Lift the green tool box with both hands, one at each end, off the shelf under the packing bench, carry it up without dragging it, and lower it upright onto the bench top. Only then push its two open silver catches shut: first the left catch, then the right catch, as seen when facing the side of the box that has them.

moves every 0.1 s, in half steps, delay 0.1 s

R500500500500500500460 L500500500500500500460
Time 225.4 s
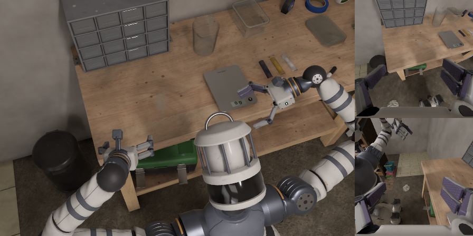C559 R559731401415546476475505597120e655738379 L467729370505567574600491502120e422734298

R500504502500500500460 L496494511505496497460
R501508504498502502460 L488484529516492488460
R501512506499502504500 L481476543523488485460
R504512507499502504500 L475470546527486484460
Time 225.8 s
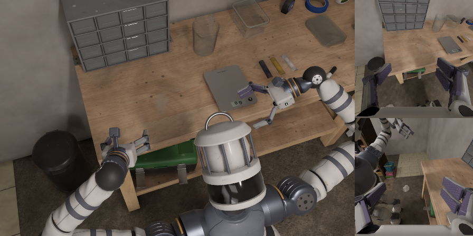C559 R560733401414545476476505597120e655739378 L466727373505561579599486505090e422735297

R504512507497502505460 L474466549531486483460
R504514507497504507460 L469464547533486483460
R504516507499504506460 L464462544535486484460
R504516509499504504460 L464458540535488484477
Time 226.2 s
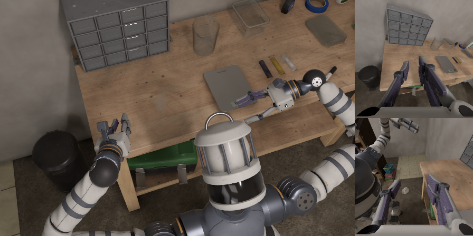C559 R560735403412541477477505597053e657742377 L460720383503543590596472510019e421738296

R506518509499504504460 L461458537538488486500
R506518509499504504500 L460456533538488488500
R506518509499506504500 L459456527539490490500
R506518509499506504500 L460456523539492492500
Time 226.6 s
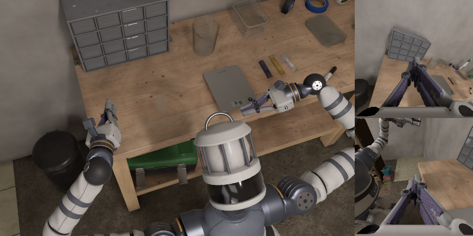C559 R561739405410538479480506598000e658745375 L452711391498519598591460509000e421742293

R508520509499506504500 L463460516538494496500
R508520509499506504500 L468460511538496498500
R508520509499506504500 L473464506537500500500
R508522509499508504500 L476468503534502505500
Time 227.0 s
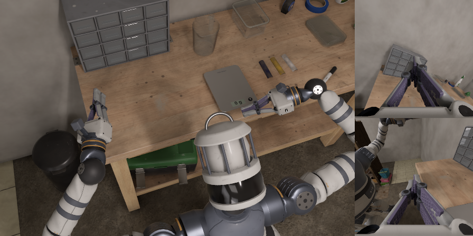C559 R563743407408535483484506599000e660748373 L445703395495493600590456501000e420746290

R510522508499508504500 L485474497530504508500
R512522508500508502500 L492480493529506510500
R512522508500508500500 L500488492525510513500
R510522508500508500500 L507498492522512516500
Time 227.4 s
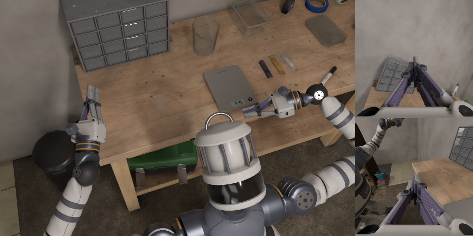C559 R565748408406532489490505599000e662752369 L442698394500472596592462489000e421750286

R510522508500508502500 L516508490518514519500
R511522506500508502500 L522518489513516522500
R513522505500510500500 L529528490507518523500
R513522505502510498500 L533538491503518524500
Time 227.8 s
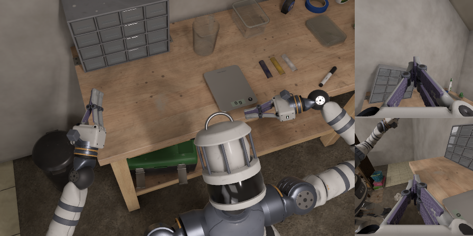C559 R567752410405531494496506600000e664756366 L446700392515462591594477475000e422753282

R511518504502508498500e504508491 L529540492500516520500e509496476
R507514505 L523534493497514517500
R505510503500504500500e502500500 L520532496495512513500e510476479
R507514503500504498500e503508493 L518534498494510511500e511476483
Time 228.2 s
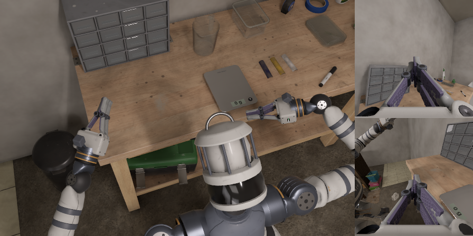C559 R569756411405532499501505600000e665758362 L451707390529465589593490465000e423753277

R508510500502504498500 L522540495493512514500e509480484
R511514502502506498500 L527560490488516521500
R511514504502508498500 L532576485483520524500
R511520504501508496500 L531592483479522525500e511484483
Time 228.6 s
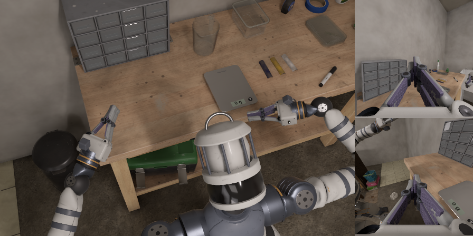C559 R571758411406533503505504600000e666760360 L456717388542475587590499457000e425748273

R511520502501506496500 L527594482474520524500e509490484
R511518502501506496500 L520598479472518524500e509486486
R511518502503506495500 L517602474469518525500
R510516500503506495500 L512598471468516523500
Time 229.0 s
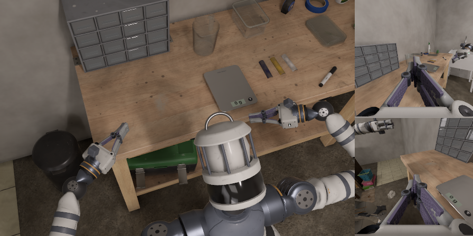C559 R574762412407536508510503599000e667762357 L462737384556498583583505444000e427745270

R510516500501506496500 L507596468468514521500
R510514500501506496500 L503592465467512519500
R508514500501504494500 L500588463467512519500
R506514501501504494500 L496580462469510517500
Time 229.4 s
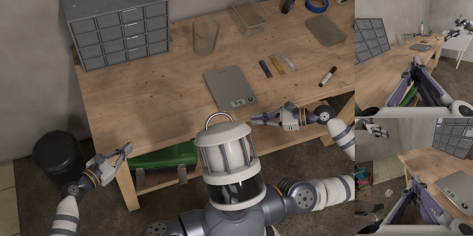C559 R576766412409538513514501599000e667764353 L463757377562525575576504436000e430740267

R506512501501502496500 L495566468472508514500
L496534482
L499510494495502503500
L500500500498500502500
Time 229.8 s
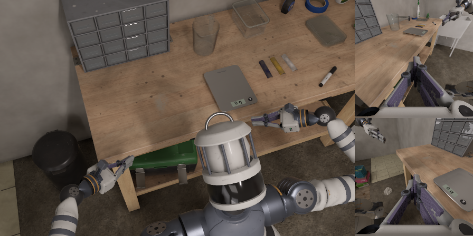C559 R577768412410541514515500599000e667765352 L462768372562540567573500432000e431735267

hold
hold
hold
R500504500 L500504500
R498514500e500510500 L500514500e500510502
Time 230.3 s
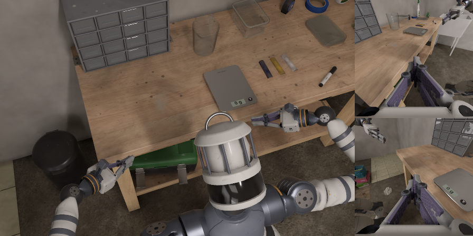C559 R577767412410541514515500599000e667765352 L462767372562541567573500432000e432735267

R498526500e498520500 L498526502498500498500e501520504
R500534502498500498500e498532500 L498534502e503530505
R500538502e498540500 L500536500e507536503
R500544500e498544498 L502542500e506542501
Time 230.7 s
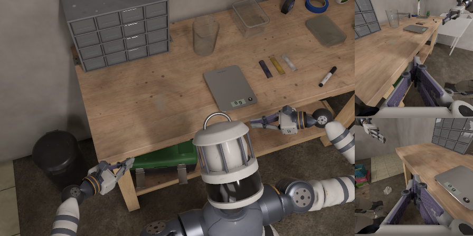C559 R576773412410541513515501599000e667768352 L462773372562541566573499432000e432739268

R500550498e499544494 L502550500e504546501
R500546498e499542494 L500548500e504544501
R500544500e499542496 L500544500e504542501
R500540500e500542498 L500540500e504540501
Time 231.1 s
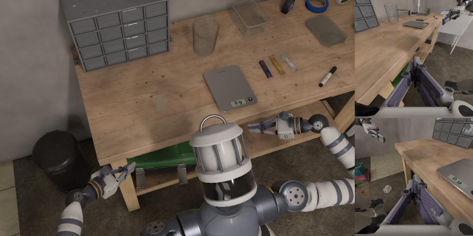C559 R576783412410542513515501599000e667777352 L462783372562541567574499432000e433747268

R500540500e500540498 L500540500e504540501
R500540500e499540496 L500542500e504542501
R500542500e499542496 L500542500e504544499
R500544500e499542496 L500542500e502544500
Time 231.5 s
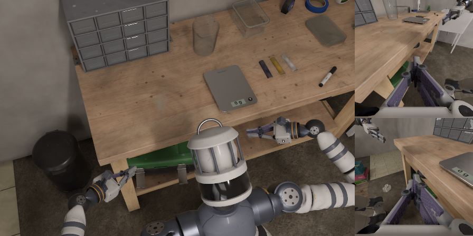C559 R576791412410542513515501599000e666785351 L462791372562541567573499432000e434756268

R500540500e499538496 L500540500e502538500
R500540500e499536496 L500540500e502536502
R500542500e499536496 L500542500e502538502
R500542500e499536496 L500542500e502538502
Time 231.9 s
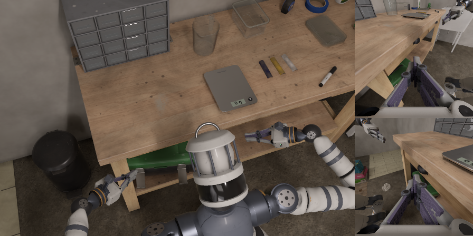C559 R577800412410542514515501599000e666794351 L462800372562541567573499432000e434764268

R498540500e499536496 L500540500e502538502
R500544500e499536496 L500544500e502538502
R500542500e499536494 L500544500e502538502
R500540502e499536496 L500540500e502538502
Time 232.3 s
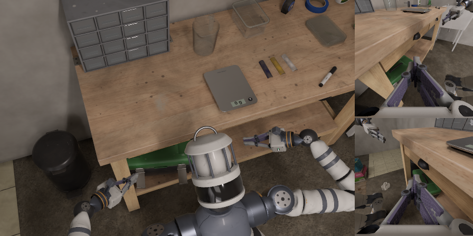C559 R576809412410542513515501599000e666801350 L462809372562541567573499432000e435772268

R498538502e497534497 L500538500e502536502
R500538500e497532497 L500538500e502534502
R500536500e499532494 L500538500e503534503
R500540500e497534495 L500540500e505536503
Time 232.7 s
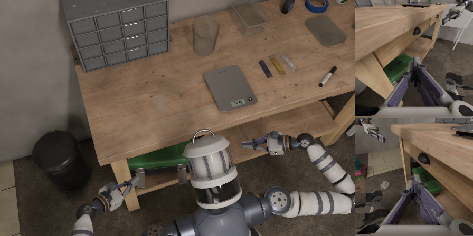C559 R576817412410541513515501599000e665808350 L462817372562541567573499432000e435780268

R500542500e497538497 L500540502e507540503
R500544500e497542495 L500544502e507542503
R500546500500500502500e497542495 L500546500e507544503
R500544500e495540495 L500544500e506544501
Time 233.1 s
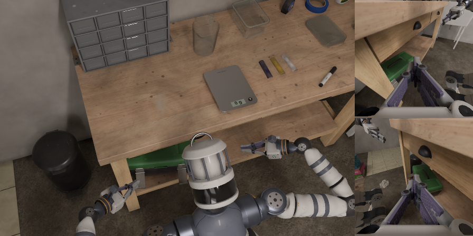C559 R576826412410542513515501599000e665816349 L462826372562541567573499432000e437788269

R500540500e495538495 L500540500e508542500
R500540500e495538497 L500540500e510542500
R500536500e495540497 L500536500502500500500e512542499
R500526498502500500500e495534497 L500528498e514538499
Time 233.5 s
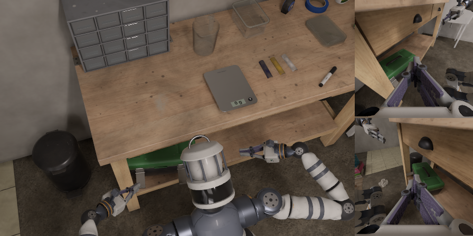C559 R577835412410541514515501599000e664824348 L462835372562541567573499432000e438797269

R500518500e495520495 L500518498e510526500
R500510498e497504495 Le504514499
Re500498498
hold
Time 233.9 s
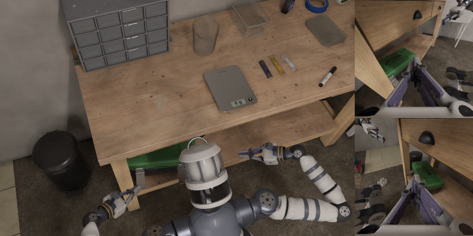C559 R576839412410541514516500599000e663829347 L462838372562541567574500432000e441802269

hold
L500502500
hold
R500504502 L500504500
R499518506500502500500 L493518504500494502500
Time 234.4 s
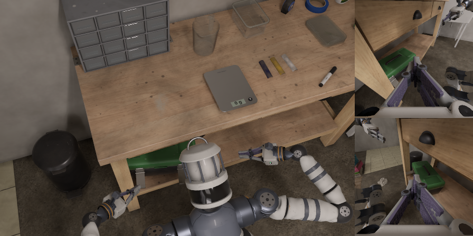C559 R576839412410541514515500599000e663828347 L462839372562541567573500432000e441802269

R497536513500506500500 L486536509500488502500
R494558520500510500500 L474558514498482500500
R493574524500514498500 L467574517498476500500
R492586528499516496500 L461588519498472502500
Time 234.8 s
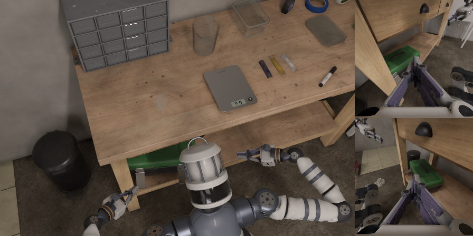C559 R576847415410541518520500598000e663828347 L458847374555541573580500439000e440803269

R492592530499516496500 L459590519497470503500
R493594532499516496500 L457594519497468503500
R493594532499518496500 L457594519497468503500
R494588528499516496500 L461586519497470503500
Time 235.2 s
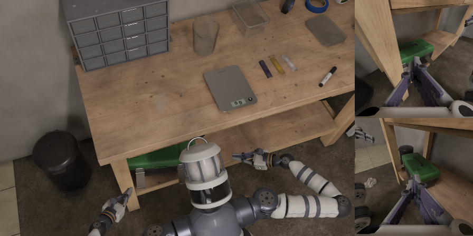C559 R574866421414542528531501595000e663828352 L450866379539541582591500458000e434810271

R495578526499514496500 L465576516497472503500
R496560521499512496500 L472560512497478503500
R499542515500510498500 L481544508497486503500
R502524508 L491524504496492501500
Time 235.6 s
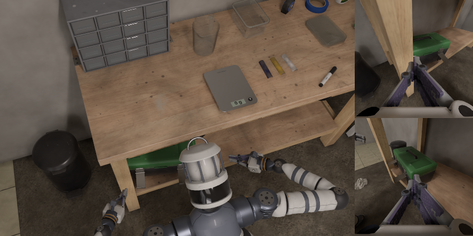C559 R572880426417543535539501592000e663830360 L444881382524543587596500473000e430822273

R500510502
L500502498
hold
L500500500
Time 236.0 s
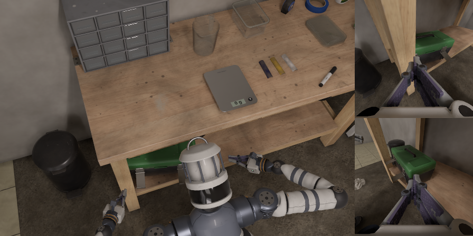C559 R572883427417543536541501591000e663830362 L443883382522544587597500476000e429823273

R500506502 L500504502
R500518502e497506507 L500518502e501514504
R500536502e496518509 L498536500e503528505
R500552500e496532509 L500550500e503540505
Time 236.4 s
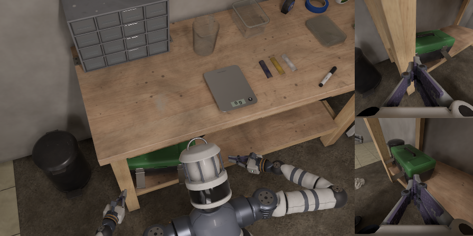C559 R572885427418544536541501591000e663831362 L443885382522544587597500476000e429824274

R498556500500500500500e496536511 L500556500500500500500e501548506
R500552500e496536509 L500552500e503546503
R500542500e497532503 L498542500e505538503
R500534500e496528501 L500536500e505532503
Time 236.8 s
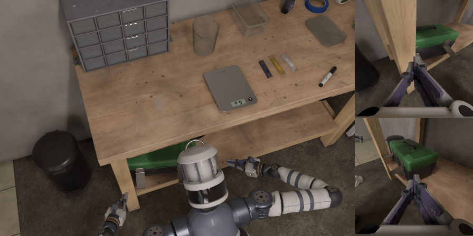C559 R572896427418544536541501591000e662838365 L443896382522544587597500476000e430834275

R500538500e497528503 L500538500e505534503
R500532498e496526501 L502532500e506530501
R500520498e496514501 L502520500e504518501
R500508500502500500500e498504500 Le502506502
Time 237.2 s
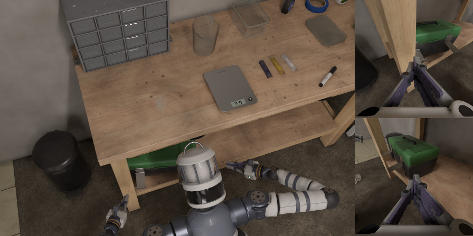C559 R572903427418544536541501591000e661844365 L443903382522544587597500476000e431840275

Re500500500
hold
hold
hold
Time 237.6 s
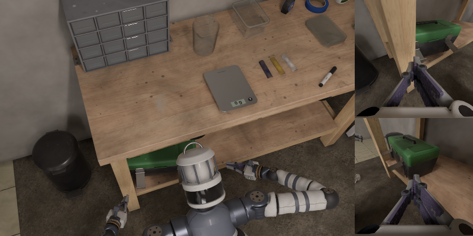C559 R572904427418544537541500591000e661844365 L443904382522544587597500476000e431841276

R495504503498504500500 L480506502499502494500
R488508511496508501500 L459510507496504489500
R479514519492512502500 L436516518490506482500
R474518524491518504500 L423520533485508477500
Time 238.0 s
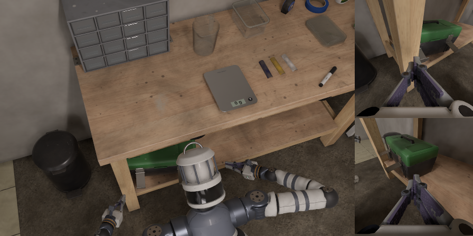C559 R571905428419544539544502590000e661845366 L437905383526545586596494474000e429840278

R467520529489524504500 L421524554481512478500
R464522532487526505500 L430522572482516481500
R464524534486526503500 L443522588481516486500
R465524536487528505500 L451522594479514488500
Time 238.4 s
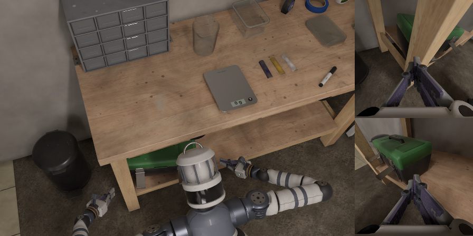C559 R564909435425545548558511581000e660852376 L422909395542550575591476466000e418841296

R463524537487528505500 L457520597475506489500
R461524537489528506500 L464516602469500490500
R465524536489528506500 L477510605466494495500
R468520531489526506500 L489504603467492499500
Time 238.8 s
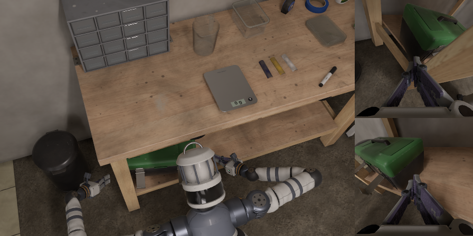C559 R556914442433547558572520567000e654856392 L414914415551560562586461467000e413863316

R469518527491522506500 L499500598468490503500
R474516524493518504500 L505496591470490504500
R481512518495514503500 L508494576477490507500
R488508511497510503500 L505494554483492508500
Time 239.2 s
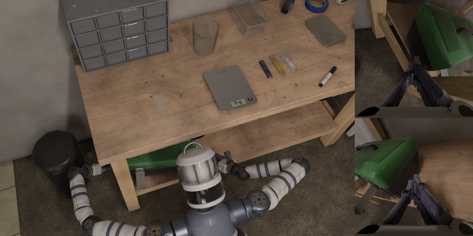C559 R550918448440548564580527554000e645858407 L415914434548572549587454482000e415868342

R493504506 L502494528491496506500
L501496512
hold
hold
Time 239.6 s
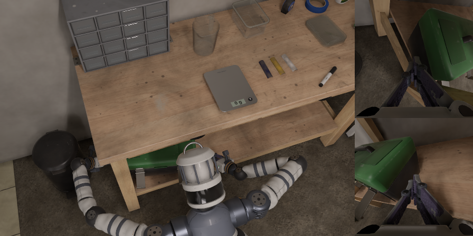C559 R549919449442548566581528551000e642859410 L415913439545577546589456487000e418866352

hold
R492510512 L508516509
R481520525 L518530519
R473524528 L523536524
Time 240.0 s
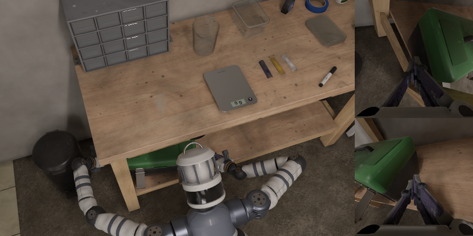C559 R548920451442548565581528551000e641859411 L416915440545577546589456486000e418867352

R472520524 L525532521
R472518520 L527526519
R469516517 L526524517
R468514515 L528522515
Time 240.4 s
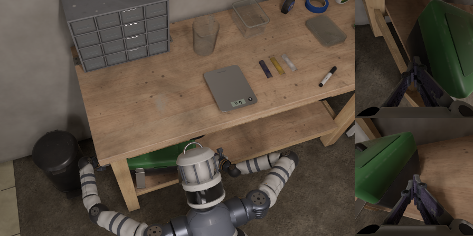C559 R542924456442548565581528551000e634861417 L422922445545577546589456486000e420870355

R468512515 L528520515
R471508510 L527512511
R476504503 L524508507
R479502498 L521504502
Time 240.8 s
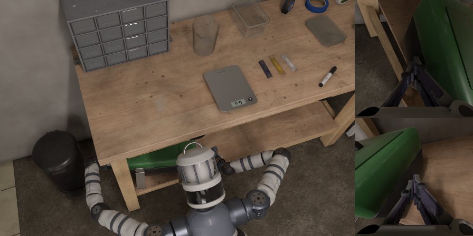C559 R536926458442548565581528551000e628864421 L427925447545577546589456486000e422871357

R481500498 L521502502e502510498
L523500501
R481500498
hold
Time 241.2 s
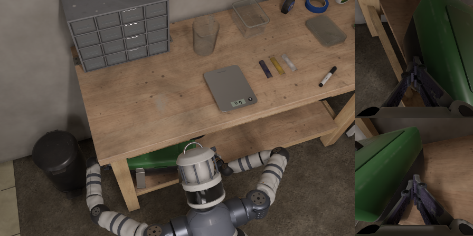C559 R535927458443549567582528550000e625864422 L428925447542577548590457489000e421872356

L521502504
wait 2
R484484499 L523486503501508496500
R484470503 L524470505501508494500
R486454511500492502500 L526456507502506491500
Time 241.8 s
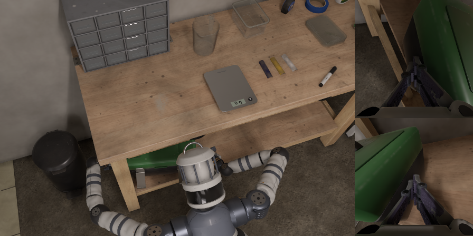C559 R535926459444549567583528549000e625864423 L428925447543577547590457489000e421872355

R487450517502490502500 L530456506504506489500
R492462530502486502500 L537468509504506483500
R497476542503484503500 L543480509507506476500
R501482551503482503500 L549490510508506472500
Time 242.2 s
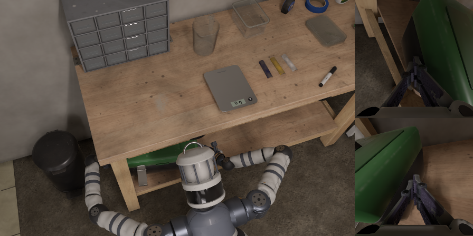C559 R536920463443551564582527551000e628858422 L430919448547574548587452489000e421870355

R501484553505480503500 L552494511510504471500
R502486555504480501500 L554496513510504471500
R500486557504480501500 L554496513510504471500
R498486556502480502500 L554494513511504473500
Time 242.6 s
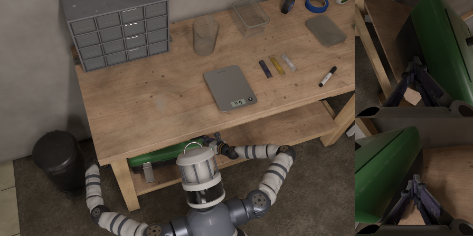C559 R540920475437551558576527559000e630855420 L436919449559562552577437488000e422874355

R499488553502482502500 L556494513513504473500
R497488552502482502500 L556496513513504475500
R496488550502482502500 L554496515513504475500e516522509
R494488546502482502500 L554494515511502477500e512516510
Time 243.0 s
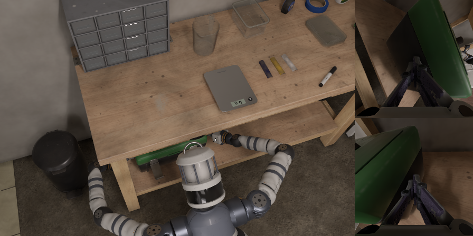C559 R544919489431551552569526567000e628855422 L443920450568548556565426484000e424880355

R493488544504484501500 L552492515511502477500
R490490541502484502500 L552494513512504479500
R489494535502486502500 L548496514512504481500
R487500525502488502500 L543502511511502485500
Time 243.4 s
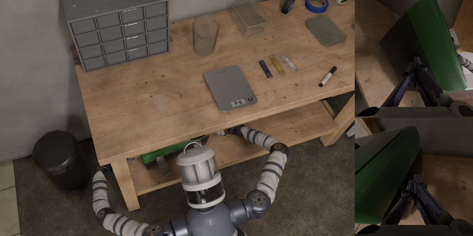C559 R546919500427551545563525573000e623858425 L449921452573533560554418480000e426884355

R486506519503488503500 L539506510510502488500
R483516508 L531514510507504492500
R482522500 L524518509
R482524494 L522520508503506497500
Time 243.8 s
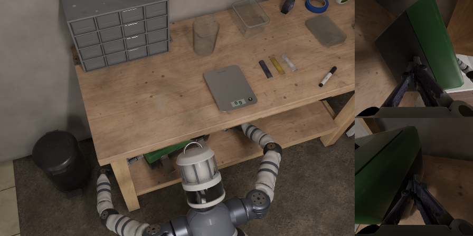C559 R547922506425551542559524577000e617863427 L453925453574525562548415477000e430889356

R484520493 L518518508
R491510496 L509508502
R500506502 L497506497
R509506506 L486504493
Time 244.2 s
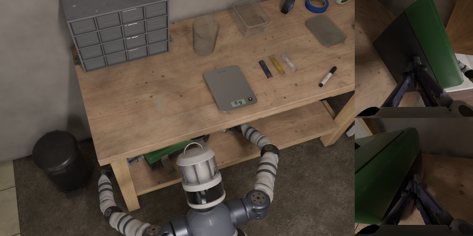C559 R547926506424550542559524577000e615867427 L454928453575522562546415475000e433890359

R519502512 L478496490
L484496493
R505500503
hold
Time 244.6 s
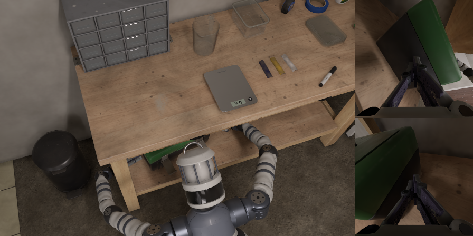C559 R550927508423550541558525578000e613868427 L451929451576523561546415475000e433889360

hold
L482494494497500507500
L465486487494500511500
L451480482494500518500
L446478477494500520500
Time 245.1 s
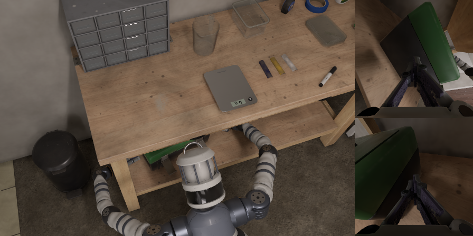C559 R550927508423550541558525578000e613868427 L447927450575527560549416476000e430887358

L443478473494498522500
L446480469492498520500
L447480464494496520500
L446482458494496522500
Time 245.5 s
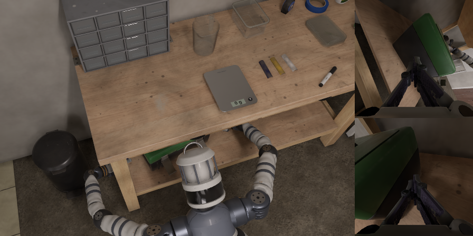C559 R550927508423550541558525578000e613868427 L436923445569541560562424481000e423880351

L444482447497494525500e467470433
L443484433498492527500
L444486420500492529500
L453490412502492528500
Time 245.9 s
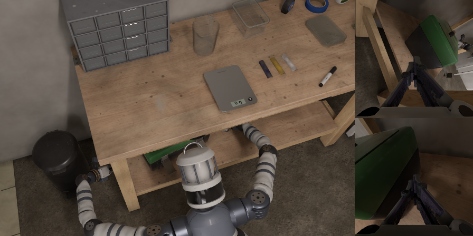C559 R550927508423550541558525578000e613868427 L424919434557554562575436486000e415873337

L467492403506494529500
L487496399508496529500
L505502399510496529500
L518506402510496527500
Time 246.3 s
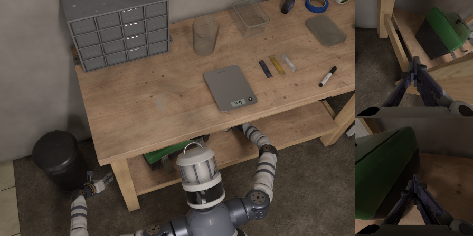C559 R550927508423550541557525578000e613868427 L417917414541562567588454488000e412860315

L530508402505496523500
L542510407503496522500
L559514422502496518500
L576516443503498514500
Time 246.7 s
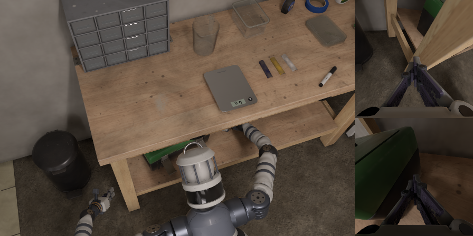C559 R550927508423550541558525578000e613868427 L422919394526565572596472490000e417844298

L589518477506498507500
L597518506510500500500
L600518530514500497500
L595514543516498499500
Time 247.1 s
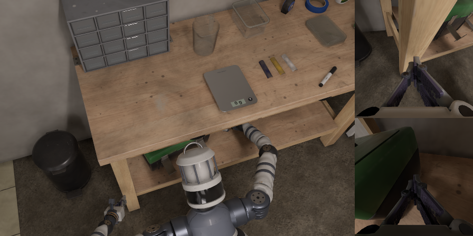C559 R550927508423550541558525578000e613868427 L440922388520563575597479492000e418841295

L585512555518492500500
L574508570521488502500
L558504582522484506500
L548498590518478508500
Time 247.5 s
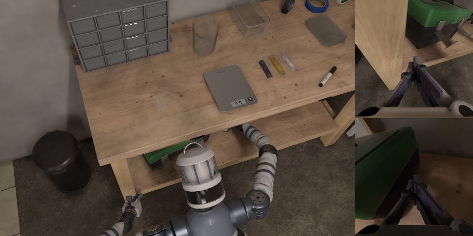C559 R550927508424550541558525578000e614868427 L458925399516552584598480494000e414858306

L531492586512474510500
L516488583506474509500
L501486580500474508500
L490484580497474505500
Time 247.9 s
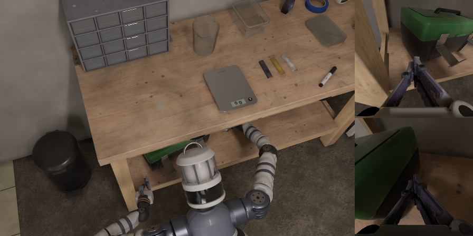C559 R550927508424550541558525578000e614868427 L465924416498545589599486509000e416878323

L476484579498474500500
L467486575499474496500
L466488562499478496500
L471490545499484496500
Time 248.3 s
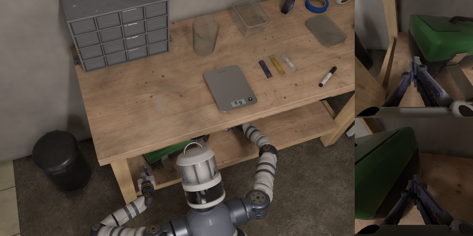C559 R550927508424550541558525578000e614868427 L461921432482546587595487527000e421885339

L481492527
L492496510
hold
hold
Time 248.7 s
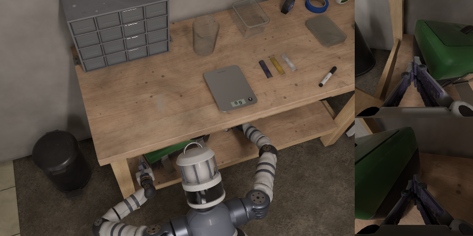C559 R550927508424550541558525578000e614868427 L458920438477547585593486534000e422885344

hold
L493508514498502500500
L488516529498504500500
R498500500 L488520537500506500500
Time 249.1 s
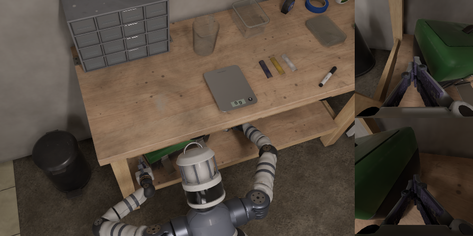C559 R550927508424550541558525578000e613868427 L457921440477548585593486533000e422885344

R496498501 L493518536500506500500
R494498499 L497516535500506500500
R491498498 L501514533502506498500
R489498496 L507510525
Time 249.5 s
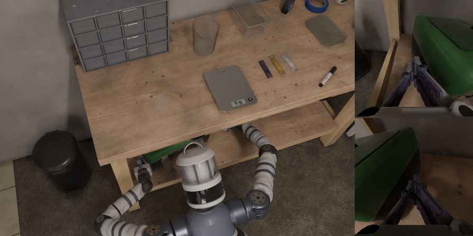C559 R549927508423550541558525578000e613868427 L455925448480548586595486529000e424885347

R486498493 L512506518
R486500491 L515502513500502500500
R485500489 L519500512
L521500510
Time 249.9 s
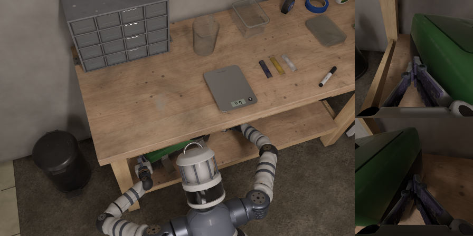C559 R547926507424550542559524577000e614867427 L456926451481547586595485529000e425886350

R481500490498494500500
Re492508502
hold
hold
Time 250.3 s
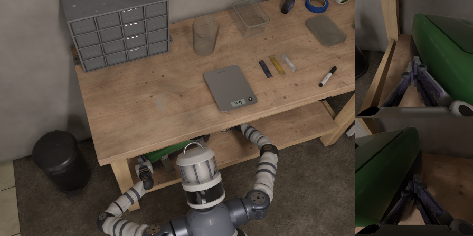C559 R548926507425551542559524577000e614867427 L456926451480547586594485530000e426887350

hold
R481486488 L520486506
R483470487 L522470506
R486454484 L525454503502508500500
R489450478 L528448496
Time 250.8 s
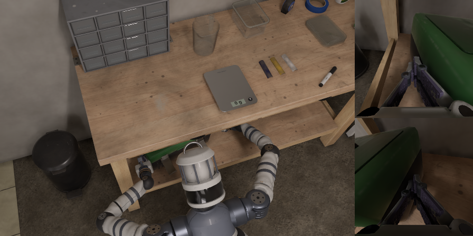C559 R548925507425552542560524577000e616865427 L457925451480548585594485531000e425886351

R500462461501496504500 L535460482504510499500
R511474445 L545472470
R520482432499496504500 L553482460504510501500
R520484430499496504500 L553486460504512501500
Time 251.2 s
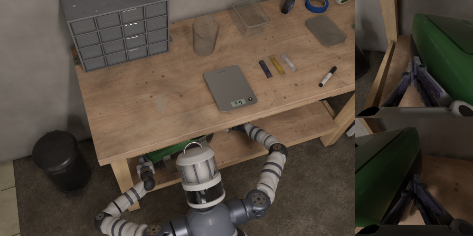C559 R552919501426552543561523576000e625859424 L460918446481548585594485530000e424884349

R514486440499496504500 L546488468
R504490452 L540488477502510500500
R492490471499494504500 L529488492
R482490483 L523490501
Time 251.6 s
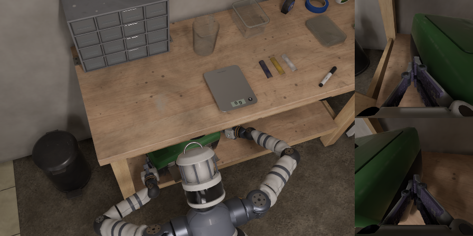C559 R559918491427552545562524574000e635856417 L466918438482548586595485528000e423885347

hold
hold
hold
R479486488 L520486506
R479474488e495480503 L520474506e499480504
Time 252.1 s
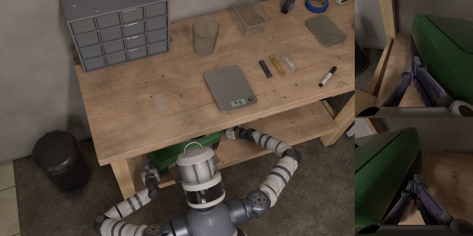C559 R560918490427552545563524574000e636856416 L467918437483549586595485528000e423885347

R479454488e489456504 L519454504e499454506
R478436490e487438505 L518436506506508501500e498434509
R478426490503492503500e486430503 L518426506e498428509
R478430490e486432503 L518428508e500430508
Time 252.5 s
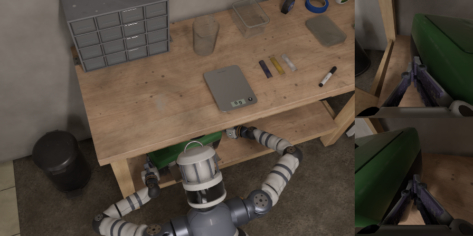C559 R560912490427552545563524574000e635848416 L467911437483548586595485528000e423877347

R478438490e486442501 L518438506e503434505
R479448490e484448501 L518448506e505438503
R479450490e482448504 L518450506e507438503
R479460490499494504500e478454505 L520458506e509440502
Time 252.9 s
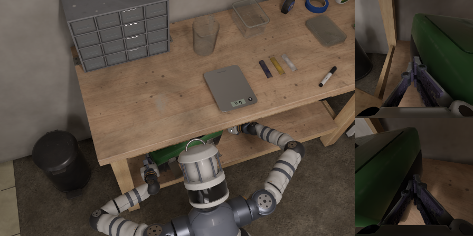C559 R560901490427551545562523575000e633835416 L466900437482548586595485528000e423863347

Re479472507 L520478506502508500500e507458505
R479492490 Le504480507
R479496488
hold
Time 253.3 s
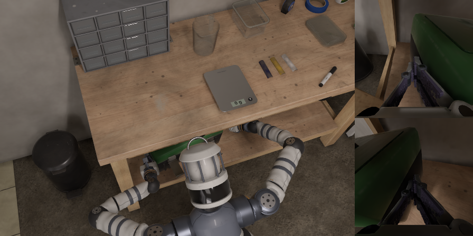C559 R560897490427552545562524575000e630829416 L467896437483548586595485528000e424855348

L518486506
hold
hold
hold
Le499476516
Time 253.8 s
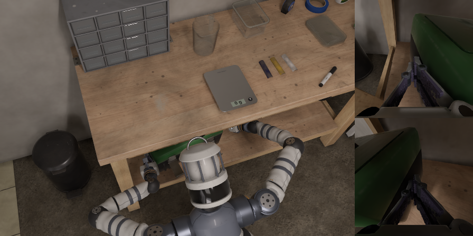C559 R560897490427552545562524574000e630829416 L467897437483548586595485527000e424855348

Le498458527
Le499450533
Le503450532
R479488488 L519488504e504452530
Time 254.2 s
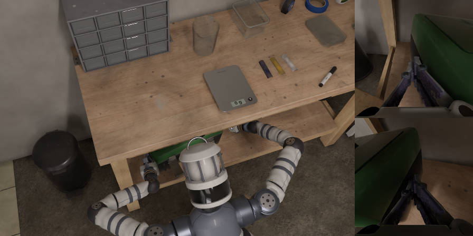C559 R560897490427552545563524574000e630829416 L467897437483548586595485527000e423849351

R484488475501492506500 L523488493504510499500e503470516
R492490461500490508500 L528492480504512499500
R499490447500490510500 L533492471506514499500
R504494440499488513500 L535496470508518498500
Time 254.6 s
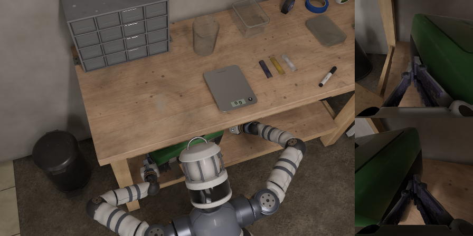C559 R561897487426551544562524575000e633829414 L468897434484548586595485526000e423843353

R512500434499488515500 L536502476507526496500
R517504435497486515500 L534504485507532494500
R519504435495486515500 L535502491507536492500
R519498435494486518500 L535498492507536492500
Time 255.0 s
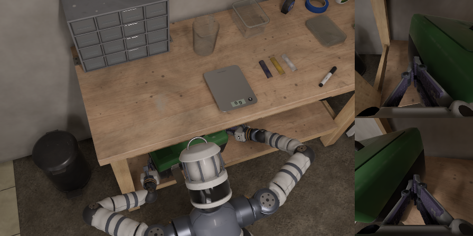C559 R567899476422547541557529577000e642832407 L471899428496545589597481514000e420844347

R519490435492484518500 L537490490505536493500
R518482431490482519500 L539480481502536491500
R508468425490480519500 L533468471502534489500
R499460418490476521500 L526458458502532489500
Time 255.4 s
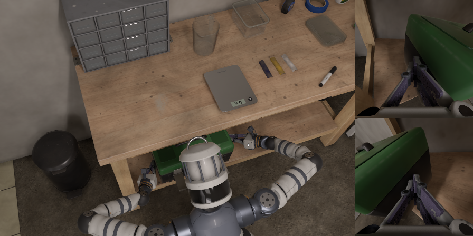C559 R575900464414541532548539579000e648833399 L474899425518543588597475493000e417842338

R486450415492474520500 L517452445502530489500
R478448415492476520500 L509448439504528491500
R470448416494476518500 L504450434504526491500
R467452423495478515500 L503454436504522491500
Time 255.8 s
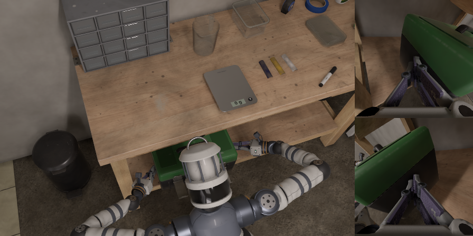C559 R577893448407532517532549581000e654832390 L474891414536542583592468477000e413837321

R467456429497480515500 L504460442505518493500
R469458433497482513500 L504464444505518495500
R473466442498486511500 L510470451505516495500
R477472450500488508500e504500489 L514476458505514495500e517508447
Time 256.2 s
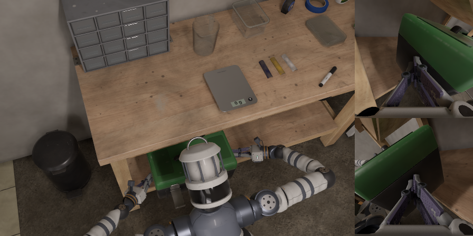C559 R574886434403525506519554582000e658834382 L471884401546538580587463467000e416833301

R480476453500490508500e504502483 L517480464505514495500e521512453
R480478453500490508500e508510478 L516482462505514497500e523512454
R479474449502490508500 L519480453505514497500e528512447
R481476441502488508500 L520480449505514495500e533514446
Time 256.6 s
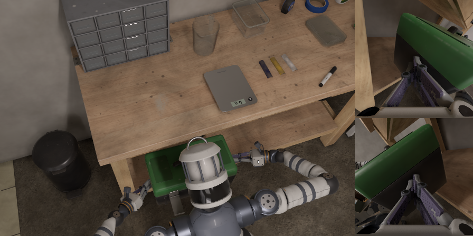C559 R573882426402522501513555583000e660835376 L470881392552535578584461461000e420835288

R482474434502488508500 L520478442505516495500e540514440
R483474430502488508500 L521480436505518495500e546512437
R486474425502488508500 L524480429507518494500e552508438
R488476423502488508500 L526482429507518494500e554508446
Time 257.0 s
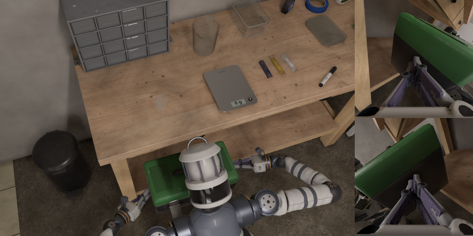C559 R572879415402519495506554584000e662837367 L470877380558530575579459455000e431838273

R488480433502490508500 L526484441507516494500e545500462
R487484448501492506500 L523488456505514495500e531500473
R485488468 L522492479
hold
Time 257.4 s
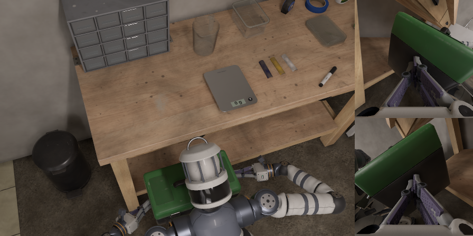C559 R573876403402516491501553585000e663837357 L471875366565525572574458448000e442839262

hold
R484492491
hold
R484490491 L521492504
R484484491e501486512 L521486502e483476508
R483476489e501472516 L519476502502506502500e474458514
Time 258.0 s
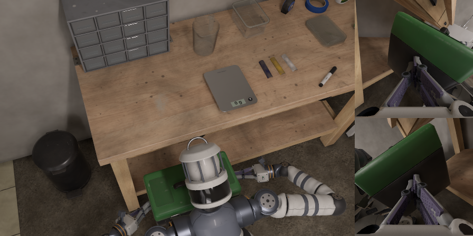C559 R573876402402516491501553585000e663837356 L471875366565524572574458447000e443839261

R483468489503496503500e502460518 L519468504e470448515
R484460491e502454518 L519462504e471444516
R484452491e503450516 L521454504e472440514
R484446491e503448512 L519446504e474438514
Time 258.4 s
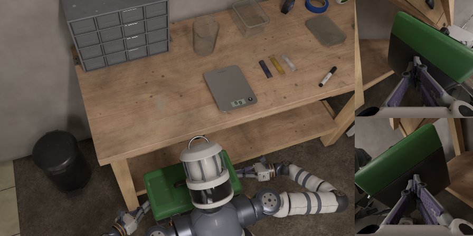C559 R573871402402515491500552585000e664830358 L471870365565524572574459447000e440830262

R484438493e503444512 L519438504e476436513
R482438494e502446510 L519440504e478438513
R482440494500498502500e502448510 L519442504e480440512
R484452491e501456512 L521456504e482454512
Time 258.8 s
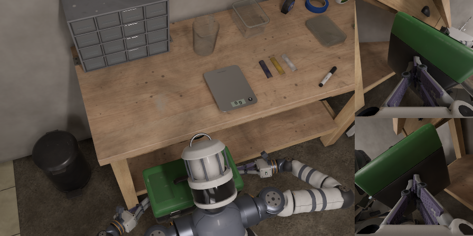C559 R573859402402515491500552585000e664819358 L471859365565524572574458447000e437817263

R484458491e500464510 L519462504e484462512
R484462491e500468510 L519464504e484466512
R482456492e501464512 L519456504e484460512
R484452493e500458510 L521452504e486458511
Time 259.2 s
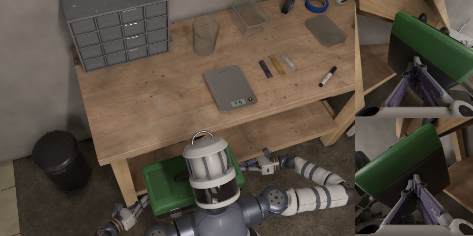C559 R573851402402515491500552585000e665810359 L471851365565524572574459447000e435808263

R484448493e500456510 L521448504e486454509
R484448491e500454510 L521448504e486452511
R482446492e500454508 L519448504e486452511
R482444494e500456508 L519448504e488454511
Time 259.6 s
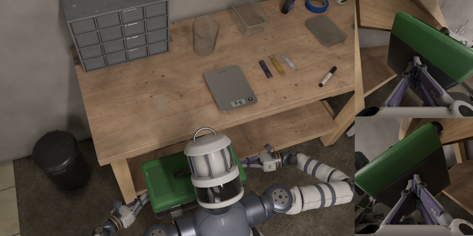C559 R573842402402515491500552585000e665801359 L471841366565524572574458447000e434798263

R482448494e500458510 L519450504e488456511
R484452491e500460508 L519452504e488460511
R484450491e499460506 L521452504502506502500e490460510
R484446491e499456506 L521448504e490456510
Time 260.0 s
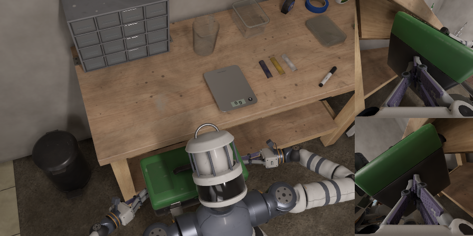C559 R573833402402515491500552585000e665793359 L471832366565524572574458447000e433789263

R484444493e500454508 L521446504e490452510
R484452491e498458511 L519452504e488460511
R482450492e500458508 L519452504e490460510
R482450492e498458511 L519452504e488458511
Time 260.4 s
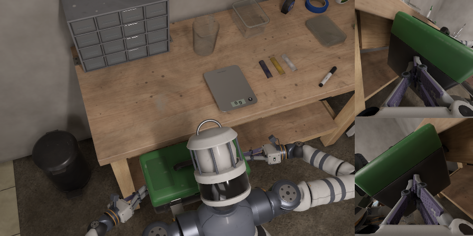C559 R573823402402515491500552585000e665784359 L471823366565524572574459447000e433780263

R484446491e498454511 L521448504e488456511
R484444493502496502500e498450511 L521446504e488454511
R484442491e498448511 L521444504502506502500e488452509
R484446491e498448511 L521446502e488452511
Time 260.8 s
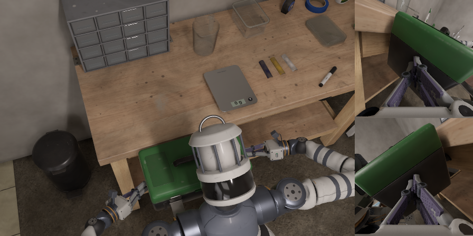C559 R573813402402515491500552586000e666774359 L471813366565524572574459447000e432770263

R484446491e499446513 L521446502e486452511
R484446491e497442515 L521448504502506500500e486452513
R484450491e496442517 L521452504e484454514
R484460491498498502500e494442522 L521462502e485458515
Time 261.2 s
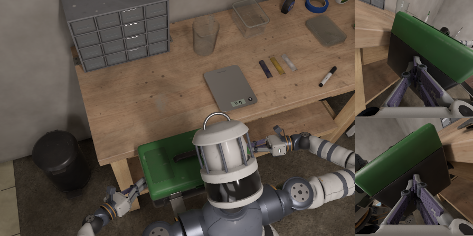C559 R573803402402515491500551586000e666763359 L471803366565524572574459447000e431760263

R484472491e491450524 L521474502500506500500e485466515
R484482491498498500500e492464520 L521484502498506500500e487476515
R484492491 Le491488514
R483496489498496500500 L519498502498506500500
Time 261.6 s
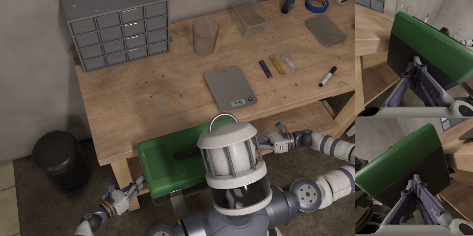C559 R573798402401515491500552585000e665753362 L471797366565524572574459447000e429753264

L519496504
hold
R484488493 L521490504
hold
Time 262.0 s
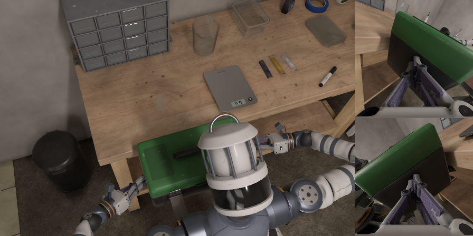C559 R573799402402515490500553585000e665753363 L471798366565525572574458447000e429753265

R484486493 L521488504
R484470493 L521472504502508500500
R482450494501496504500 L519454504504512499500
R482430494501494504500 L519434504503514497500
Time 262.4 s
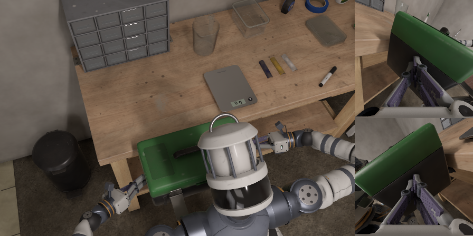C559 R573796402402515490500553585000e665753362 L471795366566524571573457447000e429752264

R480420494499494504500 L518422506503514495500
R481414496499494504500 L518416506505514495500
R479414496501494506500 L516418509505514497500
R479412496 L513416512505514497500
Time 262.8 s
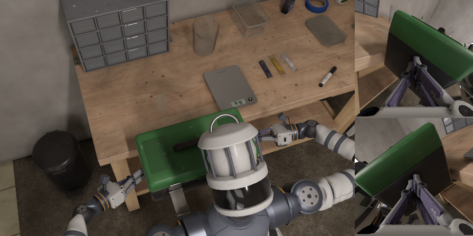C559 R572782403402514488498554584000e667754357 L470781366571521567568456442000e430751263

R477414499501496504500 L511418514505514497500
R472416504501496504500 L508420519505514497500
R468422513 L503426526503512497500
R455442530502502502500 L489444545502506500500
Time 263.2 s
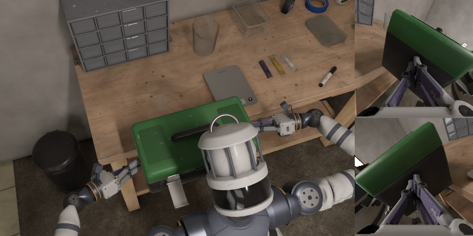C559 R570766405402513487496554584000e667753357 L468766369576518562563455437000e429750265

R443466549504506499500 L477468564503500503500
R432492564505512495500 L466494581504496507500
R429510570507516492500 L463512588502490510500
R430512572506518491500 L464514590498486511500
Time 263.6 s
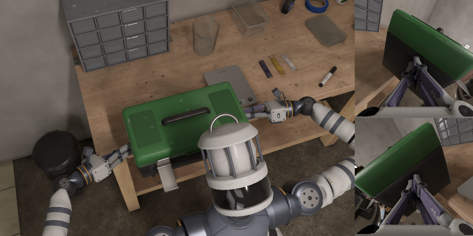C559 R562762417402517494504552585000e663748367 L459762382573520565566457439000e424749275

R430502576506520489500 L465504593496484511500
R430490576505524487500 L467494593497482513500
R432484574505526485500 L467488587497480515500
R434482563507524484500 L471484576497478515500
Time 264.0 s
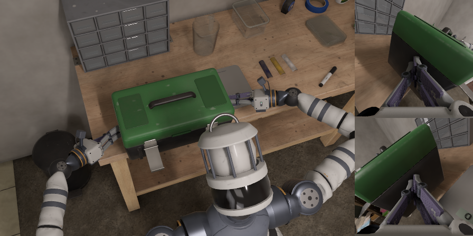C559 R551764435404527511523548585000e655741380 L448764400561527574577460451000e421748289

R435482551507522484500 L476484562497476515500
R439484542507522486500 L480486551497476517500
R442488533508520488500 L483490543497476517500
R450504523506516491500 L491504533497480513500
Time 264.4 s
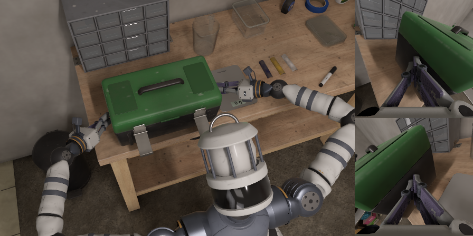C559 R541763447412537530544541580000e644729387 L439763412541536584590467470000e420745296

R457518517504512491500 L498518527498486511500
R467526507503506495500 L504528520500494508500
R473526500504502499500 L511528514501500506500
R480526494 L518526508
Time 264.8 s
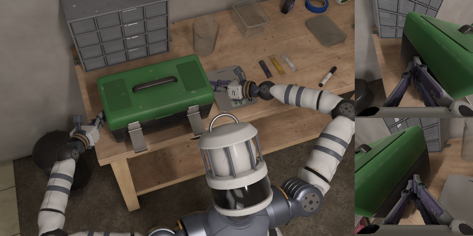C559 R536770452419542540556536575000e634721392 L434769416527541587595472483000e420743298

R484522493 L517522504502504502500
R495510495 L508510500
R506500499 L499502496
R519496504 L486498493
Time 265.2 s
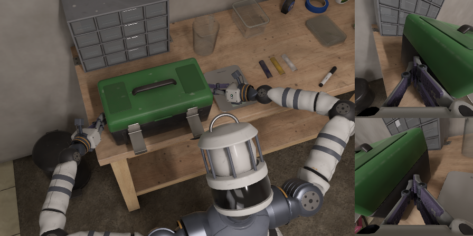C559 R536773452418542540555536576000e634724393 L434772416528540587595472483000e420744298

R526500509 L476500491
R518500506 L482500494
hold
hold
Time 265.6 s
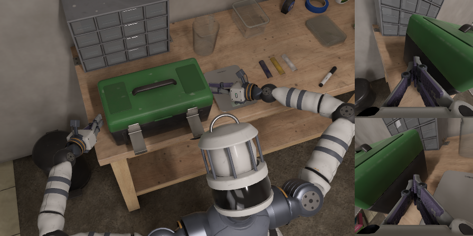C559 R539773453418541539554536576000e637727392 L430773415529540587594473482000e420745298

hold
hold
hold
R500494500 L500494500
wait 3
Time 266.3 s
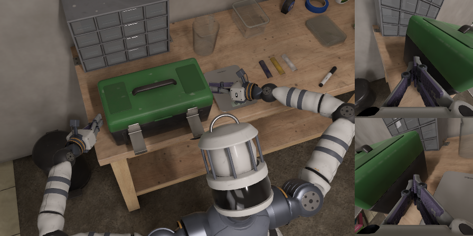C559 R539772453418541539554536576000e637727392 L430772415528540587594473481000e420745298

R503484497 L508498480503504505500
R507466492 L517498457506510511500
R510446488 L526496431511514514500
R512434487 L533496413514518517500
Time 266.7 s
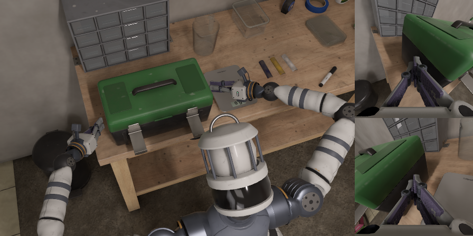C559 R540768452418541539554536576000e638724391 L433772409530539587595478477000e420746294

R513426485502500498500 L537498404514522519500
R510424481503498497500 L542500399514524519500
R498430480507496494500 L543506403514524516500e535520413
R485440477510492492500e490462480 L544512411512522510500e535516423
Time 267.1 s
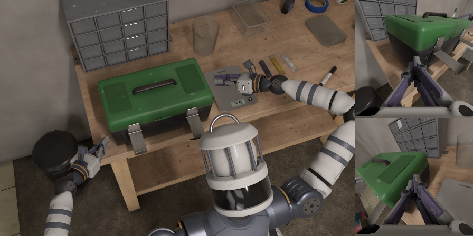C559 R543753449418541539554534577000e639714384 L440772389537534586592494462000e424751275

R468448474518488488500 L544518421513522503500
R459464470522486487500 L546528427512522499500
R448460466528484486500 L545522435513522495500
R441468465526482486500 L547526441509520494500
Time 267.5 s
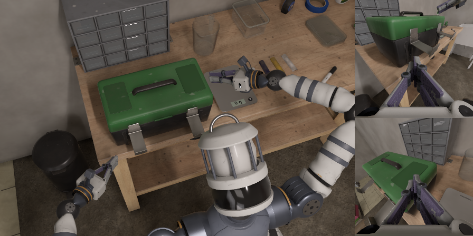C559 R536743443418543538549519585000e636706381 L449776373548527583586501450000e432755260

R432476468522484489500 L543524454507516494500
R423482467517484492500 L540524469505512497500
R413492465511486496500 L536520486503506497500
R403498466506488499500 L533516499
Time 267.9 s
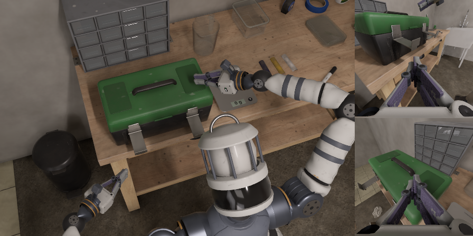C559 R521739437418545534540502592000e625699380 L458781365557521580581501442000e437759253

R396502465502490502500 L531512510500500500500
R394504465501488504500 L530512516500498500500
R394506465501488506500 L530512516500496500500
R395506467501490506500 L530512516500496500500
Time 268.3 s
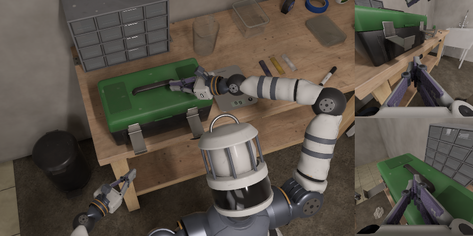C559 R499740430415544528532500595000e609695384 L464784367556521580582500443000e436760254

R399506466501490504500 L528510515500496500500
R410506470501490504500 L523508513500496500500
R432504478 L519508510
R452502484500496502500 L514506507500498500500
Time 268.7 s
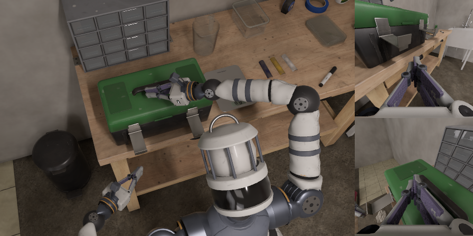C559 R479741423412542523525500597000e592697387 L470786370554521582583501445000e434759257

R474500491
R491500498500498502500
hold
hold
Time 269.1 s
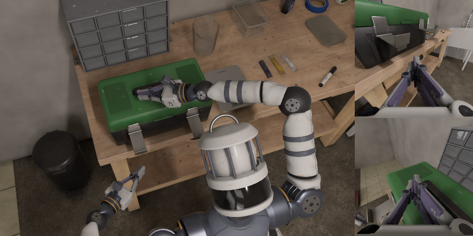C559 R474741422412542521523500597000e586698387 L471786371553520582584501445000e434759258

L500500500
hold
hold
R502502502 L500502500
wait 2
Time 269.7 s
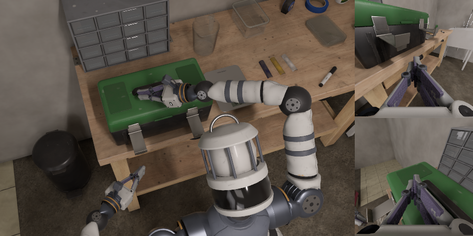C559 R475741422411541521523500597000e587699387 L471787371553521582584501445000e434759258

L500500502
hold
L500500500
R498502502 L500500510
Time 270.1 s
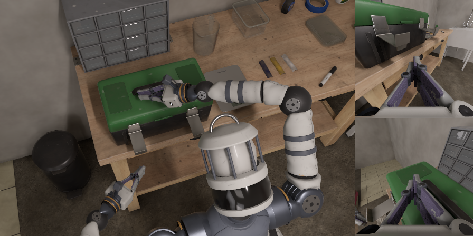C559 R475741422411541521523500597000e587699388 L471787371553521582584501445000e433759258

R497504505 L500502531
R497508507 L500502549
R498508509500502500500 L500502557
R497508507 L503492551500500500500
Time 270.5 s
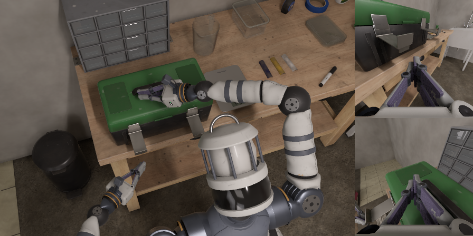C559 R474742423411541521523500597000e586700388 L471787376554520582584500445000e429759265

R497508505 L500478539
R499510504 L501458522500500500500
R500510502 L502440508
R500510500 L502428498
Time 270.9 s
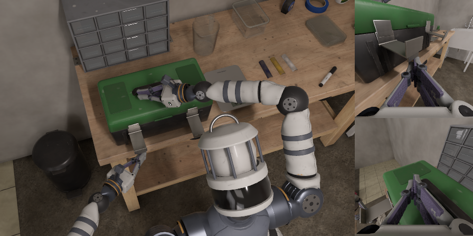C559 R474744424412541522524500597000e585701389 L472783385554520582583500445000e425755274

R500510498 L501424496
R500512500 L499426504
R500512500 L497432515
R500510500 L493438526
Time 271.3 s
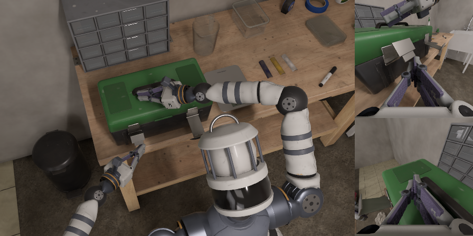C559 R474746424412541522524500597000e585702390 L472768385554521582583501445000e425752272

R500510500 L489442533
R500512500 L488450537
R500514500 L487456535
R500516500 L487462534500500500500
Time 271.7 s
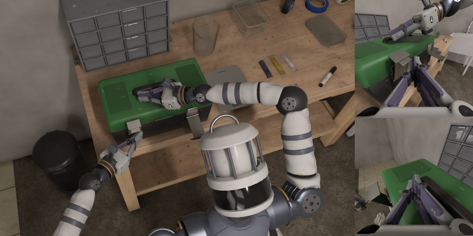C559 R474747424411540523524500597000e585702390 L470756391554521581583500445000e423749278

L486462530498500500500
L483462526497498503500
L482460522497498503500
L480466523497500503500
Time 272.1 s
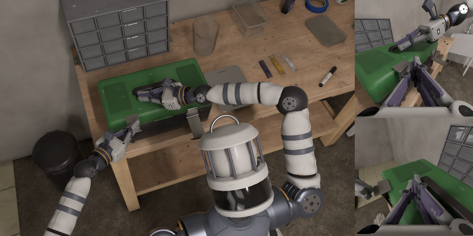C559 R474747424411539523525500597000e586702390 L467748397554523581583500445000e421746285

L482478528497500503500
L483490536
L484496540
L487506534
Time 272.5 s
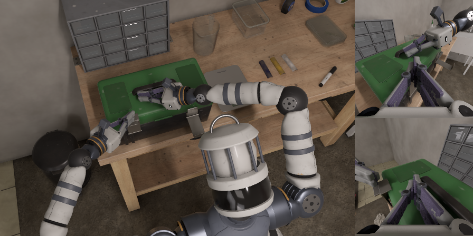C559 R474747424411539523525500597000e586703391 L463743402554526580583500444000e421743292

L492516522
L495520513
L494516511
L494512511
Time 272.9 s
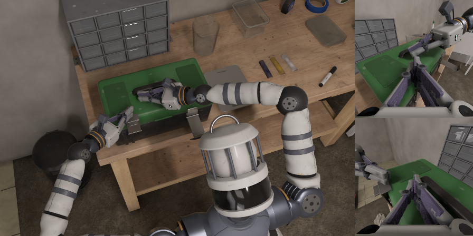C559 R474747424411539523525500597000e586703391 L462746408554525581583500445000e420742296

L495518513
L496518511
hold
L497516507
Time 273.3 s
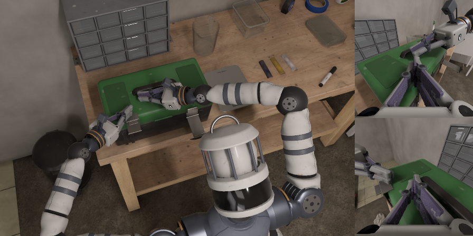C559 R474747424411539523525500597000e586703391 L461746409554524581583500445000e420743297

hold
hold
R498502500 L499500496
R498490498497500495500 L503486485497502503500
R500478498499502496500 L509478474498504502500
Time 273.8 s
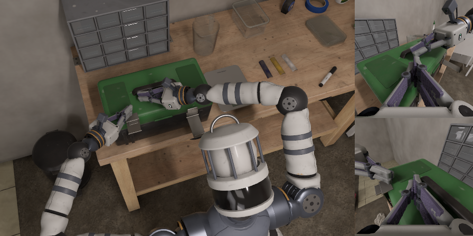C559 R474747424411540522524500597000e586703390 L461746409554525581583500445000e420743297

R505470497 L515476464502504500500
R518480500500502498500 L533496452502508500500
R528490504 L547516443502510498500
R534494505500504498500 L556528437503514497500
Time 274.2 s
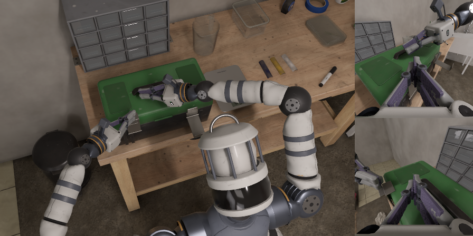C559 R476742424412542523526500597000e586699387 L466743400557524579581501441000e421743291

R540494504500504498500 L560532436503514497500
R547496508500504498500 L564538443502516498500
R556498515498506498500 L566546455502516498500
R572500521498508498500 L573558468500516498500
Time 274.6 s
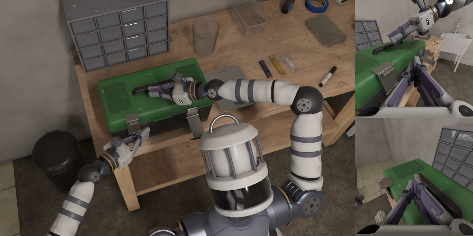C559 R485740425413542526529500596000e593696385 L478750388564521574575501434000e422747282

R585500527499508496500 L581568477500516498500
R595502531499510496500 L585574486500516500500
R602504536499510496500 L584578492500514500500
R604504537498510498500 L585578494498514500500
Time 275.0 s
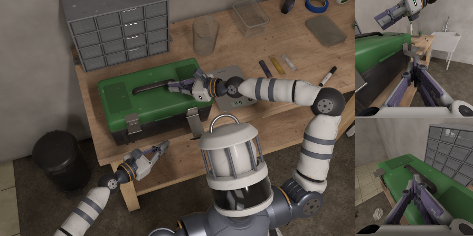C559 R503740430416544531535500594000e607694383 L495764384572520567568501426000e422748284

R600504536498510498500 L583578495498514500500
R582504531499510496500 L576570500498512500500
R561506526499508496500 L568560510498508500500
R535508521 L560550522
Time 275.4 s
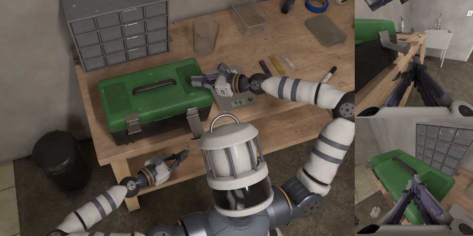C559 R522740437418545537541500591000e622696379 L511778383577520560561500421000e420751300

R519510521 L554542531500500502500
R510510516500502500500 L543532538500498502500
R504508511500502500500 L530524547500496500500
R501508506 L514514554500494500500
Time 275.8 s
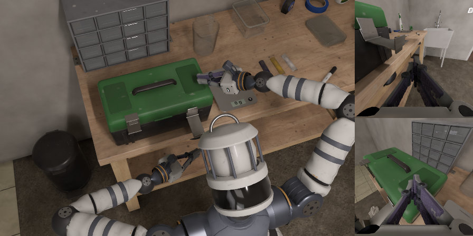C559 R526742440419545538543500591000e625698380 L522786390578520560561501421000e423755317

R501508504 L502506559500494500500
R500510502 L496490550500494500500
R500510500 L498474537498494500500
R500510498 L498452521500492500500
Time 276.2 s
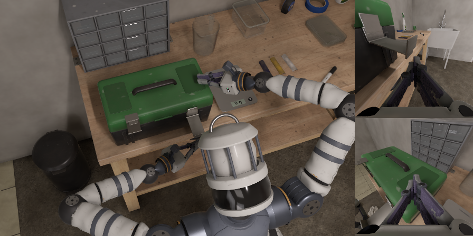C559 R526744441419545538543500590000e625699380 L523786400575520562564500423000e426756327

R500510500 L500434508500490500500
R500512500 L500426502500488500500
R500512500 L502424500500490500500e511414502
R500512500 L500428508500490500500e512422499
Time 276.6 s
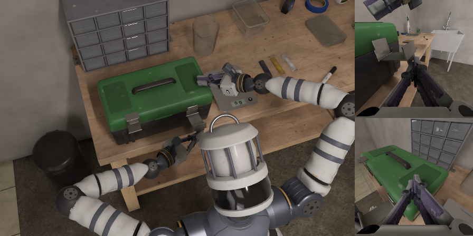C559 R526746441419545538543500590000e625699381 L523773401571521567569500427000e427743329

R500510500 L496434517500490500500e514430497
R500512500 L494442528500488500500e517442503
R500512500 L491446535500486500500
R500514500 L490452539500486500500
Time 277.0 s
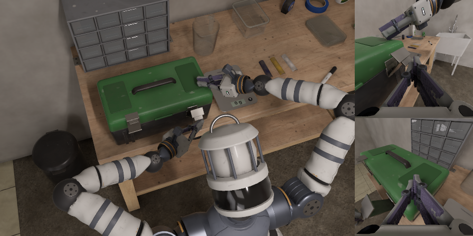C559 R526747441419544538543500590000e626700382 L522759405566521573574500433000e430728329

R500516500 L490456537500486500500
L489460533500488500500
L486462530498490502500
L483462526497494503500
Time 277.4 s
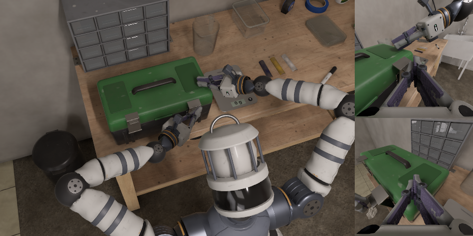C559 R526747440419544539543500590000e626701382 L520750412559521578580500440000e434719330

L484464522495498503500
L483470526497500503500
L482480532498500502500
L484492538
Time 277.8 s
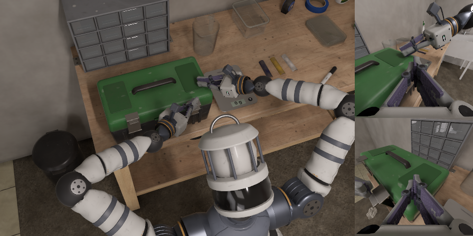C559 R526747440419544539543500590000e626701382 L517744417557525578581500441000e437711327

L486502540
L490512531
L494518518
L496516511
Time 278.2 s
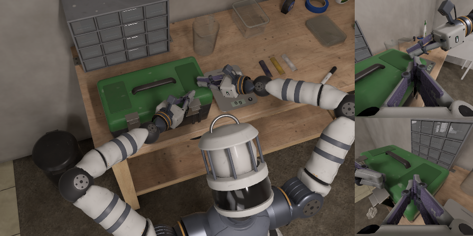C559 R526747440419544539543500590000e626701382 L514745424557525578581500441000e438712330

L496516511
L496518511
L496520511
L499520506
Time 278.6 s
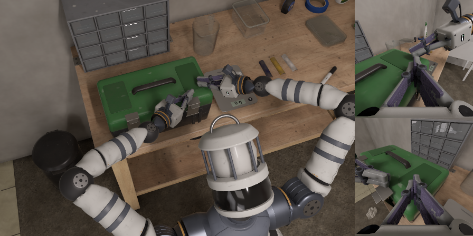C559 R526747440419543539543500590000e626701382 L514746426557523579581501441000e437715332

hold
L503518497495502503500
hold
hold
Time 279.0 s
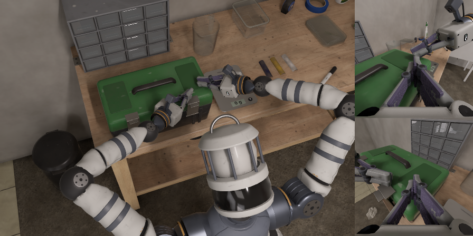C559 R526747440419543539543500590000e626701382 L513746427557523579581501442000e437716333

L502518502494500501500
L504518507494498501500
L504518511
L505518513495498503500
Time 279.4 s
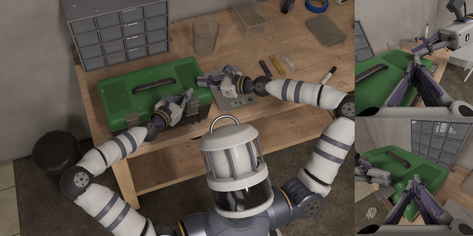C559 R526747440419543539543500590000e626701382 L513746428556523580582501443000e438716333

L506518509
hold
hold
R502498498 L504502501
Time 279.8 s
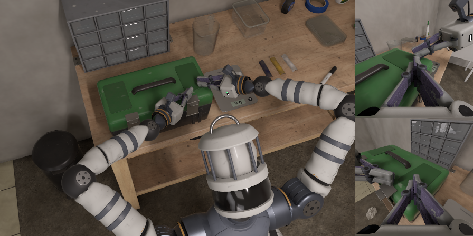C559 R526747440419543539543499590000e626701382 L513746429555524580582501443000e439715334

R505484497 L503488497
R505480497 L505484495e503488493
R503484495 Le495508497
R500500498 Le484528503
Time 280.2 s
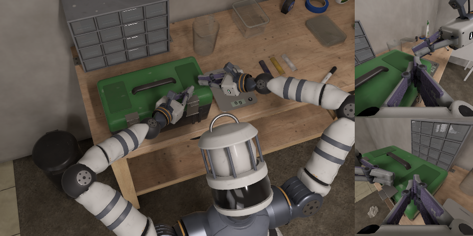C559 R527744440419545538543500590000e626699380 L514744428555526579582501443000e440712333

Le482532504
Le481540506
Le481546508
Le482552510
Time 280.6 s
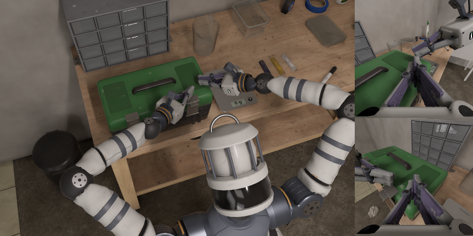C559 R527743440419545538543500590000e626698380 L514744428555526580582501443000e437718334

Le482560512
R504496499500500500540 L497498497500500500540e485550507
R517468494500500500540e517494482 L494474481502500500540
R532450489498500500540e536502476 L488460464502500500540
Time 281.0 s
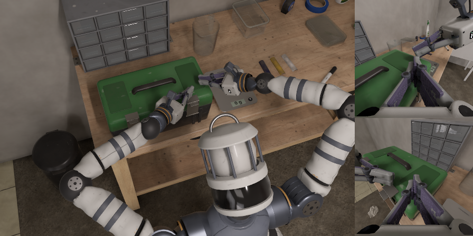C559 R528742440419545538543500590000e626698379 L513743427555526580582501443000e433728335

R551448489498500500540e560528485 L481458451500500498540
R561458491500500498540e572552495 L476470446498500498540
R567458496500500498540e572560495 L472472445500500500540
R569460496500500500540e562560495 L471474443498500500540
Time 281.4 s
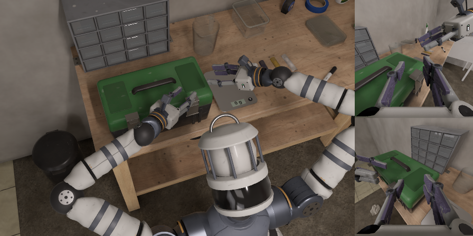C559 R539731437419545538543500590050e638703375 L509734417555525580582501443047e430724326

R568460494500500500540e554556493 L471472443498500500540
R562464493500500500538e541548493 L475474448500500500540
R548474494e526538498 L479482459500500500524
R532482497e516528501 L486486472
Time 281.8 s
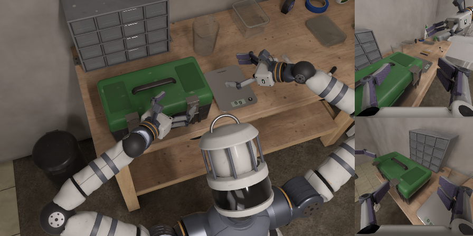C559 R552723435419545539543500590118e649714373 L503729405554525580583501444115e426723312

R516492499 L493494487498502500500
hold
hold
hold
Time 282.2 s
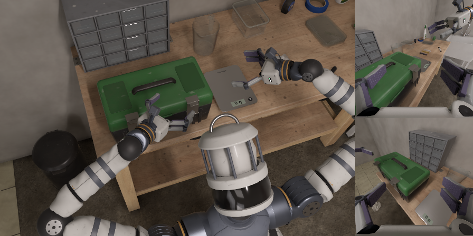C559 R555721435419545538543500590120e652718373 L502727403555525580582501443120e425724308

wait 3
R498504500 L498504500
hold
hold
R500500502
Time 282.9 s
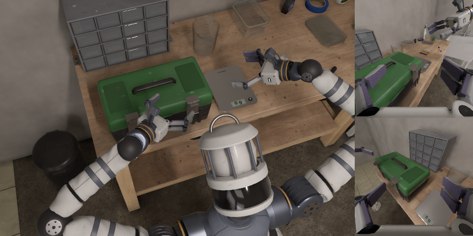C559 R555722435419545538543500590120e651718373 L502728403555525580582501443120e425724308

hold
hold
hold
hold
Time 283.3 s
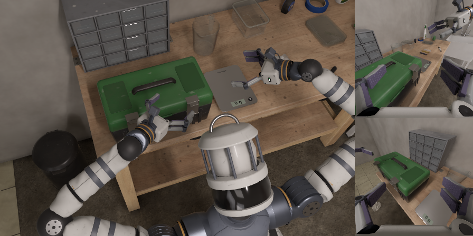C559 R555721435419545538543500590120e651718373 L502728403555525580582501443120e425724308

hold
hold
hold
hold
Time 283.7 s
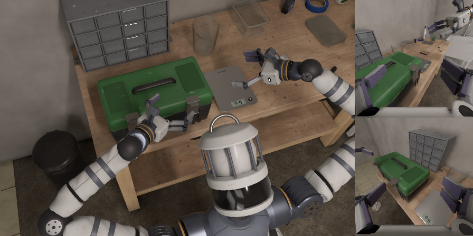C559 R555721435419545538543500590120e651718373 L502728403555525580582501443120e425724308

done
